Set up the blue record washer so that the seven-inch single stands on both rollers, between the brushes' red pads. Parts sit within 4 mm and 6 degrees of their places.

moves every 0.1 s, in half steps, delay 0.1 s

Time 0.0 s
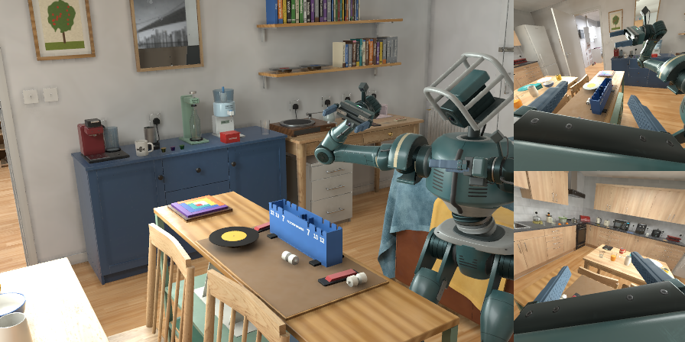C516 R562574647439507421425462554110e563622737 L616595577423507564562532572110e708646539

hold
R500496500 L500496500
R500486500e500486500 L500486500e500486500
R500472500e498474498 L500472500e500472500
R500460500e500460500 L500460500e500460500
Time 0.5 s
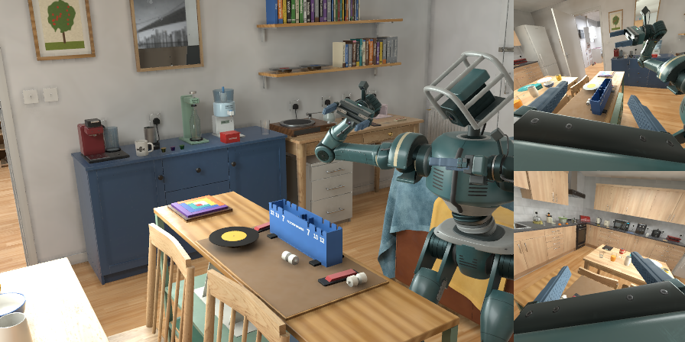C516 R562573647439507421425462554110e563620737 L616593577423507564562532572110e708645539

R500450500e508446512 L500452500e498454500
R500448500e508442512 L500448500e496450497
R500452500e505450507 L500452500e498454498
R500462500e500462500 L500462500e500462500
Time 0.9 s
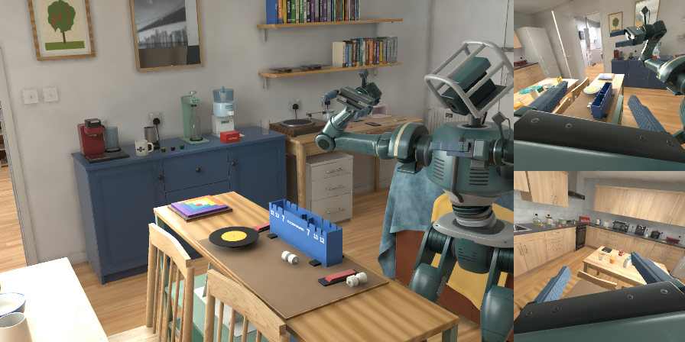C516 R562562647439507421425462554110e565609739 L616582577423507564562532572110e707635539

R500464500e500462500 L500462500e500462500
R502464500e498464498 L500464500e500464500
R500464500e498464498 L500464500e500464500
R500462500e500462500 L500464500e500464500
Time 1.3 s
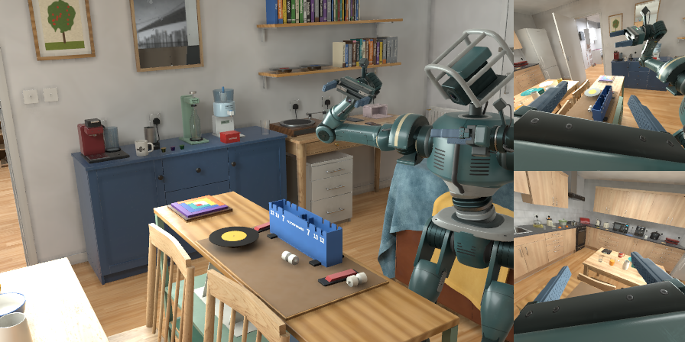C516 R562555647439507421425463554110e565601739 L615575577423507564562532572110e707627538

R500464500e500464500 L500464500e502464500
R500462500e500462500 L500462500e500462500
R500464498e498466498 L500464500e502464502
R500460500e498460498 L500460500e500460502
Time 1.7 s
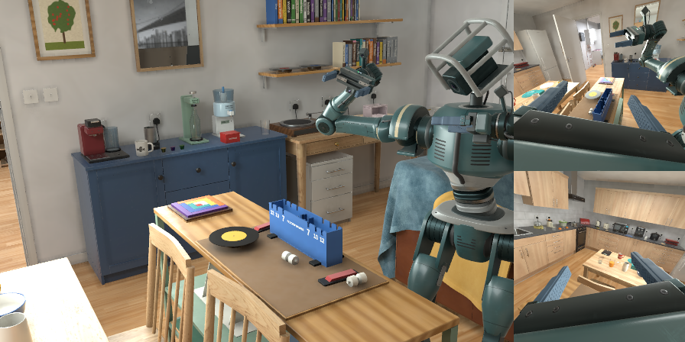C516 R562546647439507421425463554110e565593739 L615566577423507564562532572110e707619538

R500462500e493466493 L500462500e502460502
R500468500e487478481 L500470500e506464503
R500484500e492488486 L500484500
Re497498495
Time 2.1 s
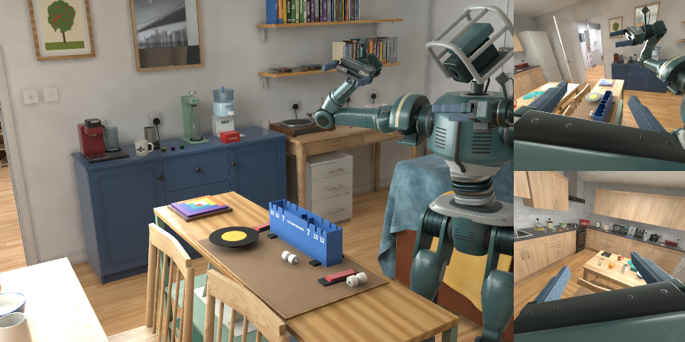C516 R562538647439507421425462554110e563586737 L616559577423507564562532572110e708611539

R500500500
hold
hold
hold
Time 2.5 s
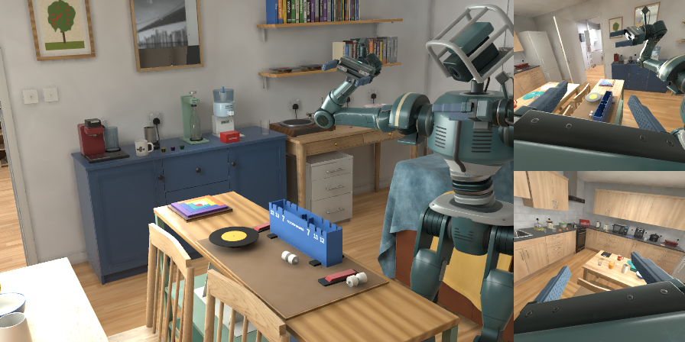C516 R562538647439507421425462554110e563586737 L616559577423507564562532572110e708610539

B500499499
B501495497
B503490493
B505485489
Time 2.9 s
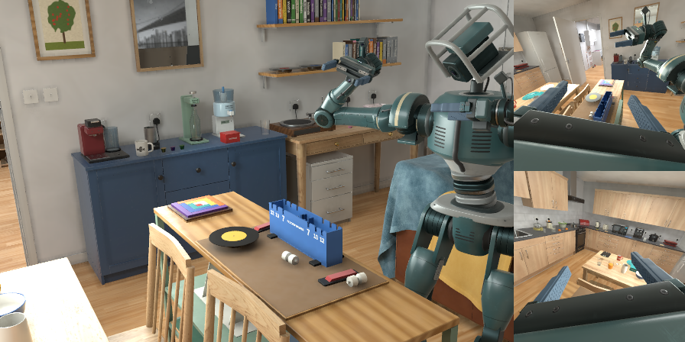C516 R561538649439507421425462555110e563585738 L614559577423507564562532571110e707610539

B506480485
B507476482
B508472480
B508469477
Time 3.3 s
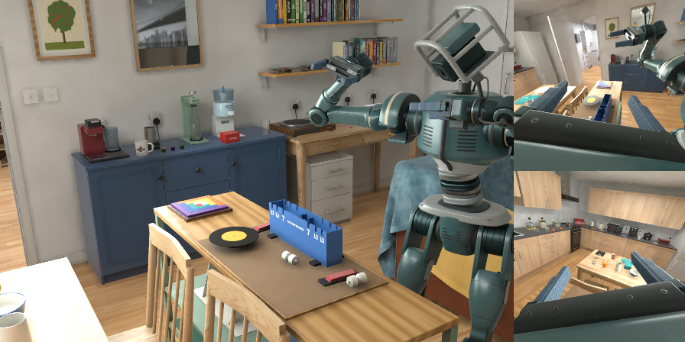C516 R552538658435507424428462558110e559585746 L602559585427507567566532568110e695610542

B509466475
B510464473
B510463473
B510462472
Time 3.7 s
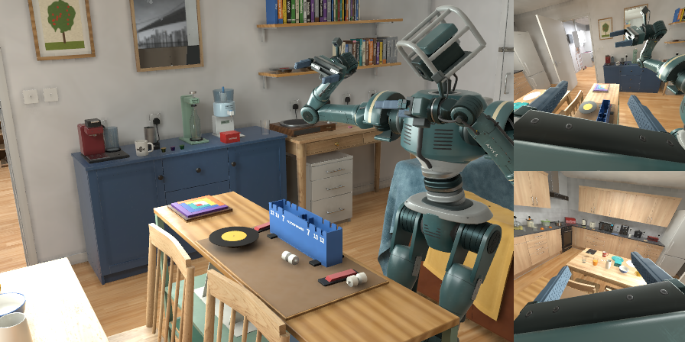C516 R541538673430507429432462563110e552585761 L586559596431507572570532564110e673610548

B510462472
B510463473
B509465475
B509468476
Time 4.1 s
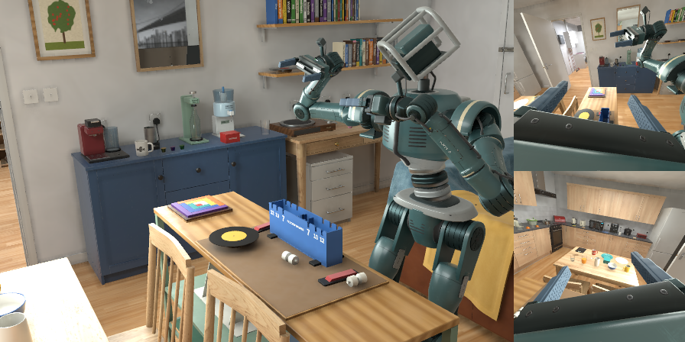C516 R527538692425507434437462568110e547585779 L566559612437507578575532558110e649610557

B508471478
B507474481
B506478484
B505482487
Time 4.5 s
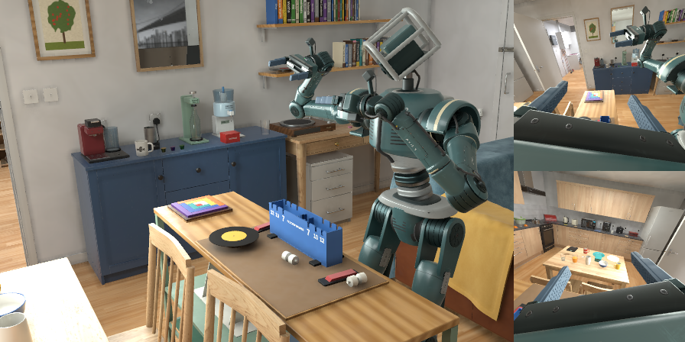C516 R517538710420507440442462572110e543585794 L550559627443507582579532552110e631610565

B504487490
B502493494
hold
hold
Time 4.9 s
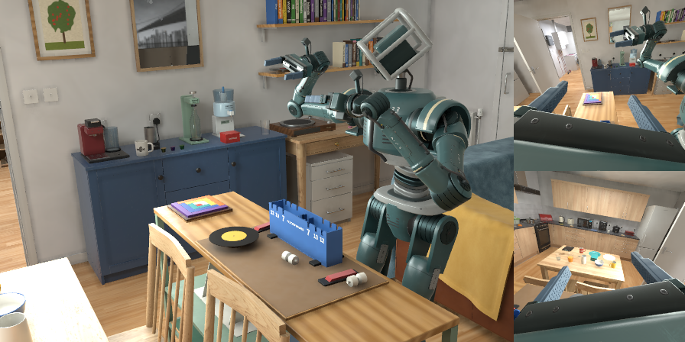C516 R514538716419507442444463574110e542585801 L545559633445507583580532550110e622610569

hold
hold
hold
hold
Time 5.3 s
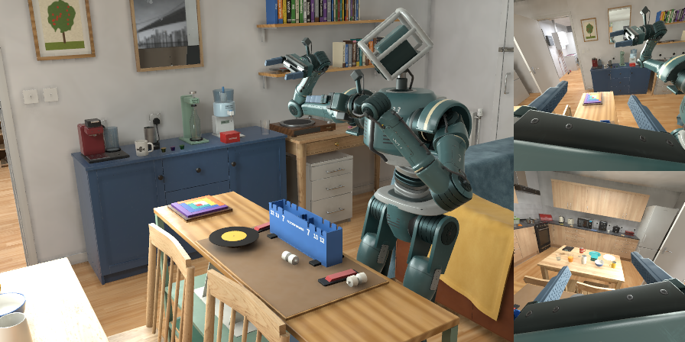C516 R515538716419507442444462574110e542585801 L545559632445507583580532550110e623610569

hold
E504501
E524505
E556511
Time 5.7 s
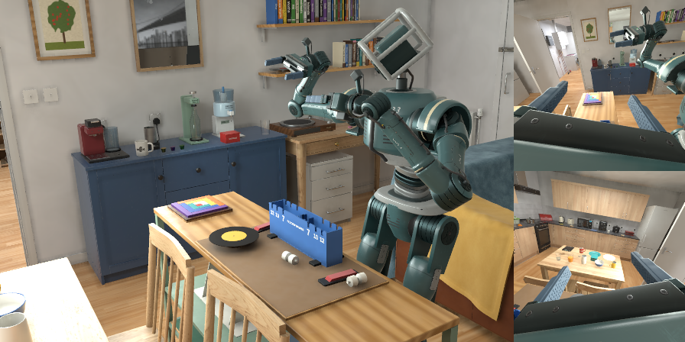C516 R515538716419507442444462574110e542585801 L545559632445507583580532550110e623610569

E588517
E608520
E607520
E586517
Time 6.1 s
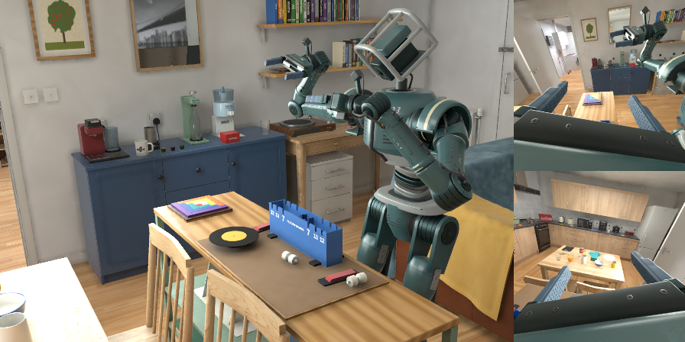C516 R515538716419507442444462574110e542585801 L545559632445507583580532550110e623610569

E553510
hold
hold
hold
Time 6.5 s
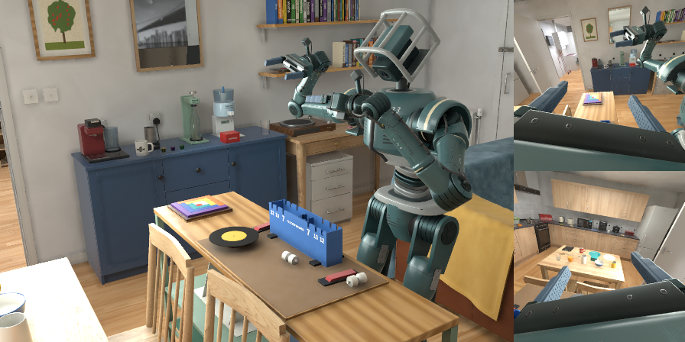C516 R515538716419507442444462574110e542585801 L545559632445507583580532550110e623610569

hold
hold
hold
R489510499500500500460
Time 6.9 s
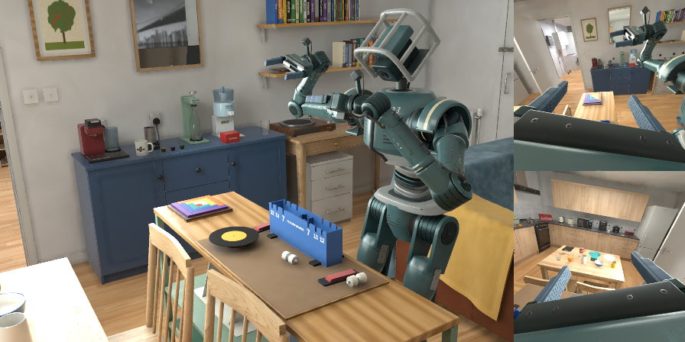C516 R515538716419507442444462574110e542585801 L545559632445507583580532550110e623610569

R473520495502500501460
R450540487504500500460
R433560480505500498460
R424576473507498499460
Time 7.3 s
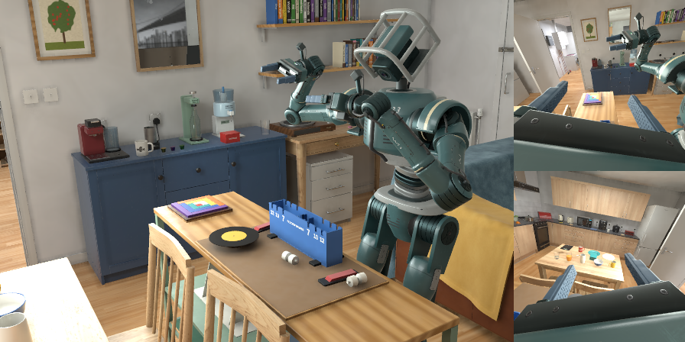C516 R507544714419508442444461573084e538593797 L545559632445507583580532550110e623610569

R420582467509498500466
R425586458512498499500
R434586449515496497500
R443588438516494495500
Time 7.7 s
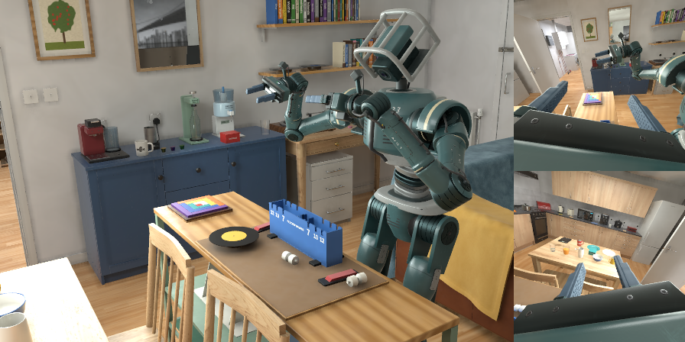C516 R491561706420513441442456569048e536610790 L545559632445507583580532550110e623610569

R449588430516494495500
R459588424519492494500
R468588420520490492500
R477588415522488493500
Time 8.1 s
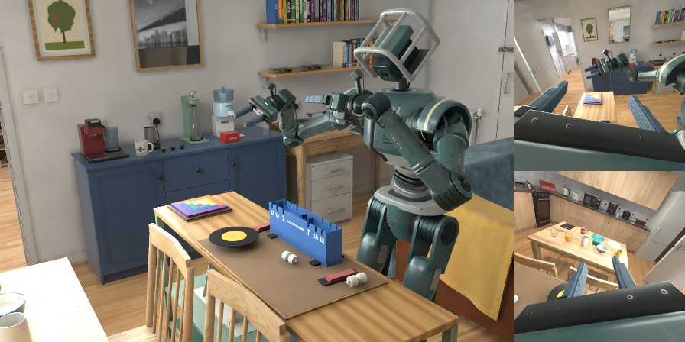C516 R480580691424524440437450559046e533614783 L545559632445507583580532550110e623610569

R485588413523488492500
R494588413525486491500
R502588411526484489500
R510588410527482487500
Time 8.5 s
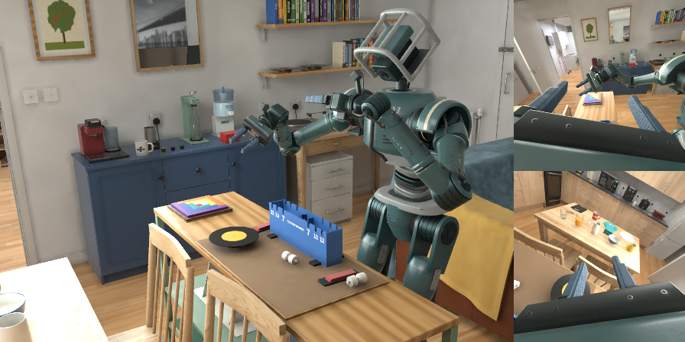C516 R476599673432539438429445544046e527620769 L545559632445507583580532550110e623610569

R516588411530482486500
R524586413531480485500
R532586415531478485500
R540588417532474483500
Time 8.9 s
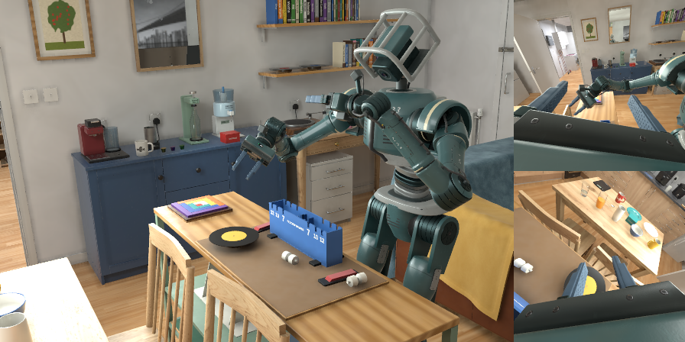C516 R479616656443557440420446525046e523622753 L545559632445507583580532550110e623610569

R545588420531472480500e496504418
R551588425531470480500e501504417
R557588431532468478500e505500419
R563588436533464477500e509498419
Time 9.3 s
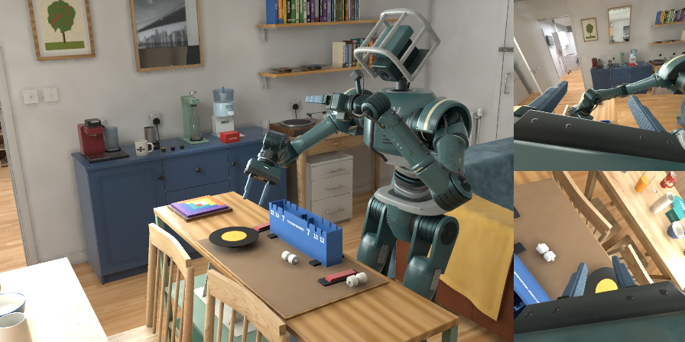C516 R489637637467579448410457492046e522623736 L545559632445507583580532550110e623610569

R570588442532462474500
R576590450530462473500
R580588461528462472500
R574582472524464472500
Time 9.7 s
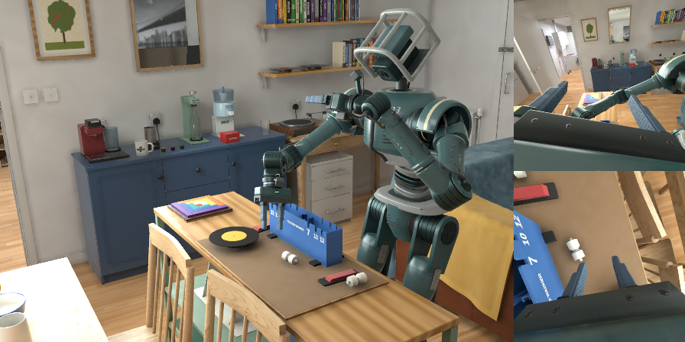C516 R502654626493592461410477463046e524622718 L545559632445507583580532550110e623610569

R560570480519470476500
R541550488512480486500
R522530493506490494500
R508514498
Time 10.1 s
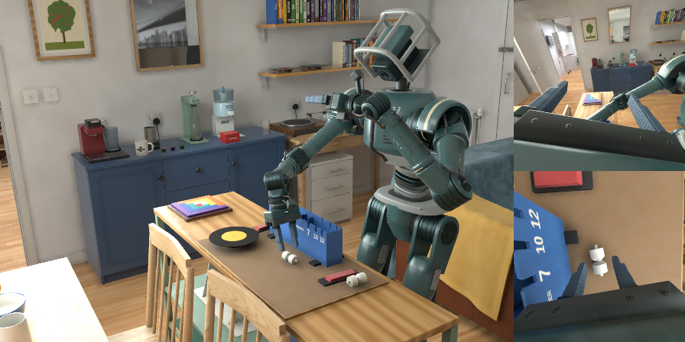C516 R515670621516596476419499442046e530622706 L545559632445507583580532550110e623610569

R502504501501500498500
hold
hold
R498508504500502500496
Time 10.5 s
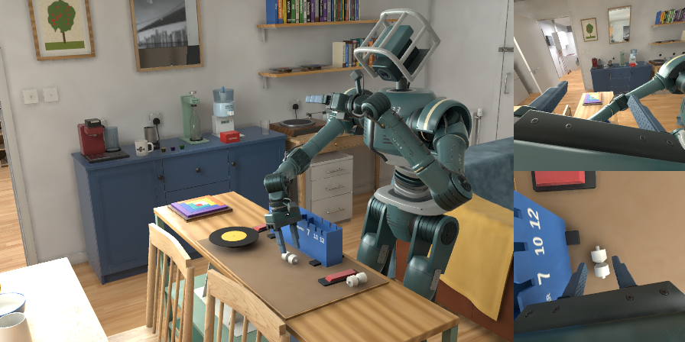C516 R516671621518596476419500441046e530622705 L545559632445507583580532550110e623610569

R496518507500504500500
R498530504
R501536498499502502500
R505534496
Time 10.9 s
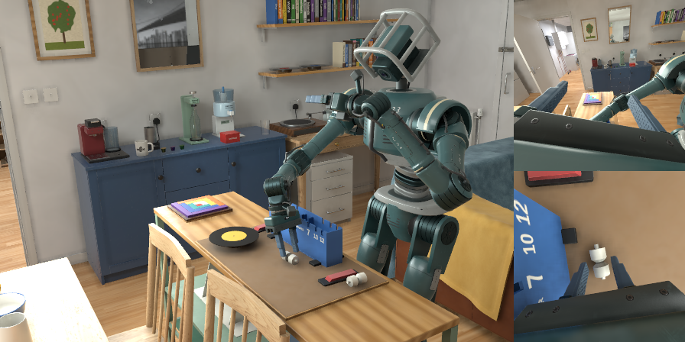C516 R516674622517596476418500443042e531624705 L545559633445507583580532550110e623610569

R504524497
R502510496
hold
hold
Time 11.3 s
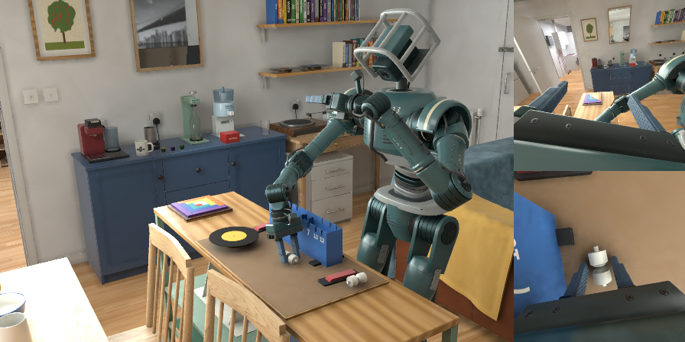C516 R516680621517596476418500443042e532625705 L545559632445507583580532550110e623610569

R500500500500502500479
hold
hold
hold
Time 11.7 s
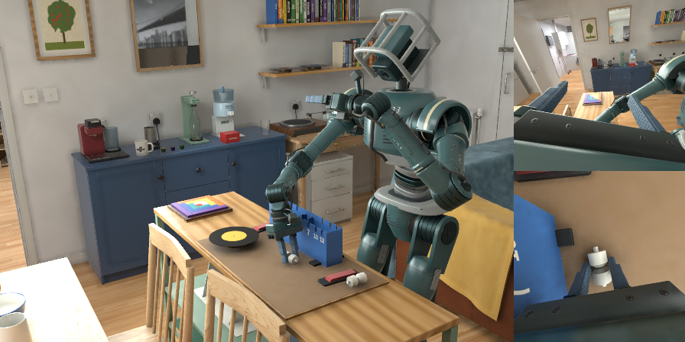C516 R516680621516596476417500444029e532625705 L545559632445507583580532550110e623610569

hold
hold
hold
hold
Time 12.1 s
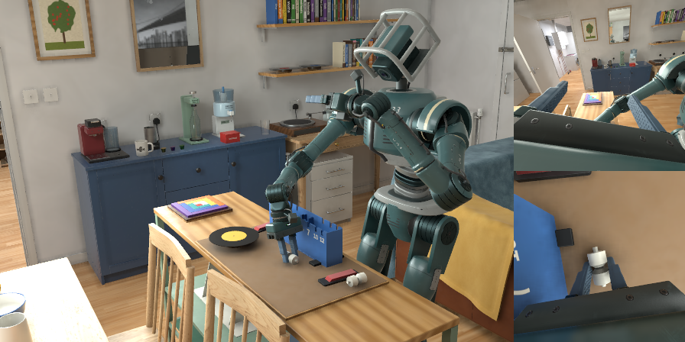C516 R516680621516596476417500444029e532625705 L545559632445507583580532550110e623610569

R500492500 L500514496493500501460
R496478500500504500500 L500532487484500505460
R485454499503514499500 L500560475468500508460
R474432498504528497500e488480498 L501586464453500511460
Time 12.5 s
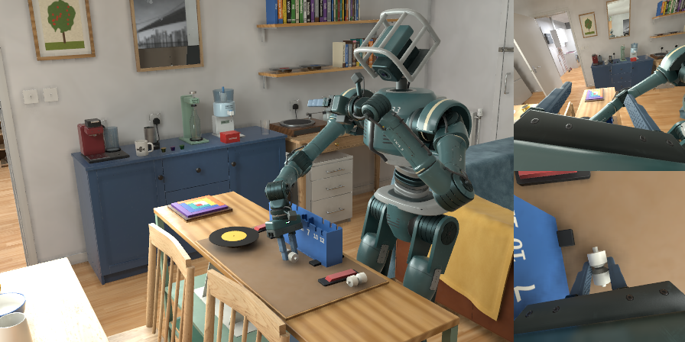C516 R515676621516596475416500446029e532625705 L545563631445513583580538547092e624611569

R460412499505544498500e484472496 L503604456443502513500
R449402502507556499500 L503614452439504513500
R444396507507560499500 L502618449435508511500
R447398515506562501500 L502618449436512509500
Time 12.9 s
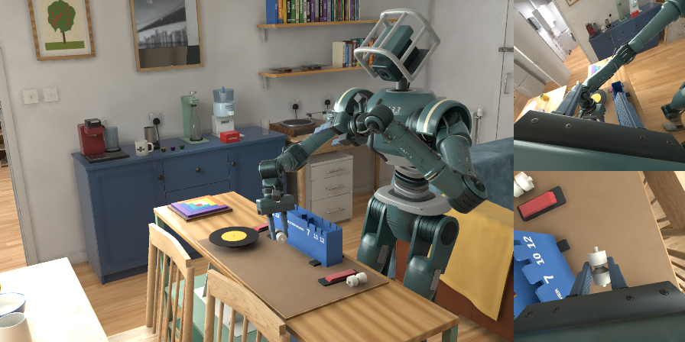C516 R507657621509597475403503477029e528619704 L546586621444540572576561525057e631612568

R454402530504564500500 L503618447437516507500
R466410547503564499500 L505618448436520505500
R486434569500562500500 L505618448437522503500
R506460587498560499500e476516580 L504616450439524499500
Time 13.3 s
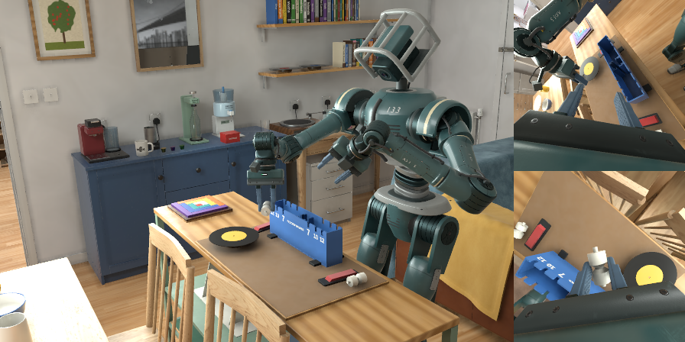C516 R499639627499597476402503517029e523611707 L547608611449565557573567490057e637612567

R526494596496560498500e475516602 L504614450440526498500
R543518598495560497500e479512611 L504614450440530493500
R558536595495558497500e496526605 L504616450442532490500
R564544588495554497500e506530594 L505614453445532489500
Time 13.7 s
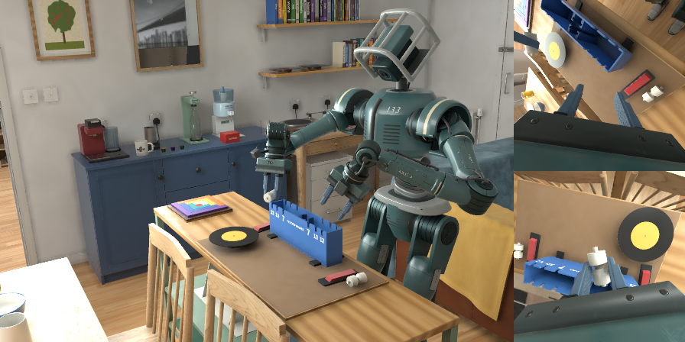C516 R505636649487596476422505562029e518614727 L548636599461588529567548443057e638613567

R562546576495548497500e510522580 L506614455447534485500
R555542563494542499500e514522564 L504612459450534483500
R537532540495528497500 L498600465457530484500
R521522520496514498500 L499586472466524487500
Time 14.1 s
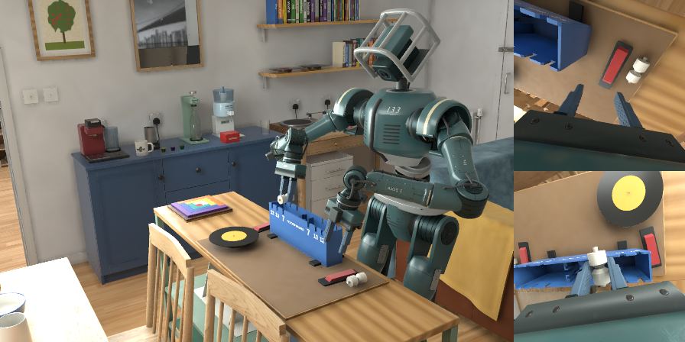C516 R517645664479595477447508584029e520619745 L549660590476597502552515416057e634616569

R510512507 L499560481480516491500
R504504502501502498500 L498534490489508494500
L499514497
R500500500500500500500
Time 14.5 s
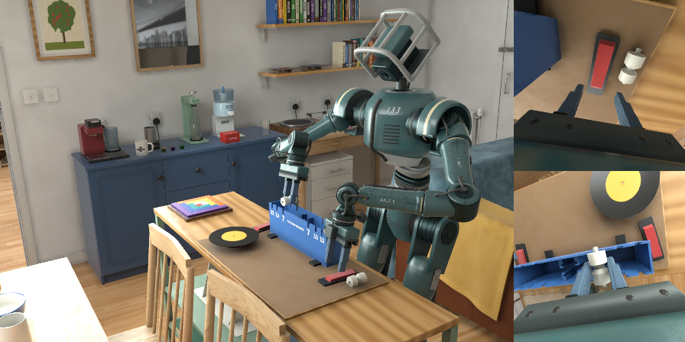C516 R519647666480595478450510586029e521621748 L548672587481598491543500410057e631619571

hold
hold
R502504501 L498510504500500500495
R504506502500502500500 L499522506
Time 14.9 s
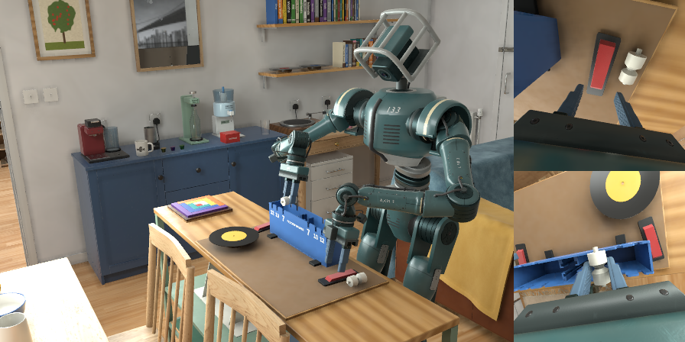C516 R519647666479595478450509586029e521621748 L548672587481598491544500410057e631619571

R504512500 L497538505
R506518501501502498500 L495544502
R504526500 L493538501
R502530501 L496526500502500501479
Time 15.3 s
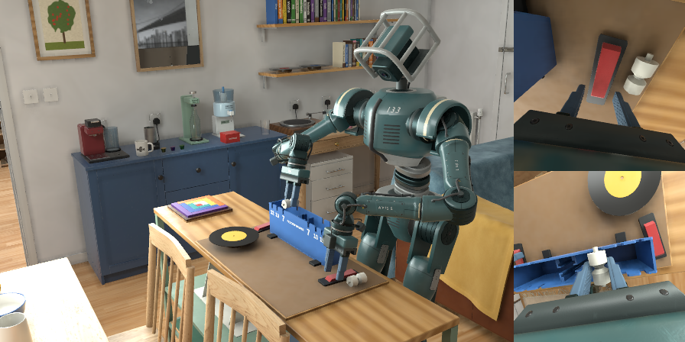C516 R520650666480595478452509587029e522622748 L548680588482598491544499410052e630622573

R500532500 L498512499
R500528500 L500504500
R500520500
R500512500500500500514
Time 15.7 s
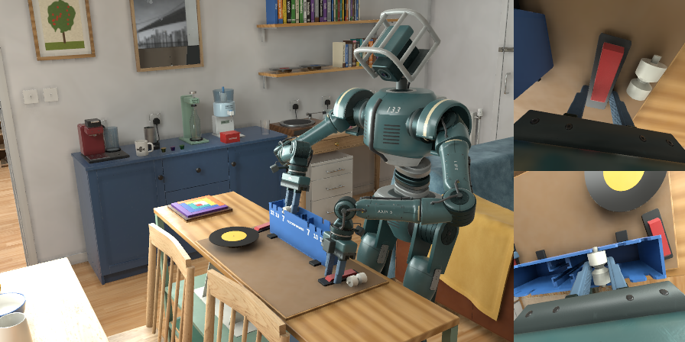C516 R520657666480596478452509587029e523625749 L547682588481598491544500410039e630623574

hold
hold
hold
R500500500
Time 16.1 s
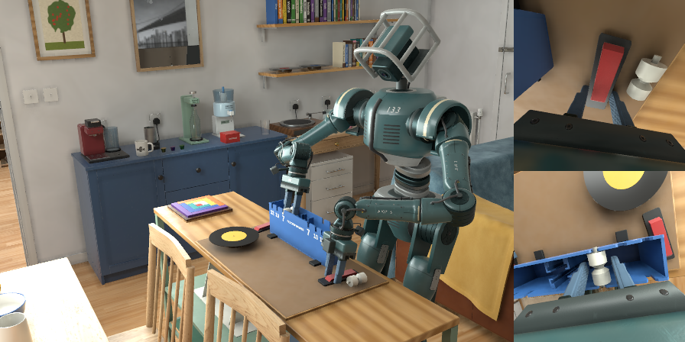C516 R520658666480596478452509587043e524625750 L547682588481598491544500410039e630623574

hold
hold
R502492501 L500492500
R504482505 L498480499499500502500
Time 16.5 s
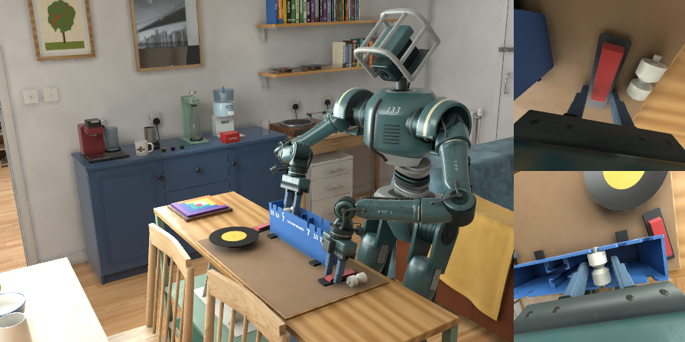C516 R520658666480596478452509587043e524625750 L547682588481598491544500410039e630623574

R506464506499498502500 L492456498498502508500
R511446506500492500483 L483434498496506516500e507474483
R515424501498480499500 L470410497492512528500
R514408494498468499500e471448491 L457396500488518539500
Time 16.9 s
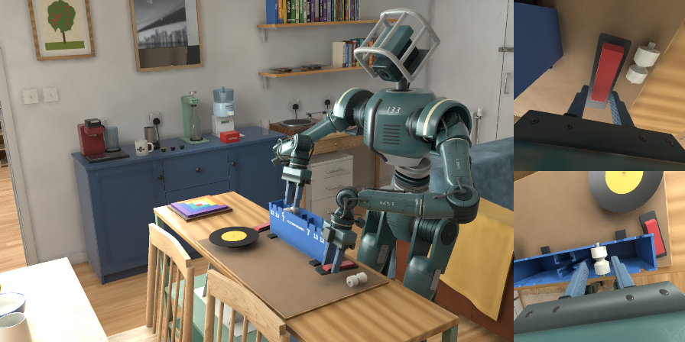C516 R522648667481595477448510585038e522623749 L544671587473596490541502409039e631620572

R516396488497458501500e464428487 L447386506486522547500
R516392483495450502500e465420488 L443384513483522552500
R516390479495448502500e470422484 L445386527482522554500
R515390476495448502500e476428476 L450390543481520553500
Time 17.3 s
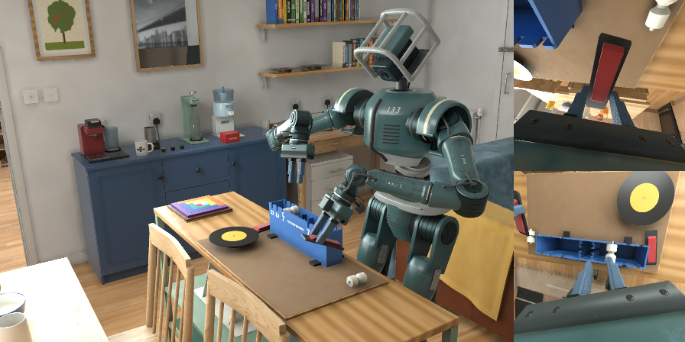C516 R525626665488594469423511563026e515609747 L533647589440579487525503403039e635615569

R517390473492450502500e480424478 L458398562478518554500
R516392470491450504500e485430474 L468410578476518553500
R519398465488450505500 L484428594476516553500
R520412458487450507500 L499446604475512555500
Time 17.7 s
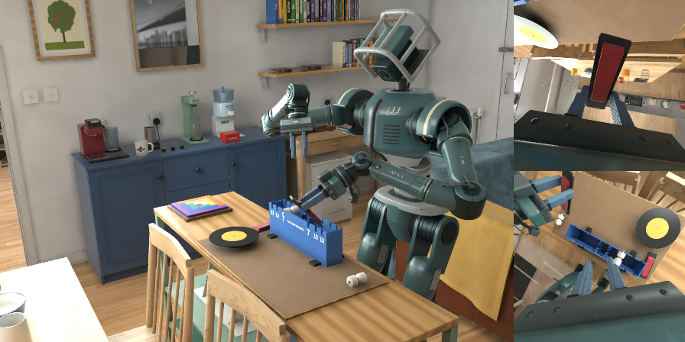C516 R529603659499592461405512530026e511593741 L525626603413547486512494401039e634617570

R523450453486452509500 L519464610474510554500
R524492451486454509500 L535476609474508554500
R518532458487462507500 L548486598474506552500
R513552466488472505500 L552494582476504546500e543562555
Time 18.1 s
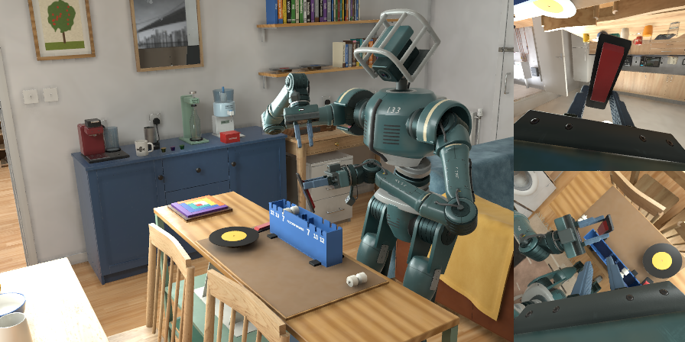C516 R534595649509588454400507494026e511589733 L530619626401508488510479403039e634632579

R509546480494484503500 L544498558482502534500e537538538
R504528488496492503500 L530498537489502521500
R503512495 L515500515494500511500
hold
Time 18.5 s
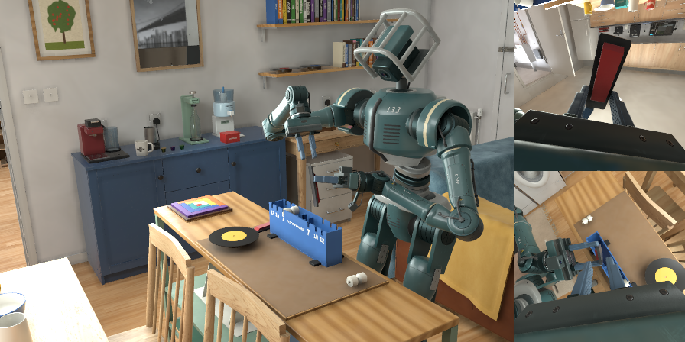C516 R535603645512586451402504483026e512596732 L538619638402486490514471405039e642642588

hold
hold
hold
hold
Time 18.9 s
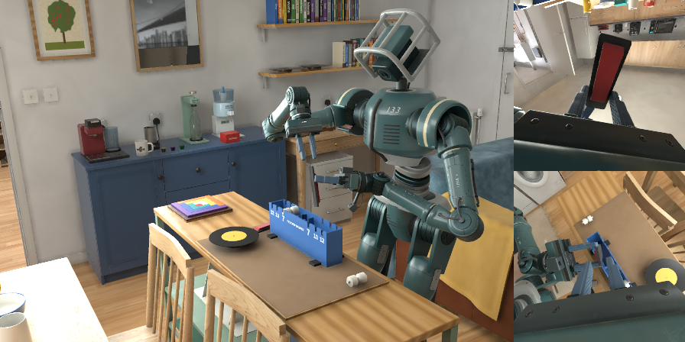C516 R535603645512586451401504483026e512596732 L538619638402485490514471405039e642643589

hold
L499500497
hold
hold
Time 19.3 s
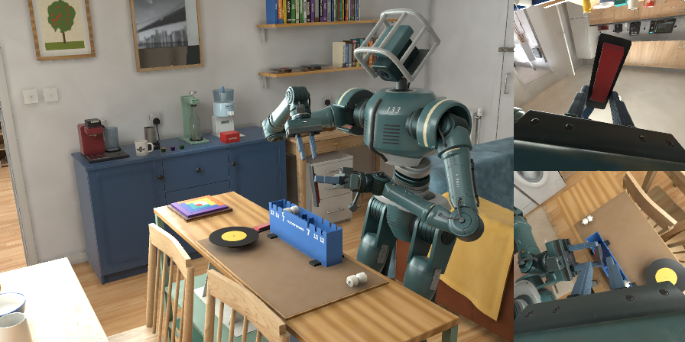C516 R535603645512586451401504483026e512596732 L538619637402485490515471405039e642642589

hold
R501506494500500500496
R504512488
R507522483
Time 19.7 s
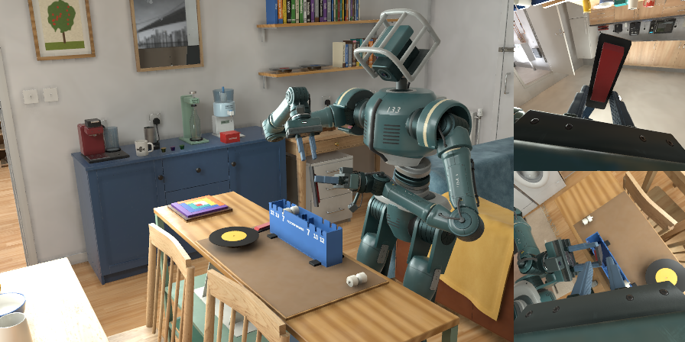C516 R535604644512586451401504483022e512596732 L538619637402485490515471405039e642642589

R505528482500502500500
R503526486
R502518492
R502510496
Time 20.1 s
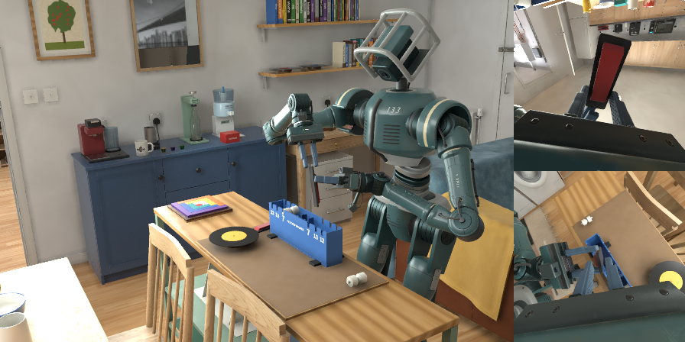C516 R536609641512586451401504484022e512599730 L538619637402485490515471405039e642642589

hold
hold
R500498500500500500478
hold
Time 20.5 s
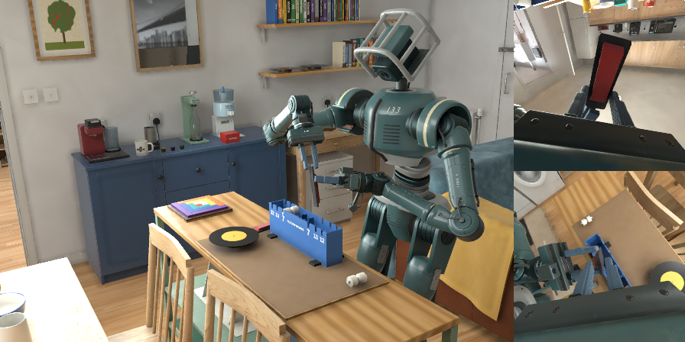C516 R536610641512586451401504484022e513599730 L538619637402485490515471405039e642642589

R500500500
hold
hold
hold
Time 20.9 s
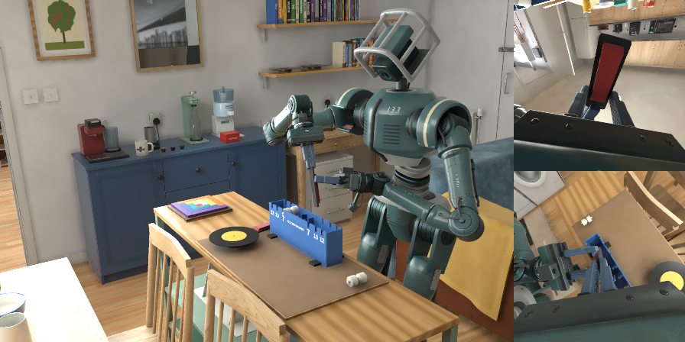C516 R536610641511586451401504484005e513599730 L538619637402485490515471405039e642642589

hold
hold
L499500502500500500521
hold
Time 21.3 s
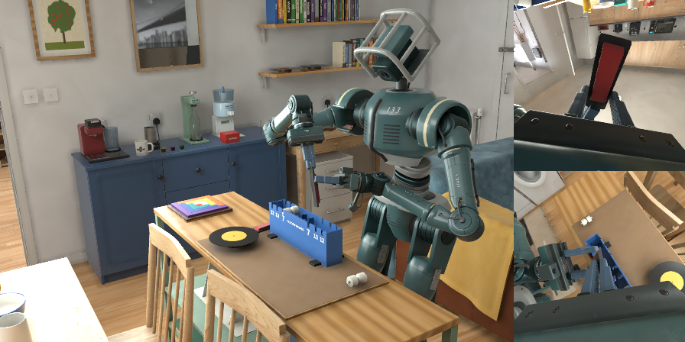C516 R536610641511586451401504484005e513599730 L538619637402485490515471405039e642642589

hold
hold
hold
hold
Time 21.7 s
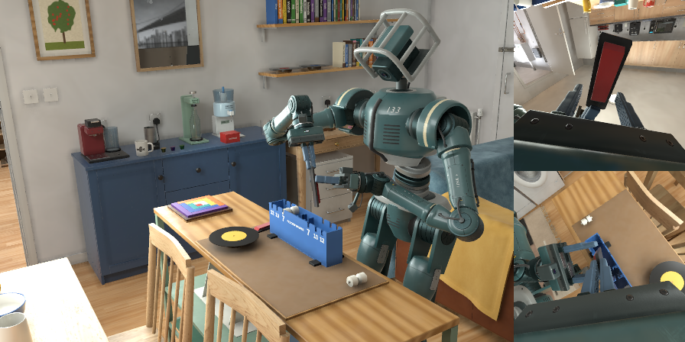C516 R537610641512587451401504484005e513599730 L538619637402485490515471405060e642643589

R496500503502498501500 L504500500
R492500507505492503500 L512500499
R483504516514482508500 L520506497501500498500
R472508526523470512500 L527512492504500493500
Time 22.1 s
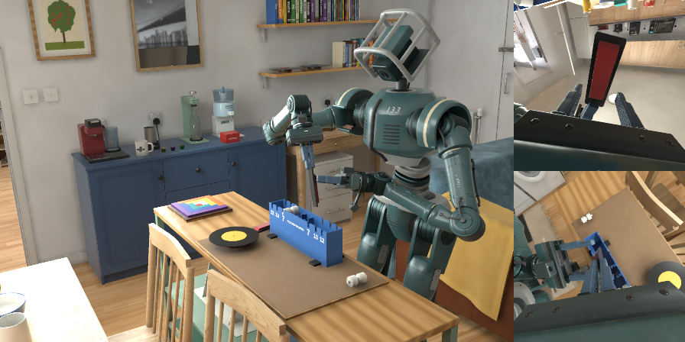C516 R536610641512587453402504482005e513599730 L539619637402485490515471405060e643642589

R468516530528464515500 L523520474508498484500
R468526530528464515500 L508530447515496472500
R475534525523472512500e497480501 L493540424522494459500e511446445
R484540517514482508500e498486508 L486546407526492451500e502428437
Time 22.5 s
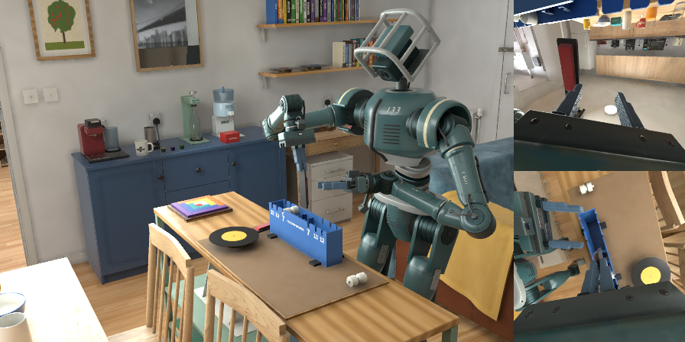C516 R530613647512595473409500459005e512594728 L543623632401497488513475404060e649639585

R491536509507490504500 L491552398529490445486e505420439
R496526503 L501558396530488444500e510420447
R500514500 L513562398529484445500e514426457
L525564402527482444500
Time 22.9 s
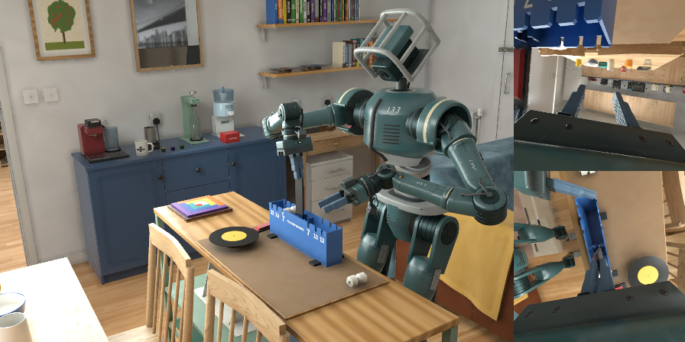C516 R527621649511598481413500451005e512593729 L542636608410542484514492401046e650623572

L536568411526480443500
L548574419525478445500
L560582434525476445500
L569586451522474446500
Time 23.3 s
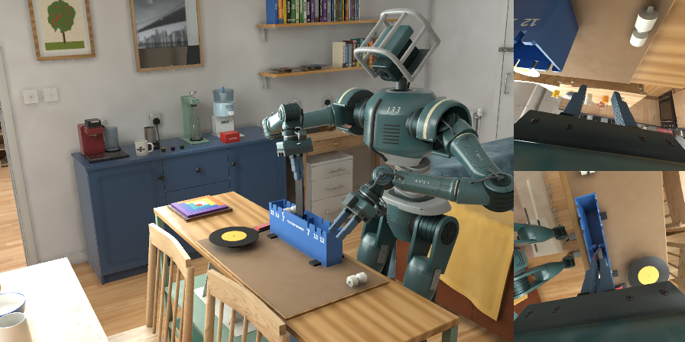C516 R527621649511597481413500451005e512594729 L551651589437576483528502404046e653611567

L569582469517476450500
L560576485514480457500
L542560493509486471500
L522540496504492484500
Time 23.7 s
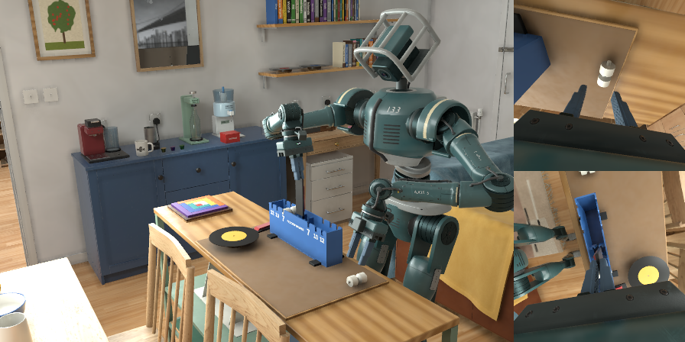C516 R527621649511597481413500451005e512594729 L564667583468594486544501410046e653611567

L508520498502496492500
L502508501
hold
hold
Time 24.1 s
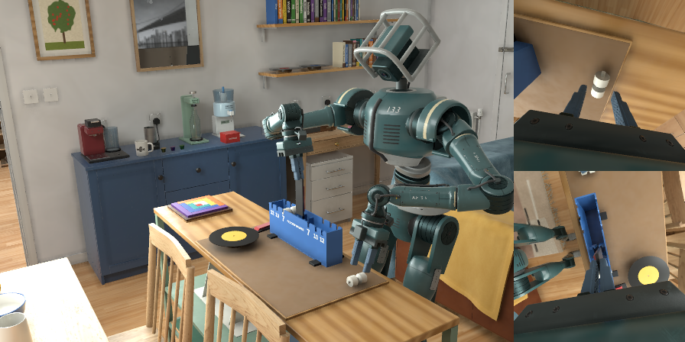C516 R527621649511597481413500451005e512594729 L566671582474596486547500412046e652613567

hold
hold
hold
hold
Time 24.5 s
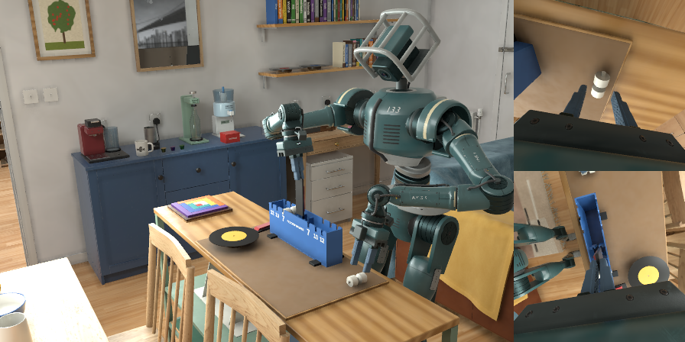C516 R527621649511597481413500451005e512594729 L566671583474595486547500412046e652613567

L499500502
hold
hold
hold
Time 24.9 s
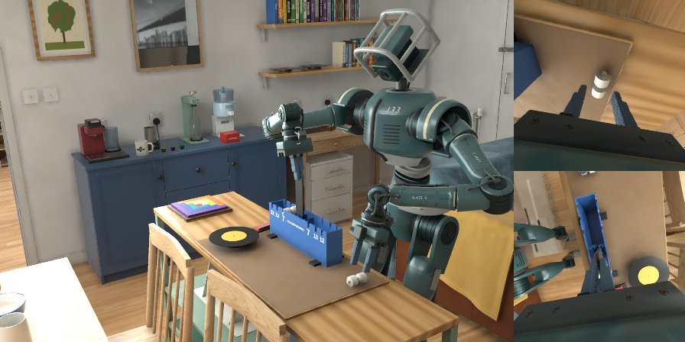C516 R527621649511597481413500451005e512594729 L566671583474595486547500412046e651613568

R500502500 L499510497500500500496
R499504497 L496522495
R499506497 L492536494
R499508497 L489544492
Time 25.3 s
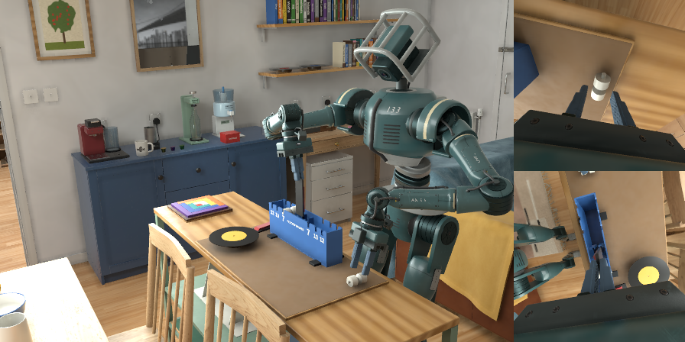C516 R527621649511597481413500451005e512594729 L565674582474595486547500412042e651614568

R500512500 L490538493
R500514500 L493524496498500499479
R500514500 L496512498
R500510500
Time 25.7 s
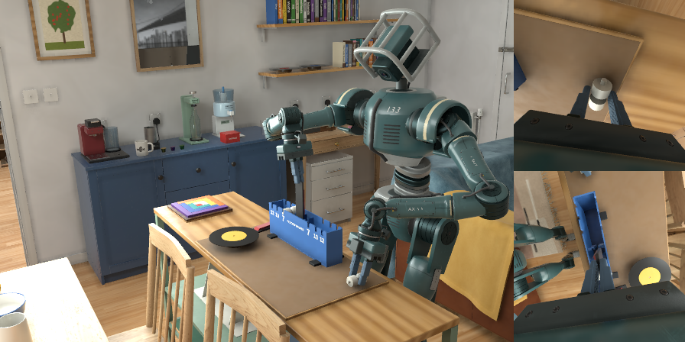C516 R527624649511597481413500451005e512595729 L563681581474596486547499412030e649617569

R500506500
hold
hold
L500502500500500500490
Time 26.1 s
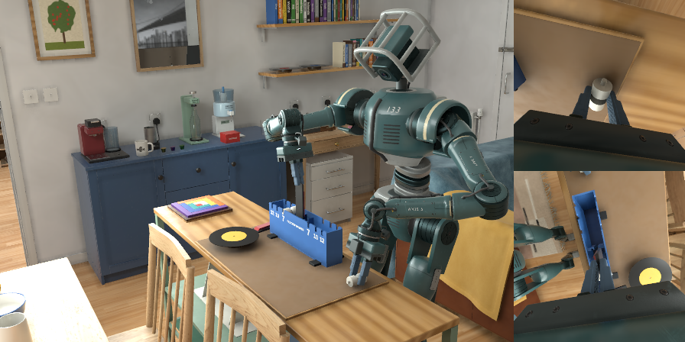C516 R527625649511597480413500451005e512596729 L563681581474596486547499412029e649617569

R500502500
R500512500
R500526500
R500546500
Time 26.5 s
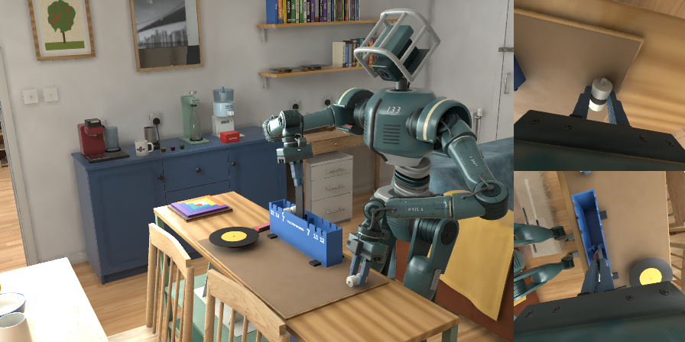C516 R527627649511597480413500451005e512596729 L563681581474596486547499412029e649617569

R500564500
R502574501498500499500
R502572501
R502560501
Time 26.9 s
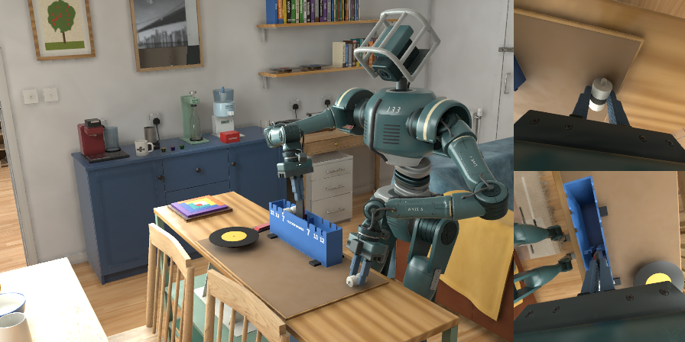C516 R527641649511597480412500452005e513603731 L563681581474596486547499412029e649617569

R502546501
R503530499
R503516499500500500511
hold
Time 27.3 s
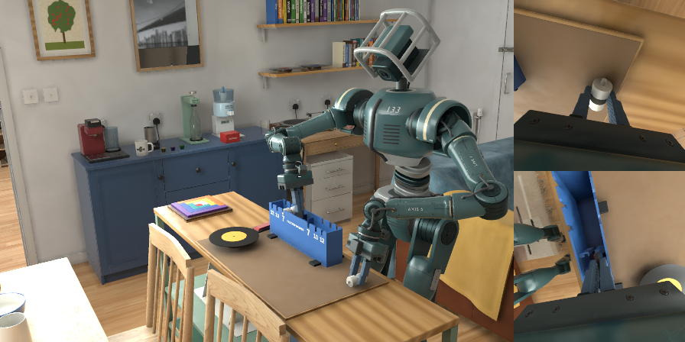C516 R527649649511597480412500452006e514607733 L563681581474596486547499412029e649617569

R500502500
hold
hold
hold
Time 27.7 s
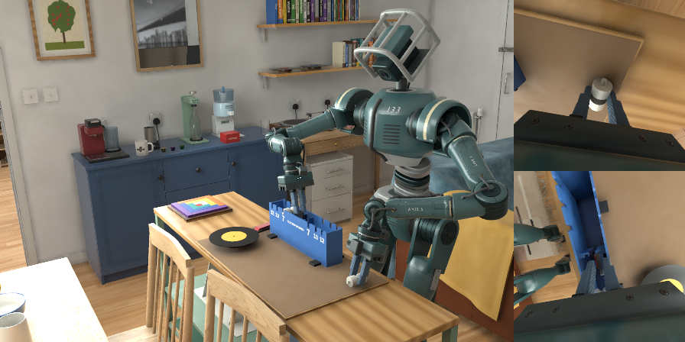C516 R527650649511597480412499452016e515608733 L563681581474596486547499412029e649617569

R500490500 L500494500
R498478504502502501540 L499482502
R492460514502510501500 L494456511501500503500
R486446531502520501500 L491432520504498502500e490478490
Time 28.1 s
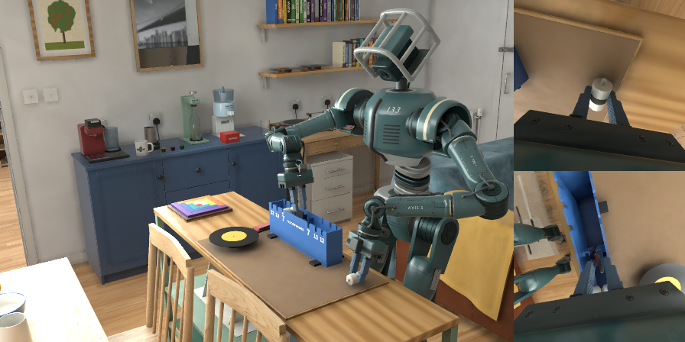C516 R527648649510597480412500452020e514607733 L563680581474596486547499412029e649617569

R479444557502532501500 L483414536504498502500
R477452581501544503500 L477408551505500503500
R480470601501554503500 L470408565505500503500
R486492611501558503500 L469412572505498503500
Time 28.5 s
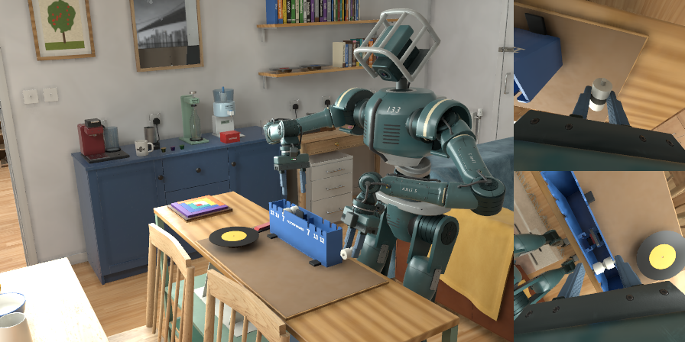C516 R523637660504598479404499473056e513602743 L560663588472595488547503412029e645614567

R490520612498560504500 L465420579505498503500
R489538610496560503500 L462428584505498503500
R485558601495562502500 L459438589505498503500
R480572589492562502500 L457452593505500503500e402500531
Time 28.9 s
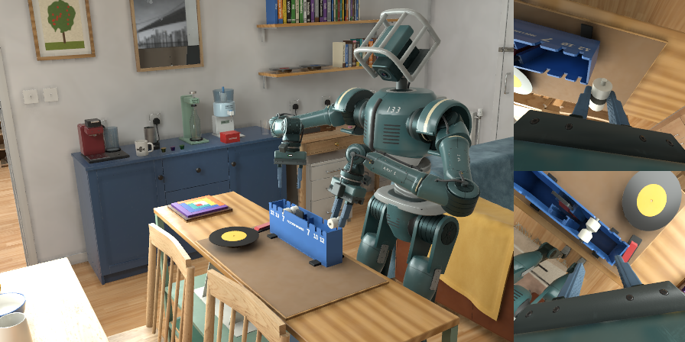C516 R521641687491597478403496523056e519601768 L551644607470595492549508413029e629615570

R473586576489564503500 L456478595507500504500e411504539
R469592563489562503500 L457504593507498504500
R469588545490554502500 L464530576505498503500
R471580530490544502500 L474548557504500502500
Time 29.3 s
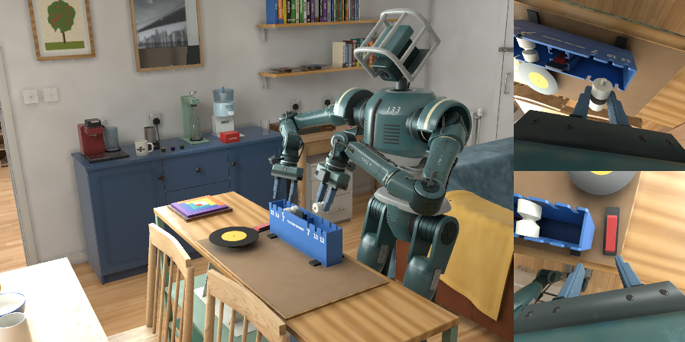C516 R515659702479595478423497564056e530601787 L542641627468595496549513414029e609616578

R479556514493530501500 L485546533504500502500
R488534505497514501500 L494532515
R496514500499504502500 L498514504
R498504499
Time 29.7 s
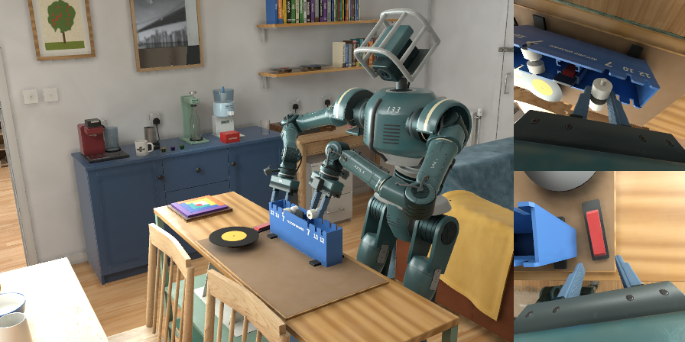C516 R510670705474594478436500577056e533604789 L540649633467595497550514414029e606621583

R500500500500500500500
R500500500
R500502500500500500496
R499510497500502500500 L500502500
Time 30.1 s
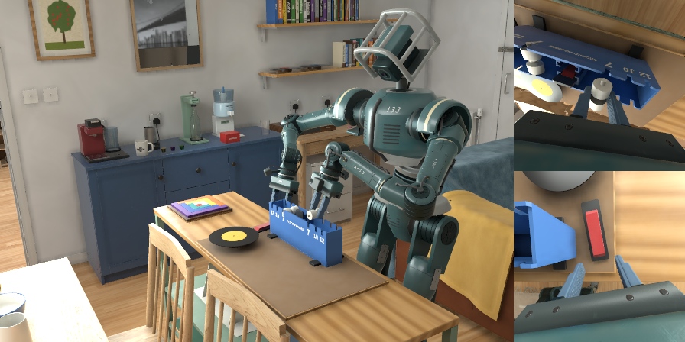C516 R510670705474594478436500577056e533604789 L539649633467594497549515414029e606621583

R496522495500504500500 L500504500
R492536494500504500500e493512487 L501510498
R489544492 L503514499
R489536492500502500500 L502524501
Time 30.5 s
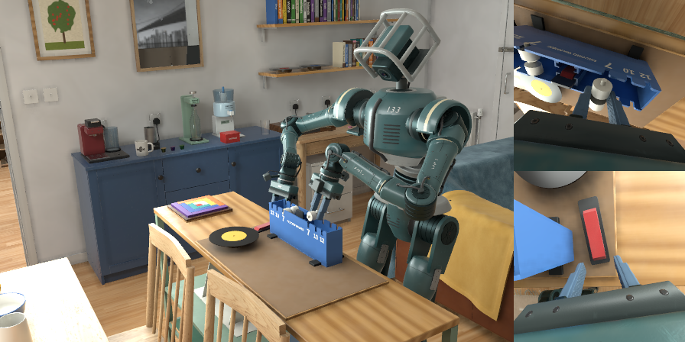C516 R509676704473594479438500579052e533606787 L540651633467594497549515414029e607622583

R494526494500502500479 L500530500
R496512498 L500532500
L500528500
R500500500 L500518500
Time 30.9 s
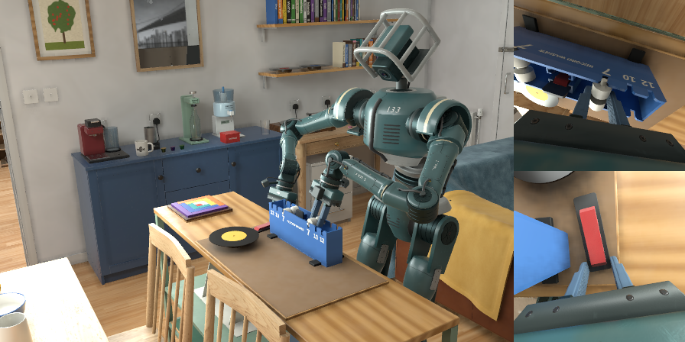C516 R508680703473594479439500579040e532609785 L540656633467595497549514414029e609624584

L500510500500500500514
hold
R500500500500500500490 L500502500
hold
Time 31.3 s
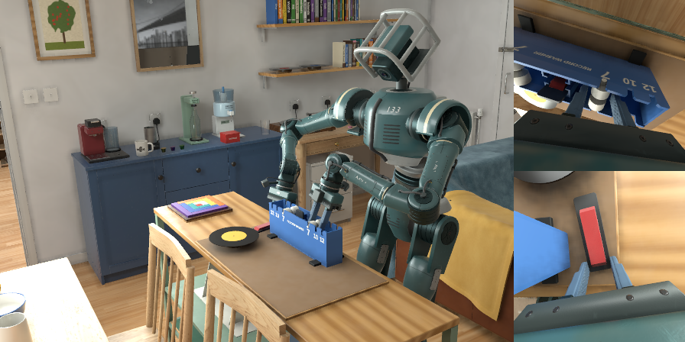C516 R507680703473594479439500579039e532609785 L540659633467594497550514414042e609625584

hold
hold
hold
hold
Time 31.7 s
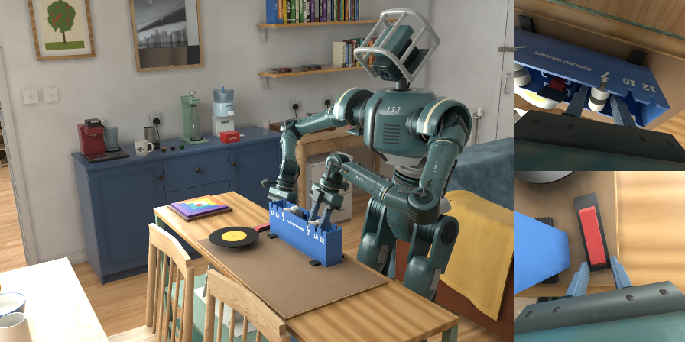C516 R507680703473594479439500579039e532609785 L540659633467595497550514414043e609625584

R500492500 L503492499
R500480500 L506484501500502500500
R496460503498496499500 L511468501498506499500
R491440509499494497500 L514456503498516499483
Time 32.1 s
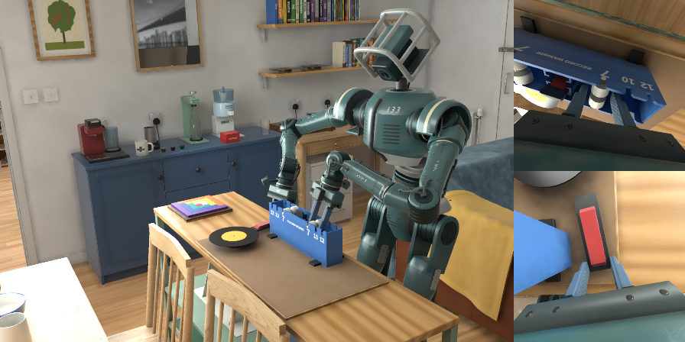C516 R508677703473594479439500579039e532609785 L541656633468595497549514414043e609625583

R484420512498486495500 L513448505496534500500
R477408513497478494500 L511446508493552501500
R475400505492466489500 L508448511490566502500
R477400492489456487500 L505450512489576503500e497456476
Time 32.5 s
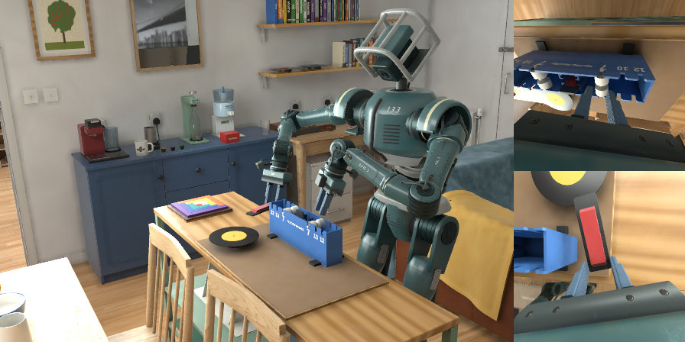C516 R504660705480594474429505570039e533600790 L543645635467594503522511403026e608619580

R481406467482444486500 L503450511489580508500
R490418447476436485500 L503450511488582510500
R503440427469430486500 L501450512488582510500
R513462416463428489500 L500450513489582512500
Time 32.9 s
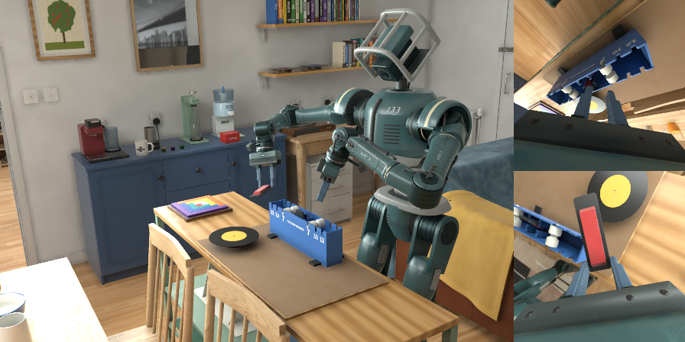C516 R501640697505590456408521533039e531596789 L544635637467593515463502407026e608611576

R523478415459430492500 L501450512489580517500
R532490422454434493500 L501450512490580519500
R538498429448438495500 L500450513489580521500
R543502437445440498500 L499450515488578523500
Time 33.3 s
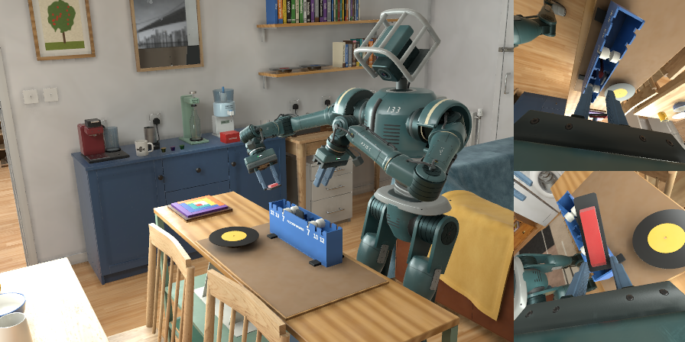C516 R506636680536572441407527477039e524603778 L544624640468591527418488444026e607605574

R547502446439444499500 L498450517489578526500
R550502457436450500500 L498450517490578527500
R551500468438456501500 L497450519491578529500
R546498477443464501500 L496454520490576531500
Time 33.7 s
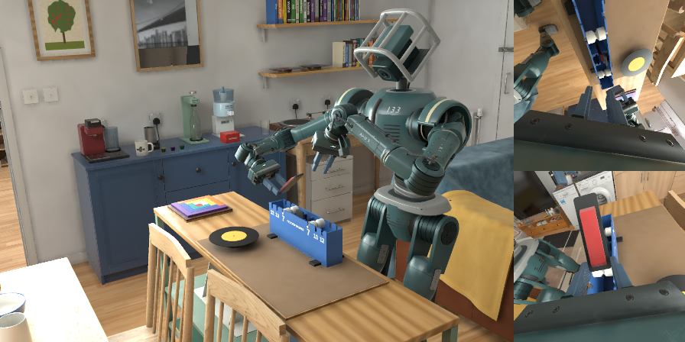C516 R515636670559547434422511438039e524615768 L544614643469588536405471491026e606600574

R534498487457476500500 L496464525491574534500
R521498495473486499500 L493474530491570534500
R510500498488494501500 L490492531493558530500
L487508529496544525500
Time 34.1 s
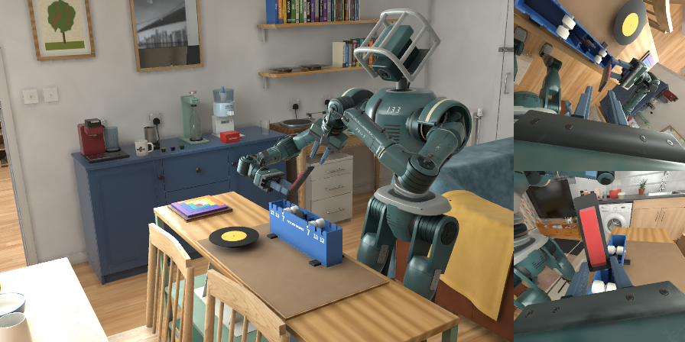C516 R522636666572526435436487424039e526624763 L542606649472583548427449546026e602599576

L490516522499526515500
L495516513498512508500
hold
L499502502
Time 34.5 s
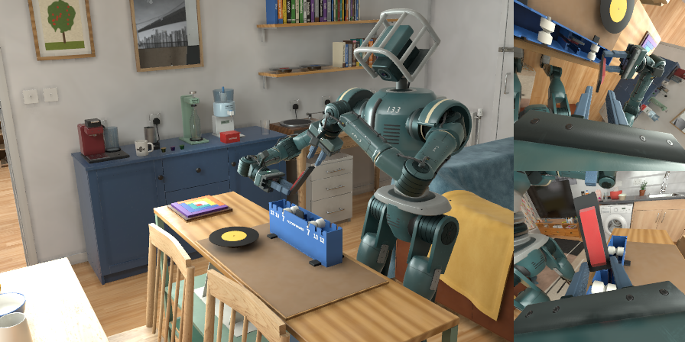C516 R522636666572526435436486424039e527624762 L540609653472581551442443558026e600602578

hold
hold
L501504503500500500496
L501510507
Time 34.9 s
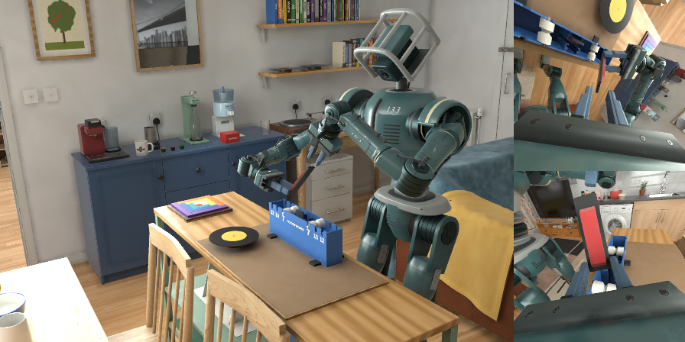C516 R522636666572526435436486424039e527624763 L540609653472581551442443558026e600602578

L500518513501498498500
L498522517
L496524516
L492524511
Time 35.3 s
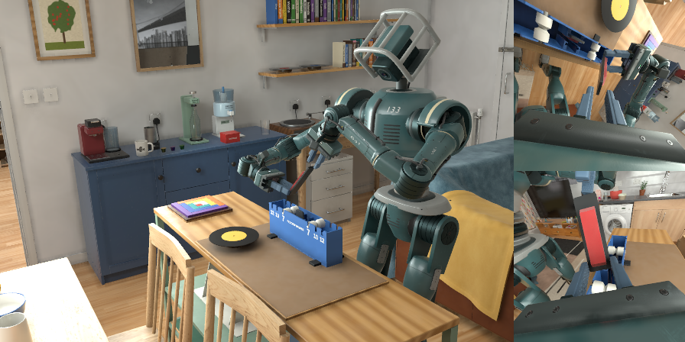C516 R522636666572526435436486424039e527624763 L540613656472581551441443557022e600604579

L491518509502500501500
L493510505
hold
hold
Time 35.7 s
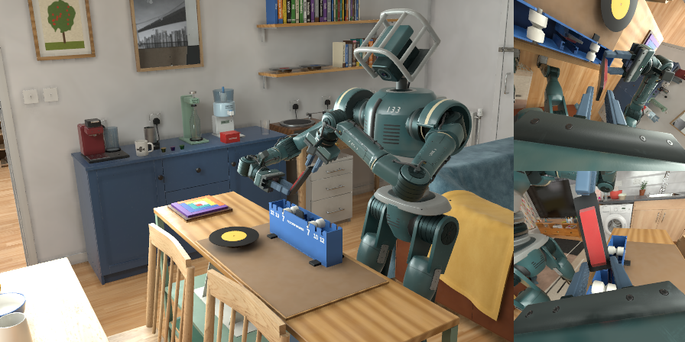C516 R522636666572526435436486424039e527624763 L539616657472581552441443557022e599606580

L500500500500500500478
hold
L500502500
hold
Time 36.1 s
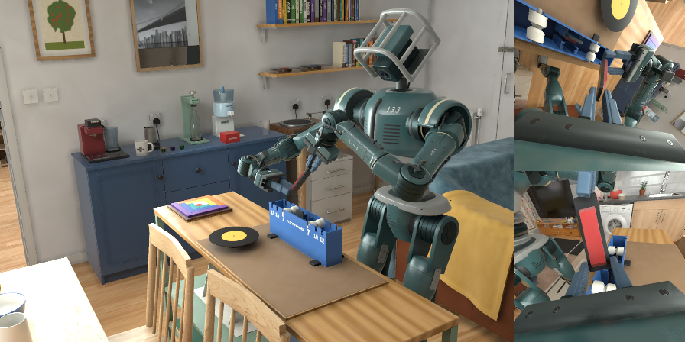C516 R522636666572526435436486424039e527624763 L539616657472581552441443557008e599606580

hold
hold
hold
hold
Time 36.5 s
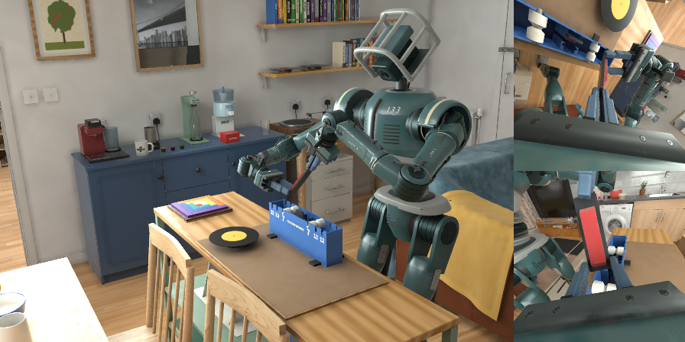C516 R522636666572526435436486424039e527624763 L539616657472581552441443557005e599607580

R500498500500498500521
hold
hold
hold
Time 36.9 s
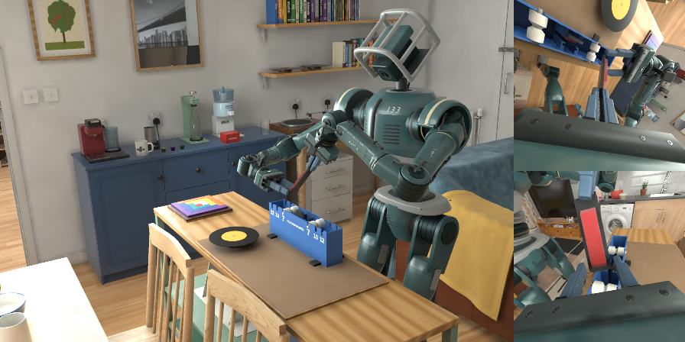C516 R522636666572526436437486423050e526624762 L539616657472581552441443557005e599607580

hold
hold
R496500503 L498498499500494496500
R491498509 L497498496500486491500
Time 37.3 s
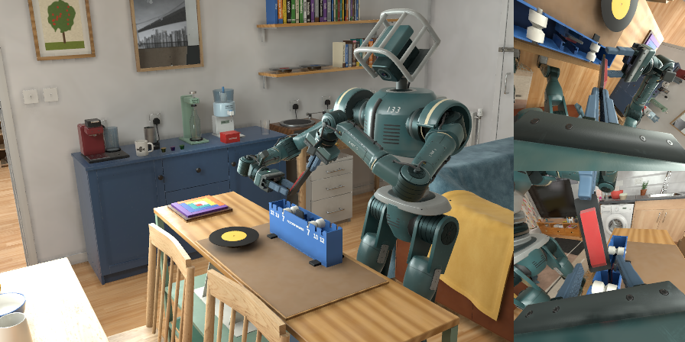C516 R522636666572526436437486423060e526624762 L539616657472581552441443557005e599607580

R479496518502504496500 L497498494503472481500
R462494529508508493500 L493496492505456469500
R449500536519516485500 L491494491506442460500
R438508540531528476500 L490494488503432456500
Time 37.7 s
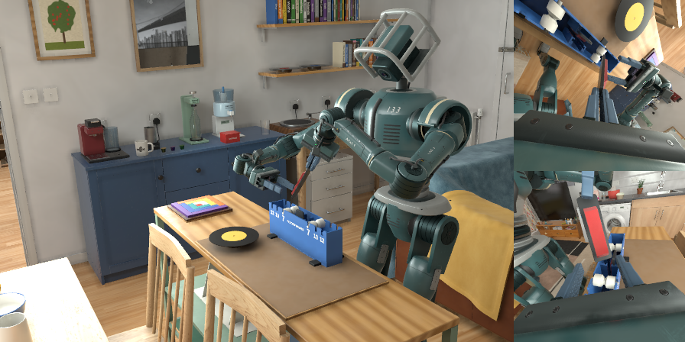C516 R517635671570526434434492426060e526622764 L537615656474584547419454538005e597605581

R434520539541540465500 L490494485503426456500
R430528538546548456500e503474538 L490492485502422458500
R431536536546552452470 L490496485501424460500
R430540533545552449500 L490506488500428466500
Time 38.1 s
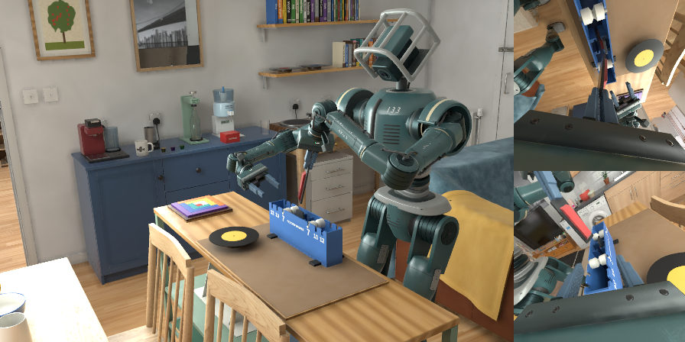C516 R502639679556530423418532452060e526618771 L535614653479591536402483486005e592599584

R431544531540554446500 L492518489501442473500e493490505
R432546530536556445500 L495532493500460482500
R434550530533556443500 L498536495500478491500
R434552526528556443500 L499532497
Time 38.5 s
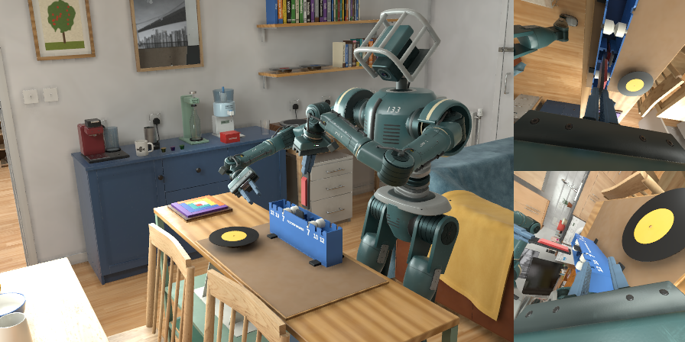C516 R487648686536534413430571499030e528615775 L534619651484594529413500451005e590597585

R436556522525556441500 L500520500
R440558515519556440500 L500508500500500500500
R448560508513552446500 L500500500
R460558499510542456500
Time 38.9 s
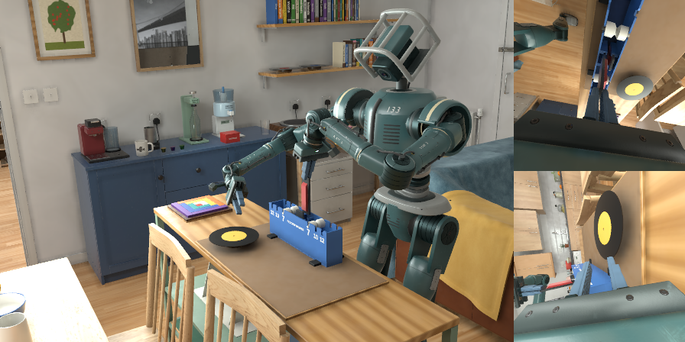C516 R474660690515536408474591531030e528617774 L534623651484594528414500450005e591600585

R474548493507528470500
R490532490503516486500
R498518492502506496500
hold
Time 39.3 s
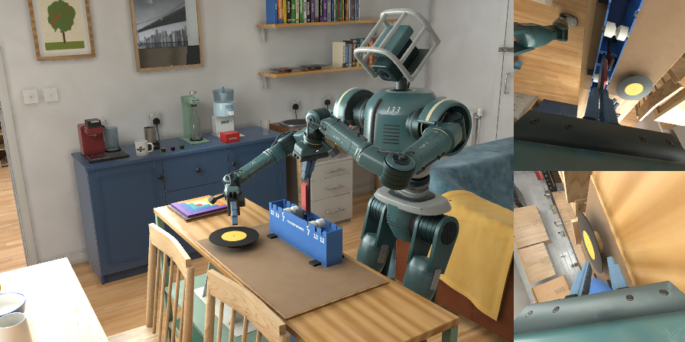C516 R469669689505537407498593537030e528620771 L534622651484594528414500450005e591599585

R500500500500500500500
hold
hold
L500502500
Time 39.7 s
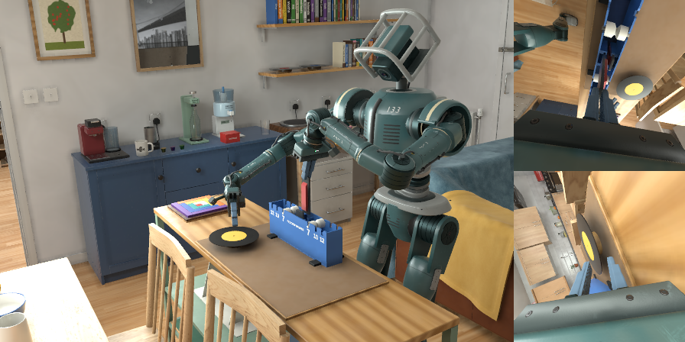C516 R469670689505537407498593537030e528621770 L534622651484594529414500450005e591599585

L500504500
L497506501
L497508501
L500512500
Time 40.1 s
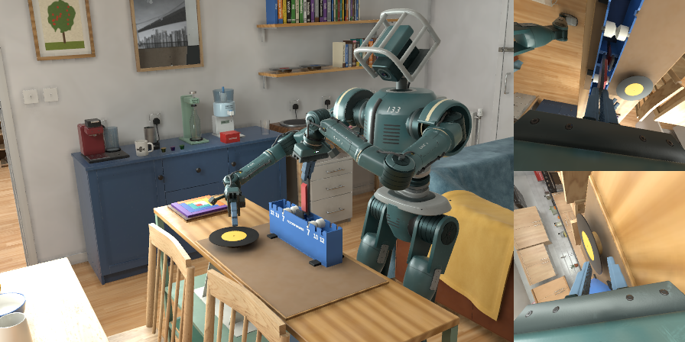C516 R469669689505537407498593537030e528621770 L533623651484594528414500450005e591600585

L500516500
L500516500
L500512500
L500506500
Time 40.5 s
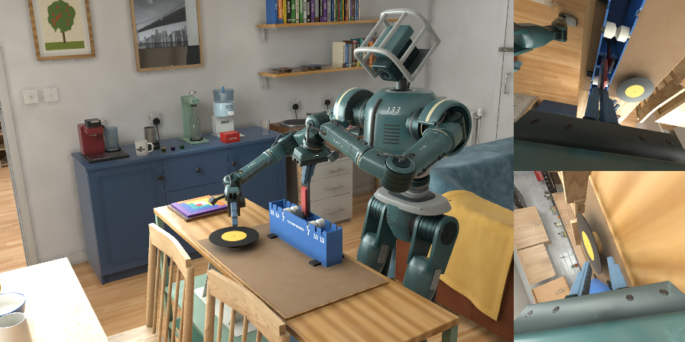C516 R469669689505537407498593537030e528621770 L533626651484594529414500450005e591601585

hold
hold
R497500494500500500496 L500512500
R493502487 L500528500
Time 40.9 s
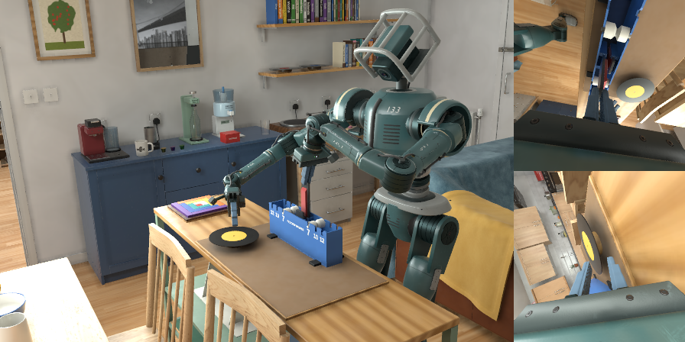C516 R469669689505537407498593537030e528621770 L533627651484594529414500450005e591602585

R493506478498500499500 L500548500
R495510470 L500564500
R497510467497500501500 L500572500
R499506468 L500572500
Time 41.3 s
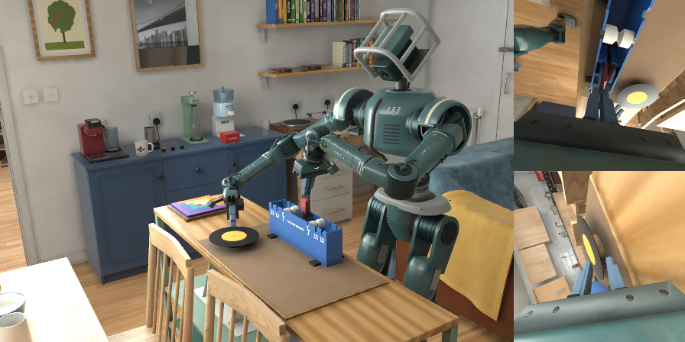C516 R468671684505536407498593536026e527622766 L534639651484594529413500450005e593607585

R502500471496500500500 L500562500
R502494479489500499500 L500546500
R501486485482500500500 L500528500
R500482491479502498500 L500514500500500500511
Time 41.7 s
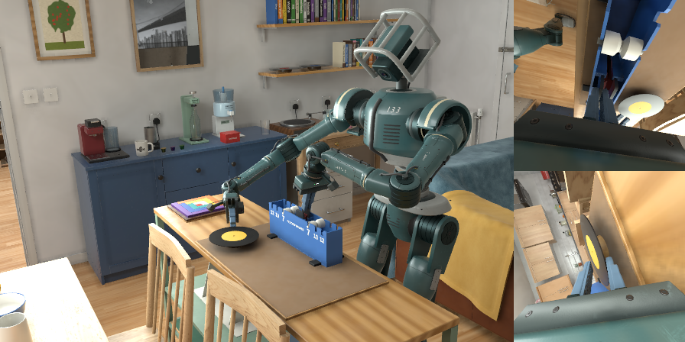C516 R468671679505531405498595531026e527624761 L534650651484594529414500450005e596613586

R500482496480502499500 L500504500
R501488498487500500500
R501492498
hold
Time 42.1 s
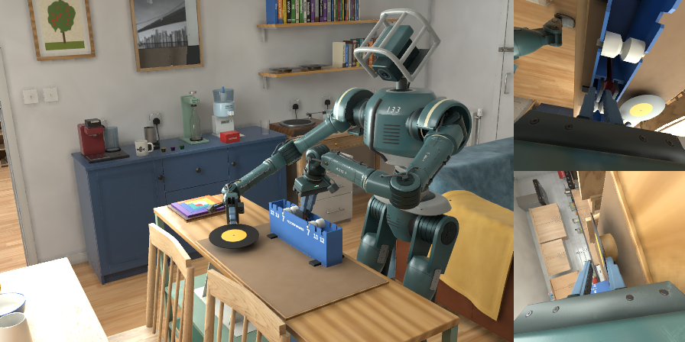C516 R468667678505519402499598519026e528627759 L534652651484594528413500450016e597614586

L500500500
R500500500500500500474
hold
hold
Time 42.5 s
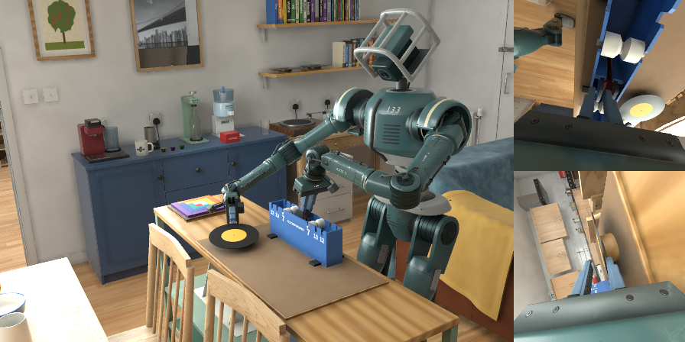C516 R468667678505519402499598519026e528627759 L534652651484594529414500450016e597614586

hold
hold
hold
R500500500
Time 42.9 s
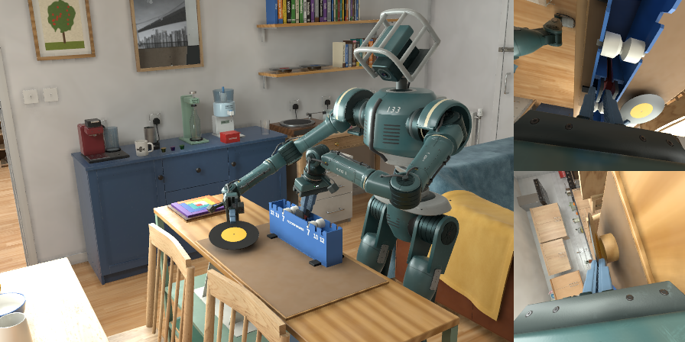C516 R468667678505519402499598519001e528627759 L534652651484594529414500450016e597614586

hold
hold
R500492500 L501492498
R500480500501498503500 L502480496498500499500
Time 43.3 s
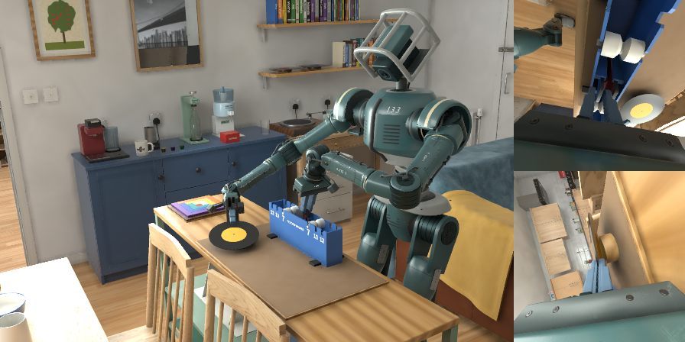C516 R468667678505519402499598519001e528627759 L534651651484594529413500450016e597614586

R503456499506496514500 L508464481495504502500
R508434498511492526500 L516452461489508503500
R516416495518484539500 L530454432483512507500
R523406492523476551500 L541460411478514507500
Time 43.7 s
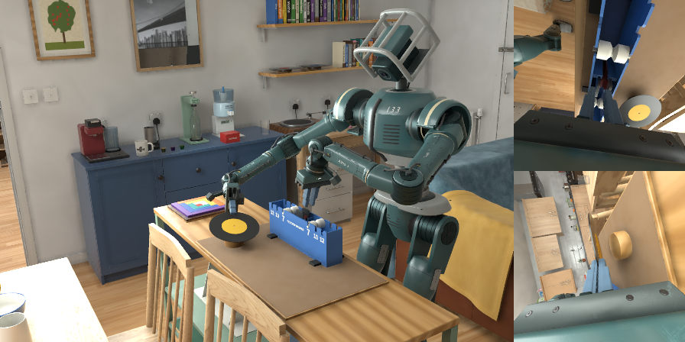C516 R469657677507526404485596525001e527622766 L536643645483596524412496453016e597610583

R531398489524472556500 L548470394476516507500
R539400487525468559500 L551480387474518506500e578466442
R547404484526462557500 L552486385474520506500e585464448
R553408481525460554500 L551490382472520506500
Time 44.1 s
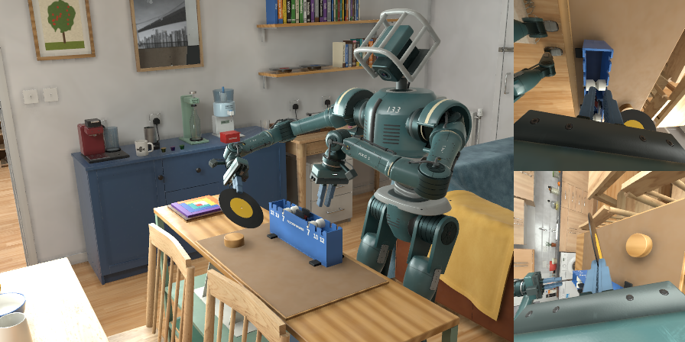C516 R477636674511548413442574534001e524608775 L546637622479597509407483467016e610603572

R560414477525456552500 L551492382472518506500
R568420475524454549500 L551492387473518504500
R575426470523450546500 L548494392474518502500
R580434468522448544500e473456456 L543494403475516500500
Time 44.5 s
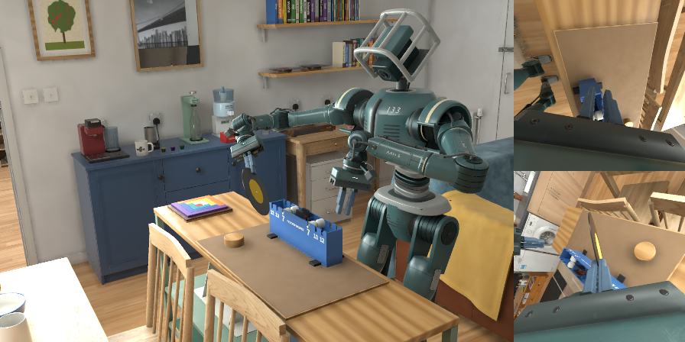C516 R491618670514569429411540521001e520596773 L557636598476597492405475484016e631597564

R587442465522444539500e473458445 L531496428482510500500
R591450465521442536500e473458436 L519496456488506501500
R596462465521442534500 L509500480
R595472467521442529500 L504500493498502499500
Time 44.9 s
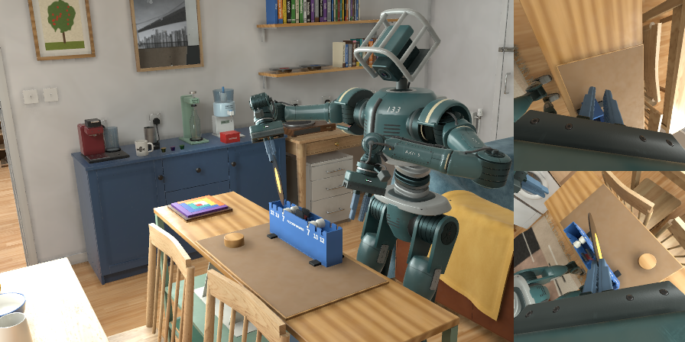C516 R510607662517584448402511486001e514587761 L563635584474595483404473494016e644593562

R580486468517450523500
R563502475514462516500
R539510487509476509500
R519510494503488504500
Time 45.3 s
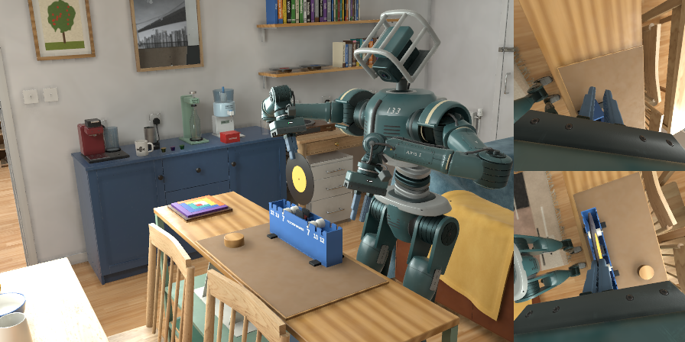C516 R526605656517592466411499455001e511581746 L563635584475595483404474495016e644594562

R505508498
hold
hold
hold
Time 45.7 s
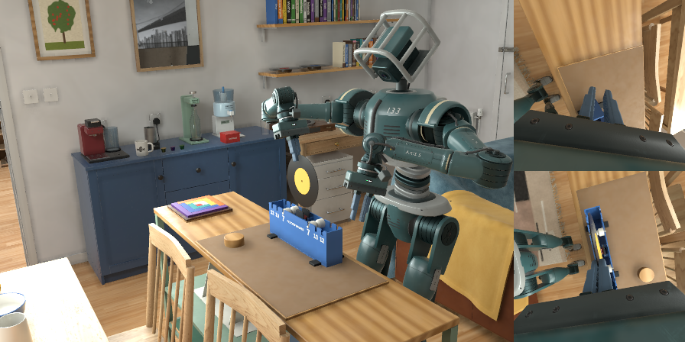C516 R527607656517593467412499452001e511581744 L563635584475595483404474495016e644594562

R500502500
R500508500501500498500
R500516500
R502524501
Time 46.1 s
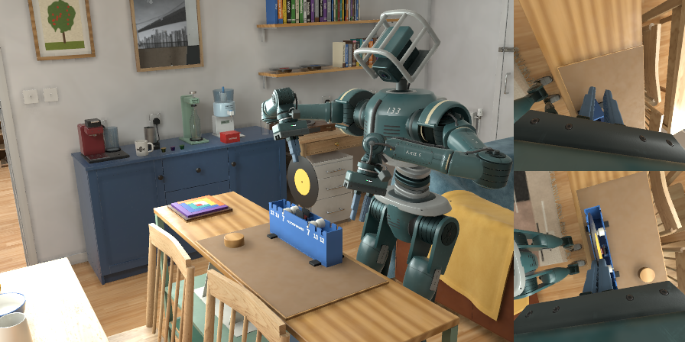C516 R527608656518593467412500452001e511582744 L563635584475595483404474495016e644594562

R502532501
R500536500
R500534500
R500530500
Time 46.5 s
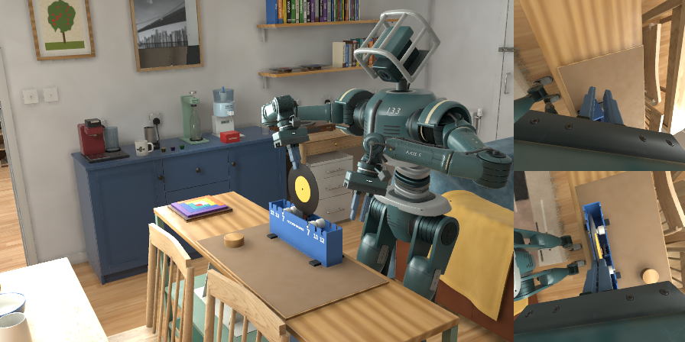C516 R527615656518593467412500452001e511585745 L563635584475595483404474495016e644594562

R500528500
R502530501
R502530501
R500526500
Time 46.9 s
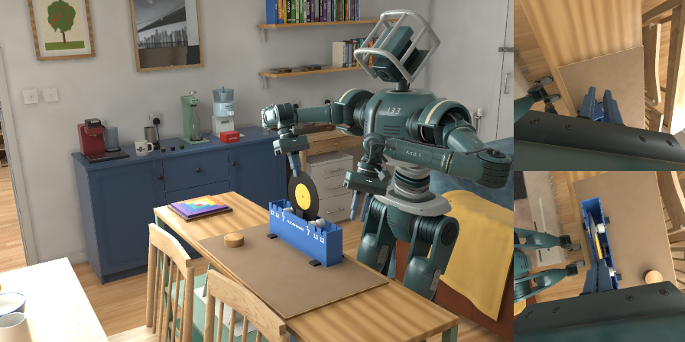C516 R527620656518593467412500452001e511588746 L563635584475595483404474495016e644594562

R500516500
R500508500500500500521
R500504500
hold
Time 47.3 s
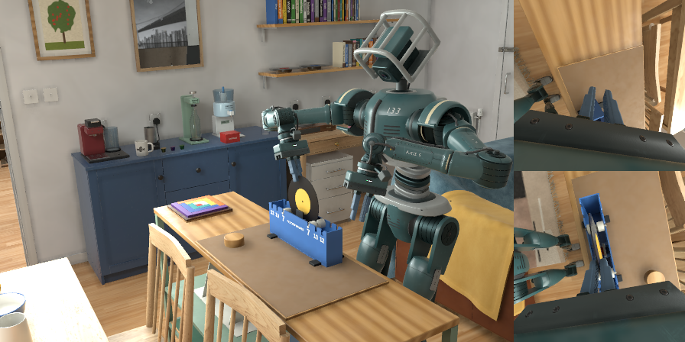C516 R527624656517593467412499452011e511590746 L563635584475595483404474495016e644594562

hold
hold
hold
R498494504
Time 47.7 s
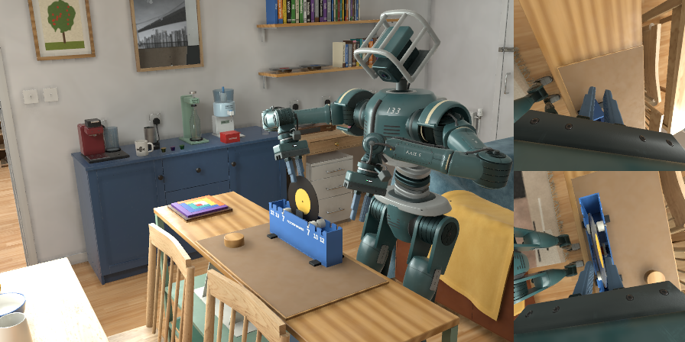C516 R527624656518593467412500452022e511590746 L563635584475595483404474495016e644594562

R496484507
R495470513501502503500
R495458522502504508500
R500454538506506519500
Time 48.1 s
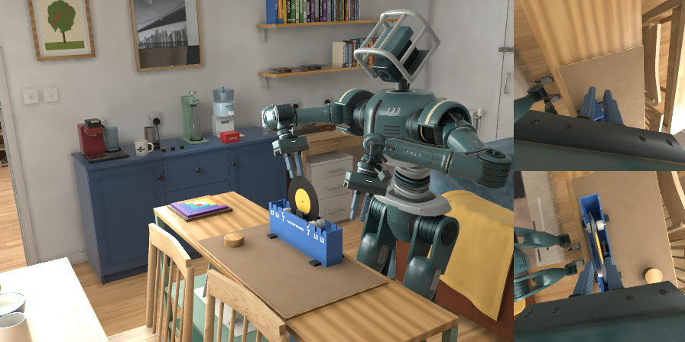C516 R526620658516593467412499453022e511588747 L563635584475595483404474495016e644594562

R505454550509508530500
R513462557512510536500 L500500500
R517472557512510536500
R513484543510508528500
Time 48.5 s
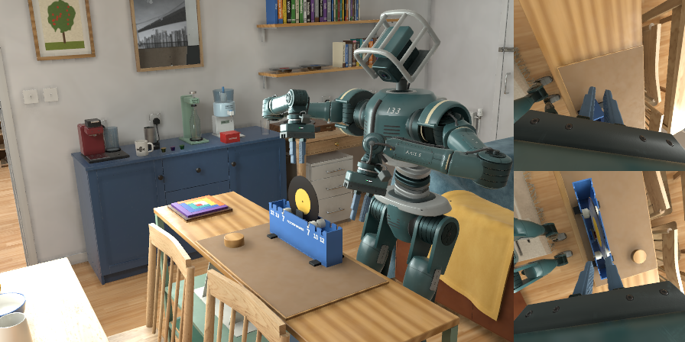C516 R528611669493596474411482458022e512580751 L563635584475595483404474495016e644594562

R508492527507506517500
R505496512504502509500
hold
R500500500
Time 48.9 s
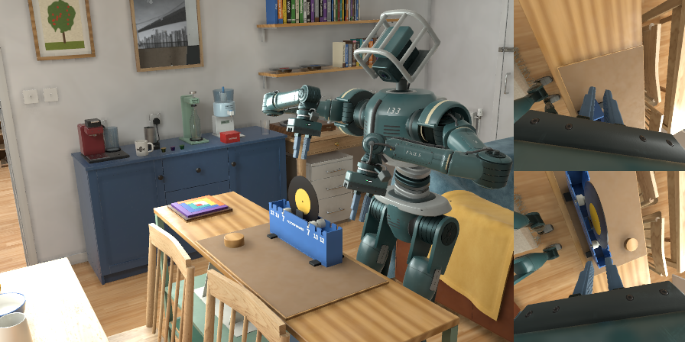C516 R530610674481596478412473460022e512576752 L563635584475595483404474495016e644594562

hold
hold
hold
hold
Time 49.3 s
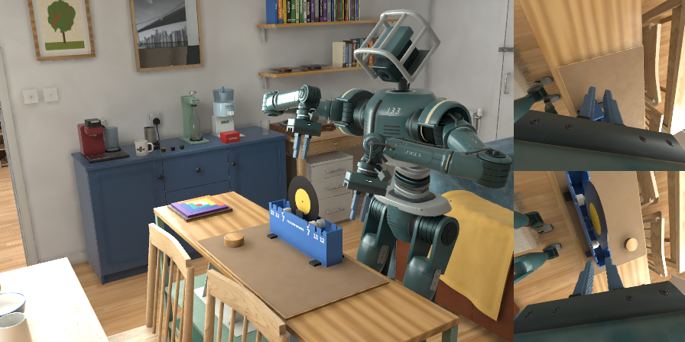C516 R530610674481596478412473460022e512575752 L563635584475595483404474495016e644594562

hold
hold
hold
hold
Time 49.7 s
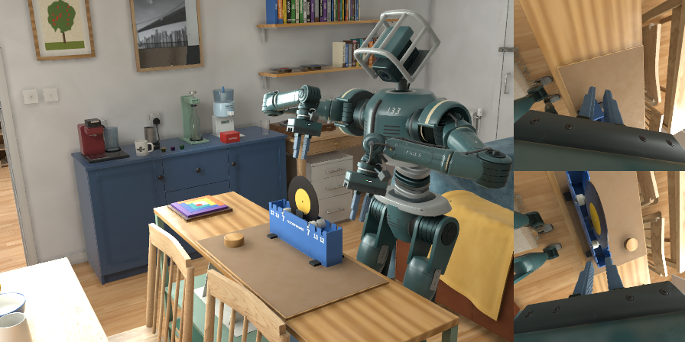C516 R530610674481596478412473460022e512575752 L563635584475595483404474495016e644594562

hold
hold
hold
hold
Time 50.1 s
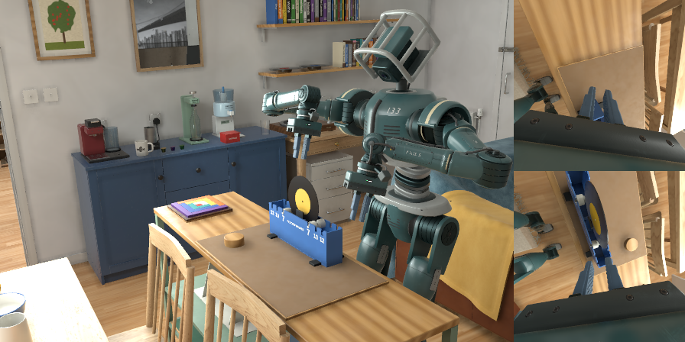C516 R530610674481596478412473460022e512575752 L563635584475595483404474495016e644594562

hold
hold
hold
hold
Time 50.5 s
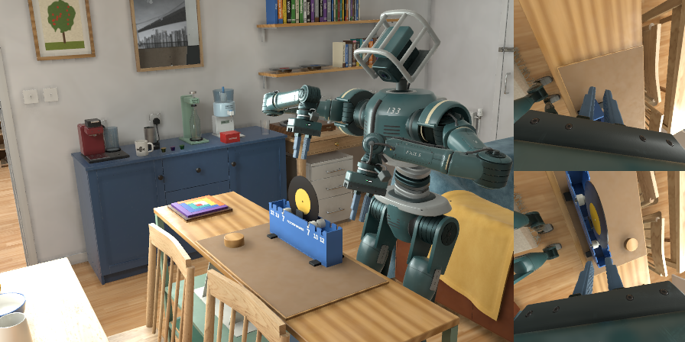C516 R530610674481596478412473460022e512575752 L563635584475595483404474495016e644594562

done
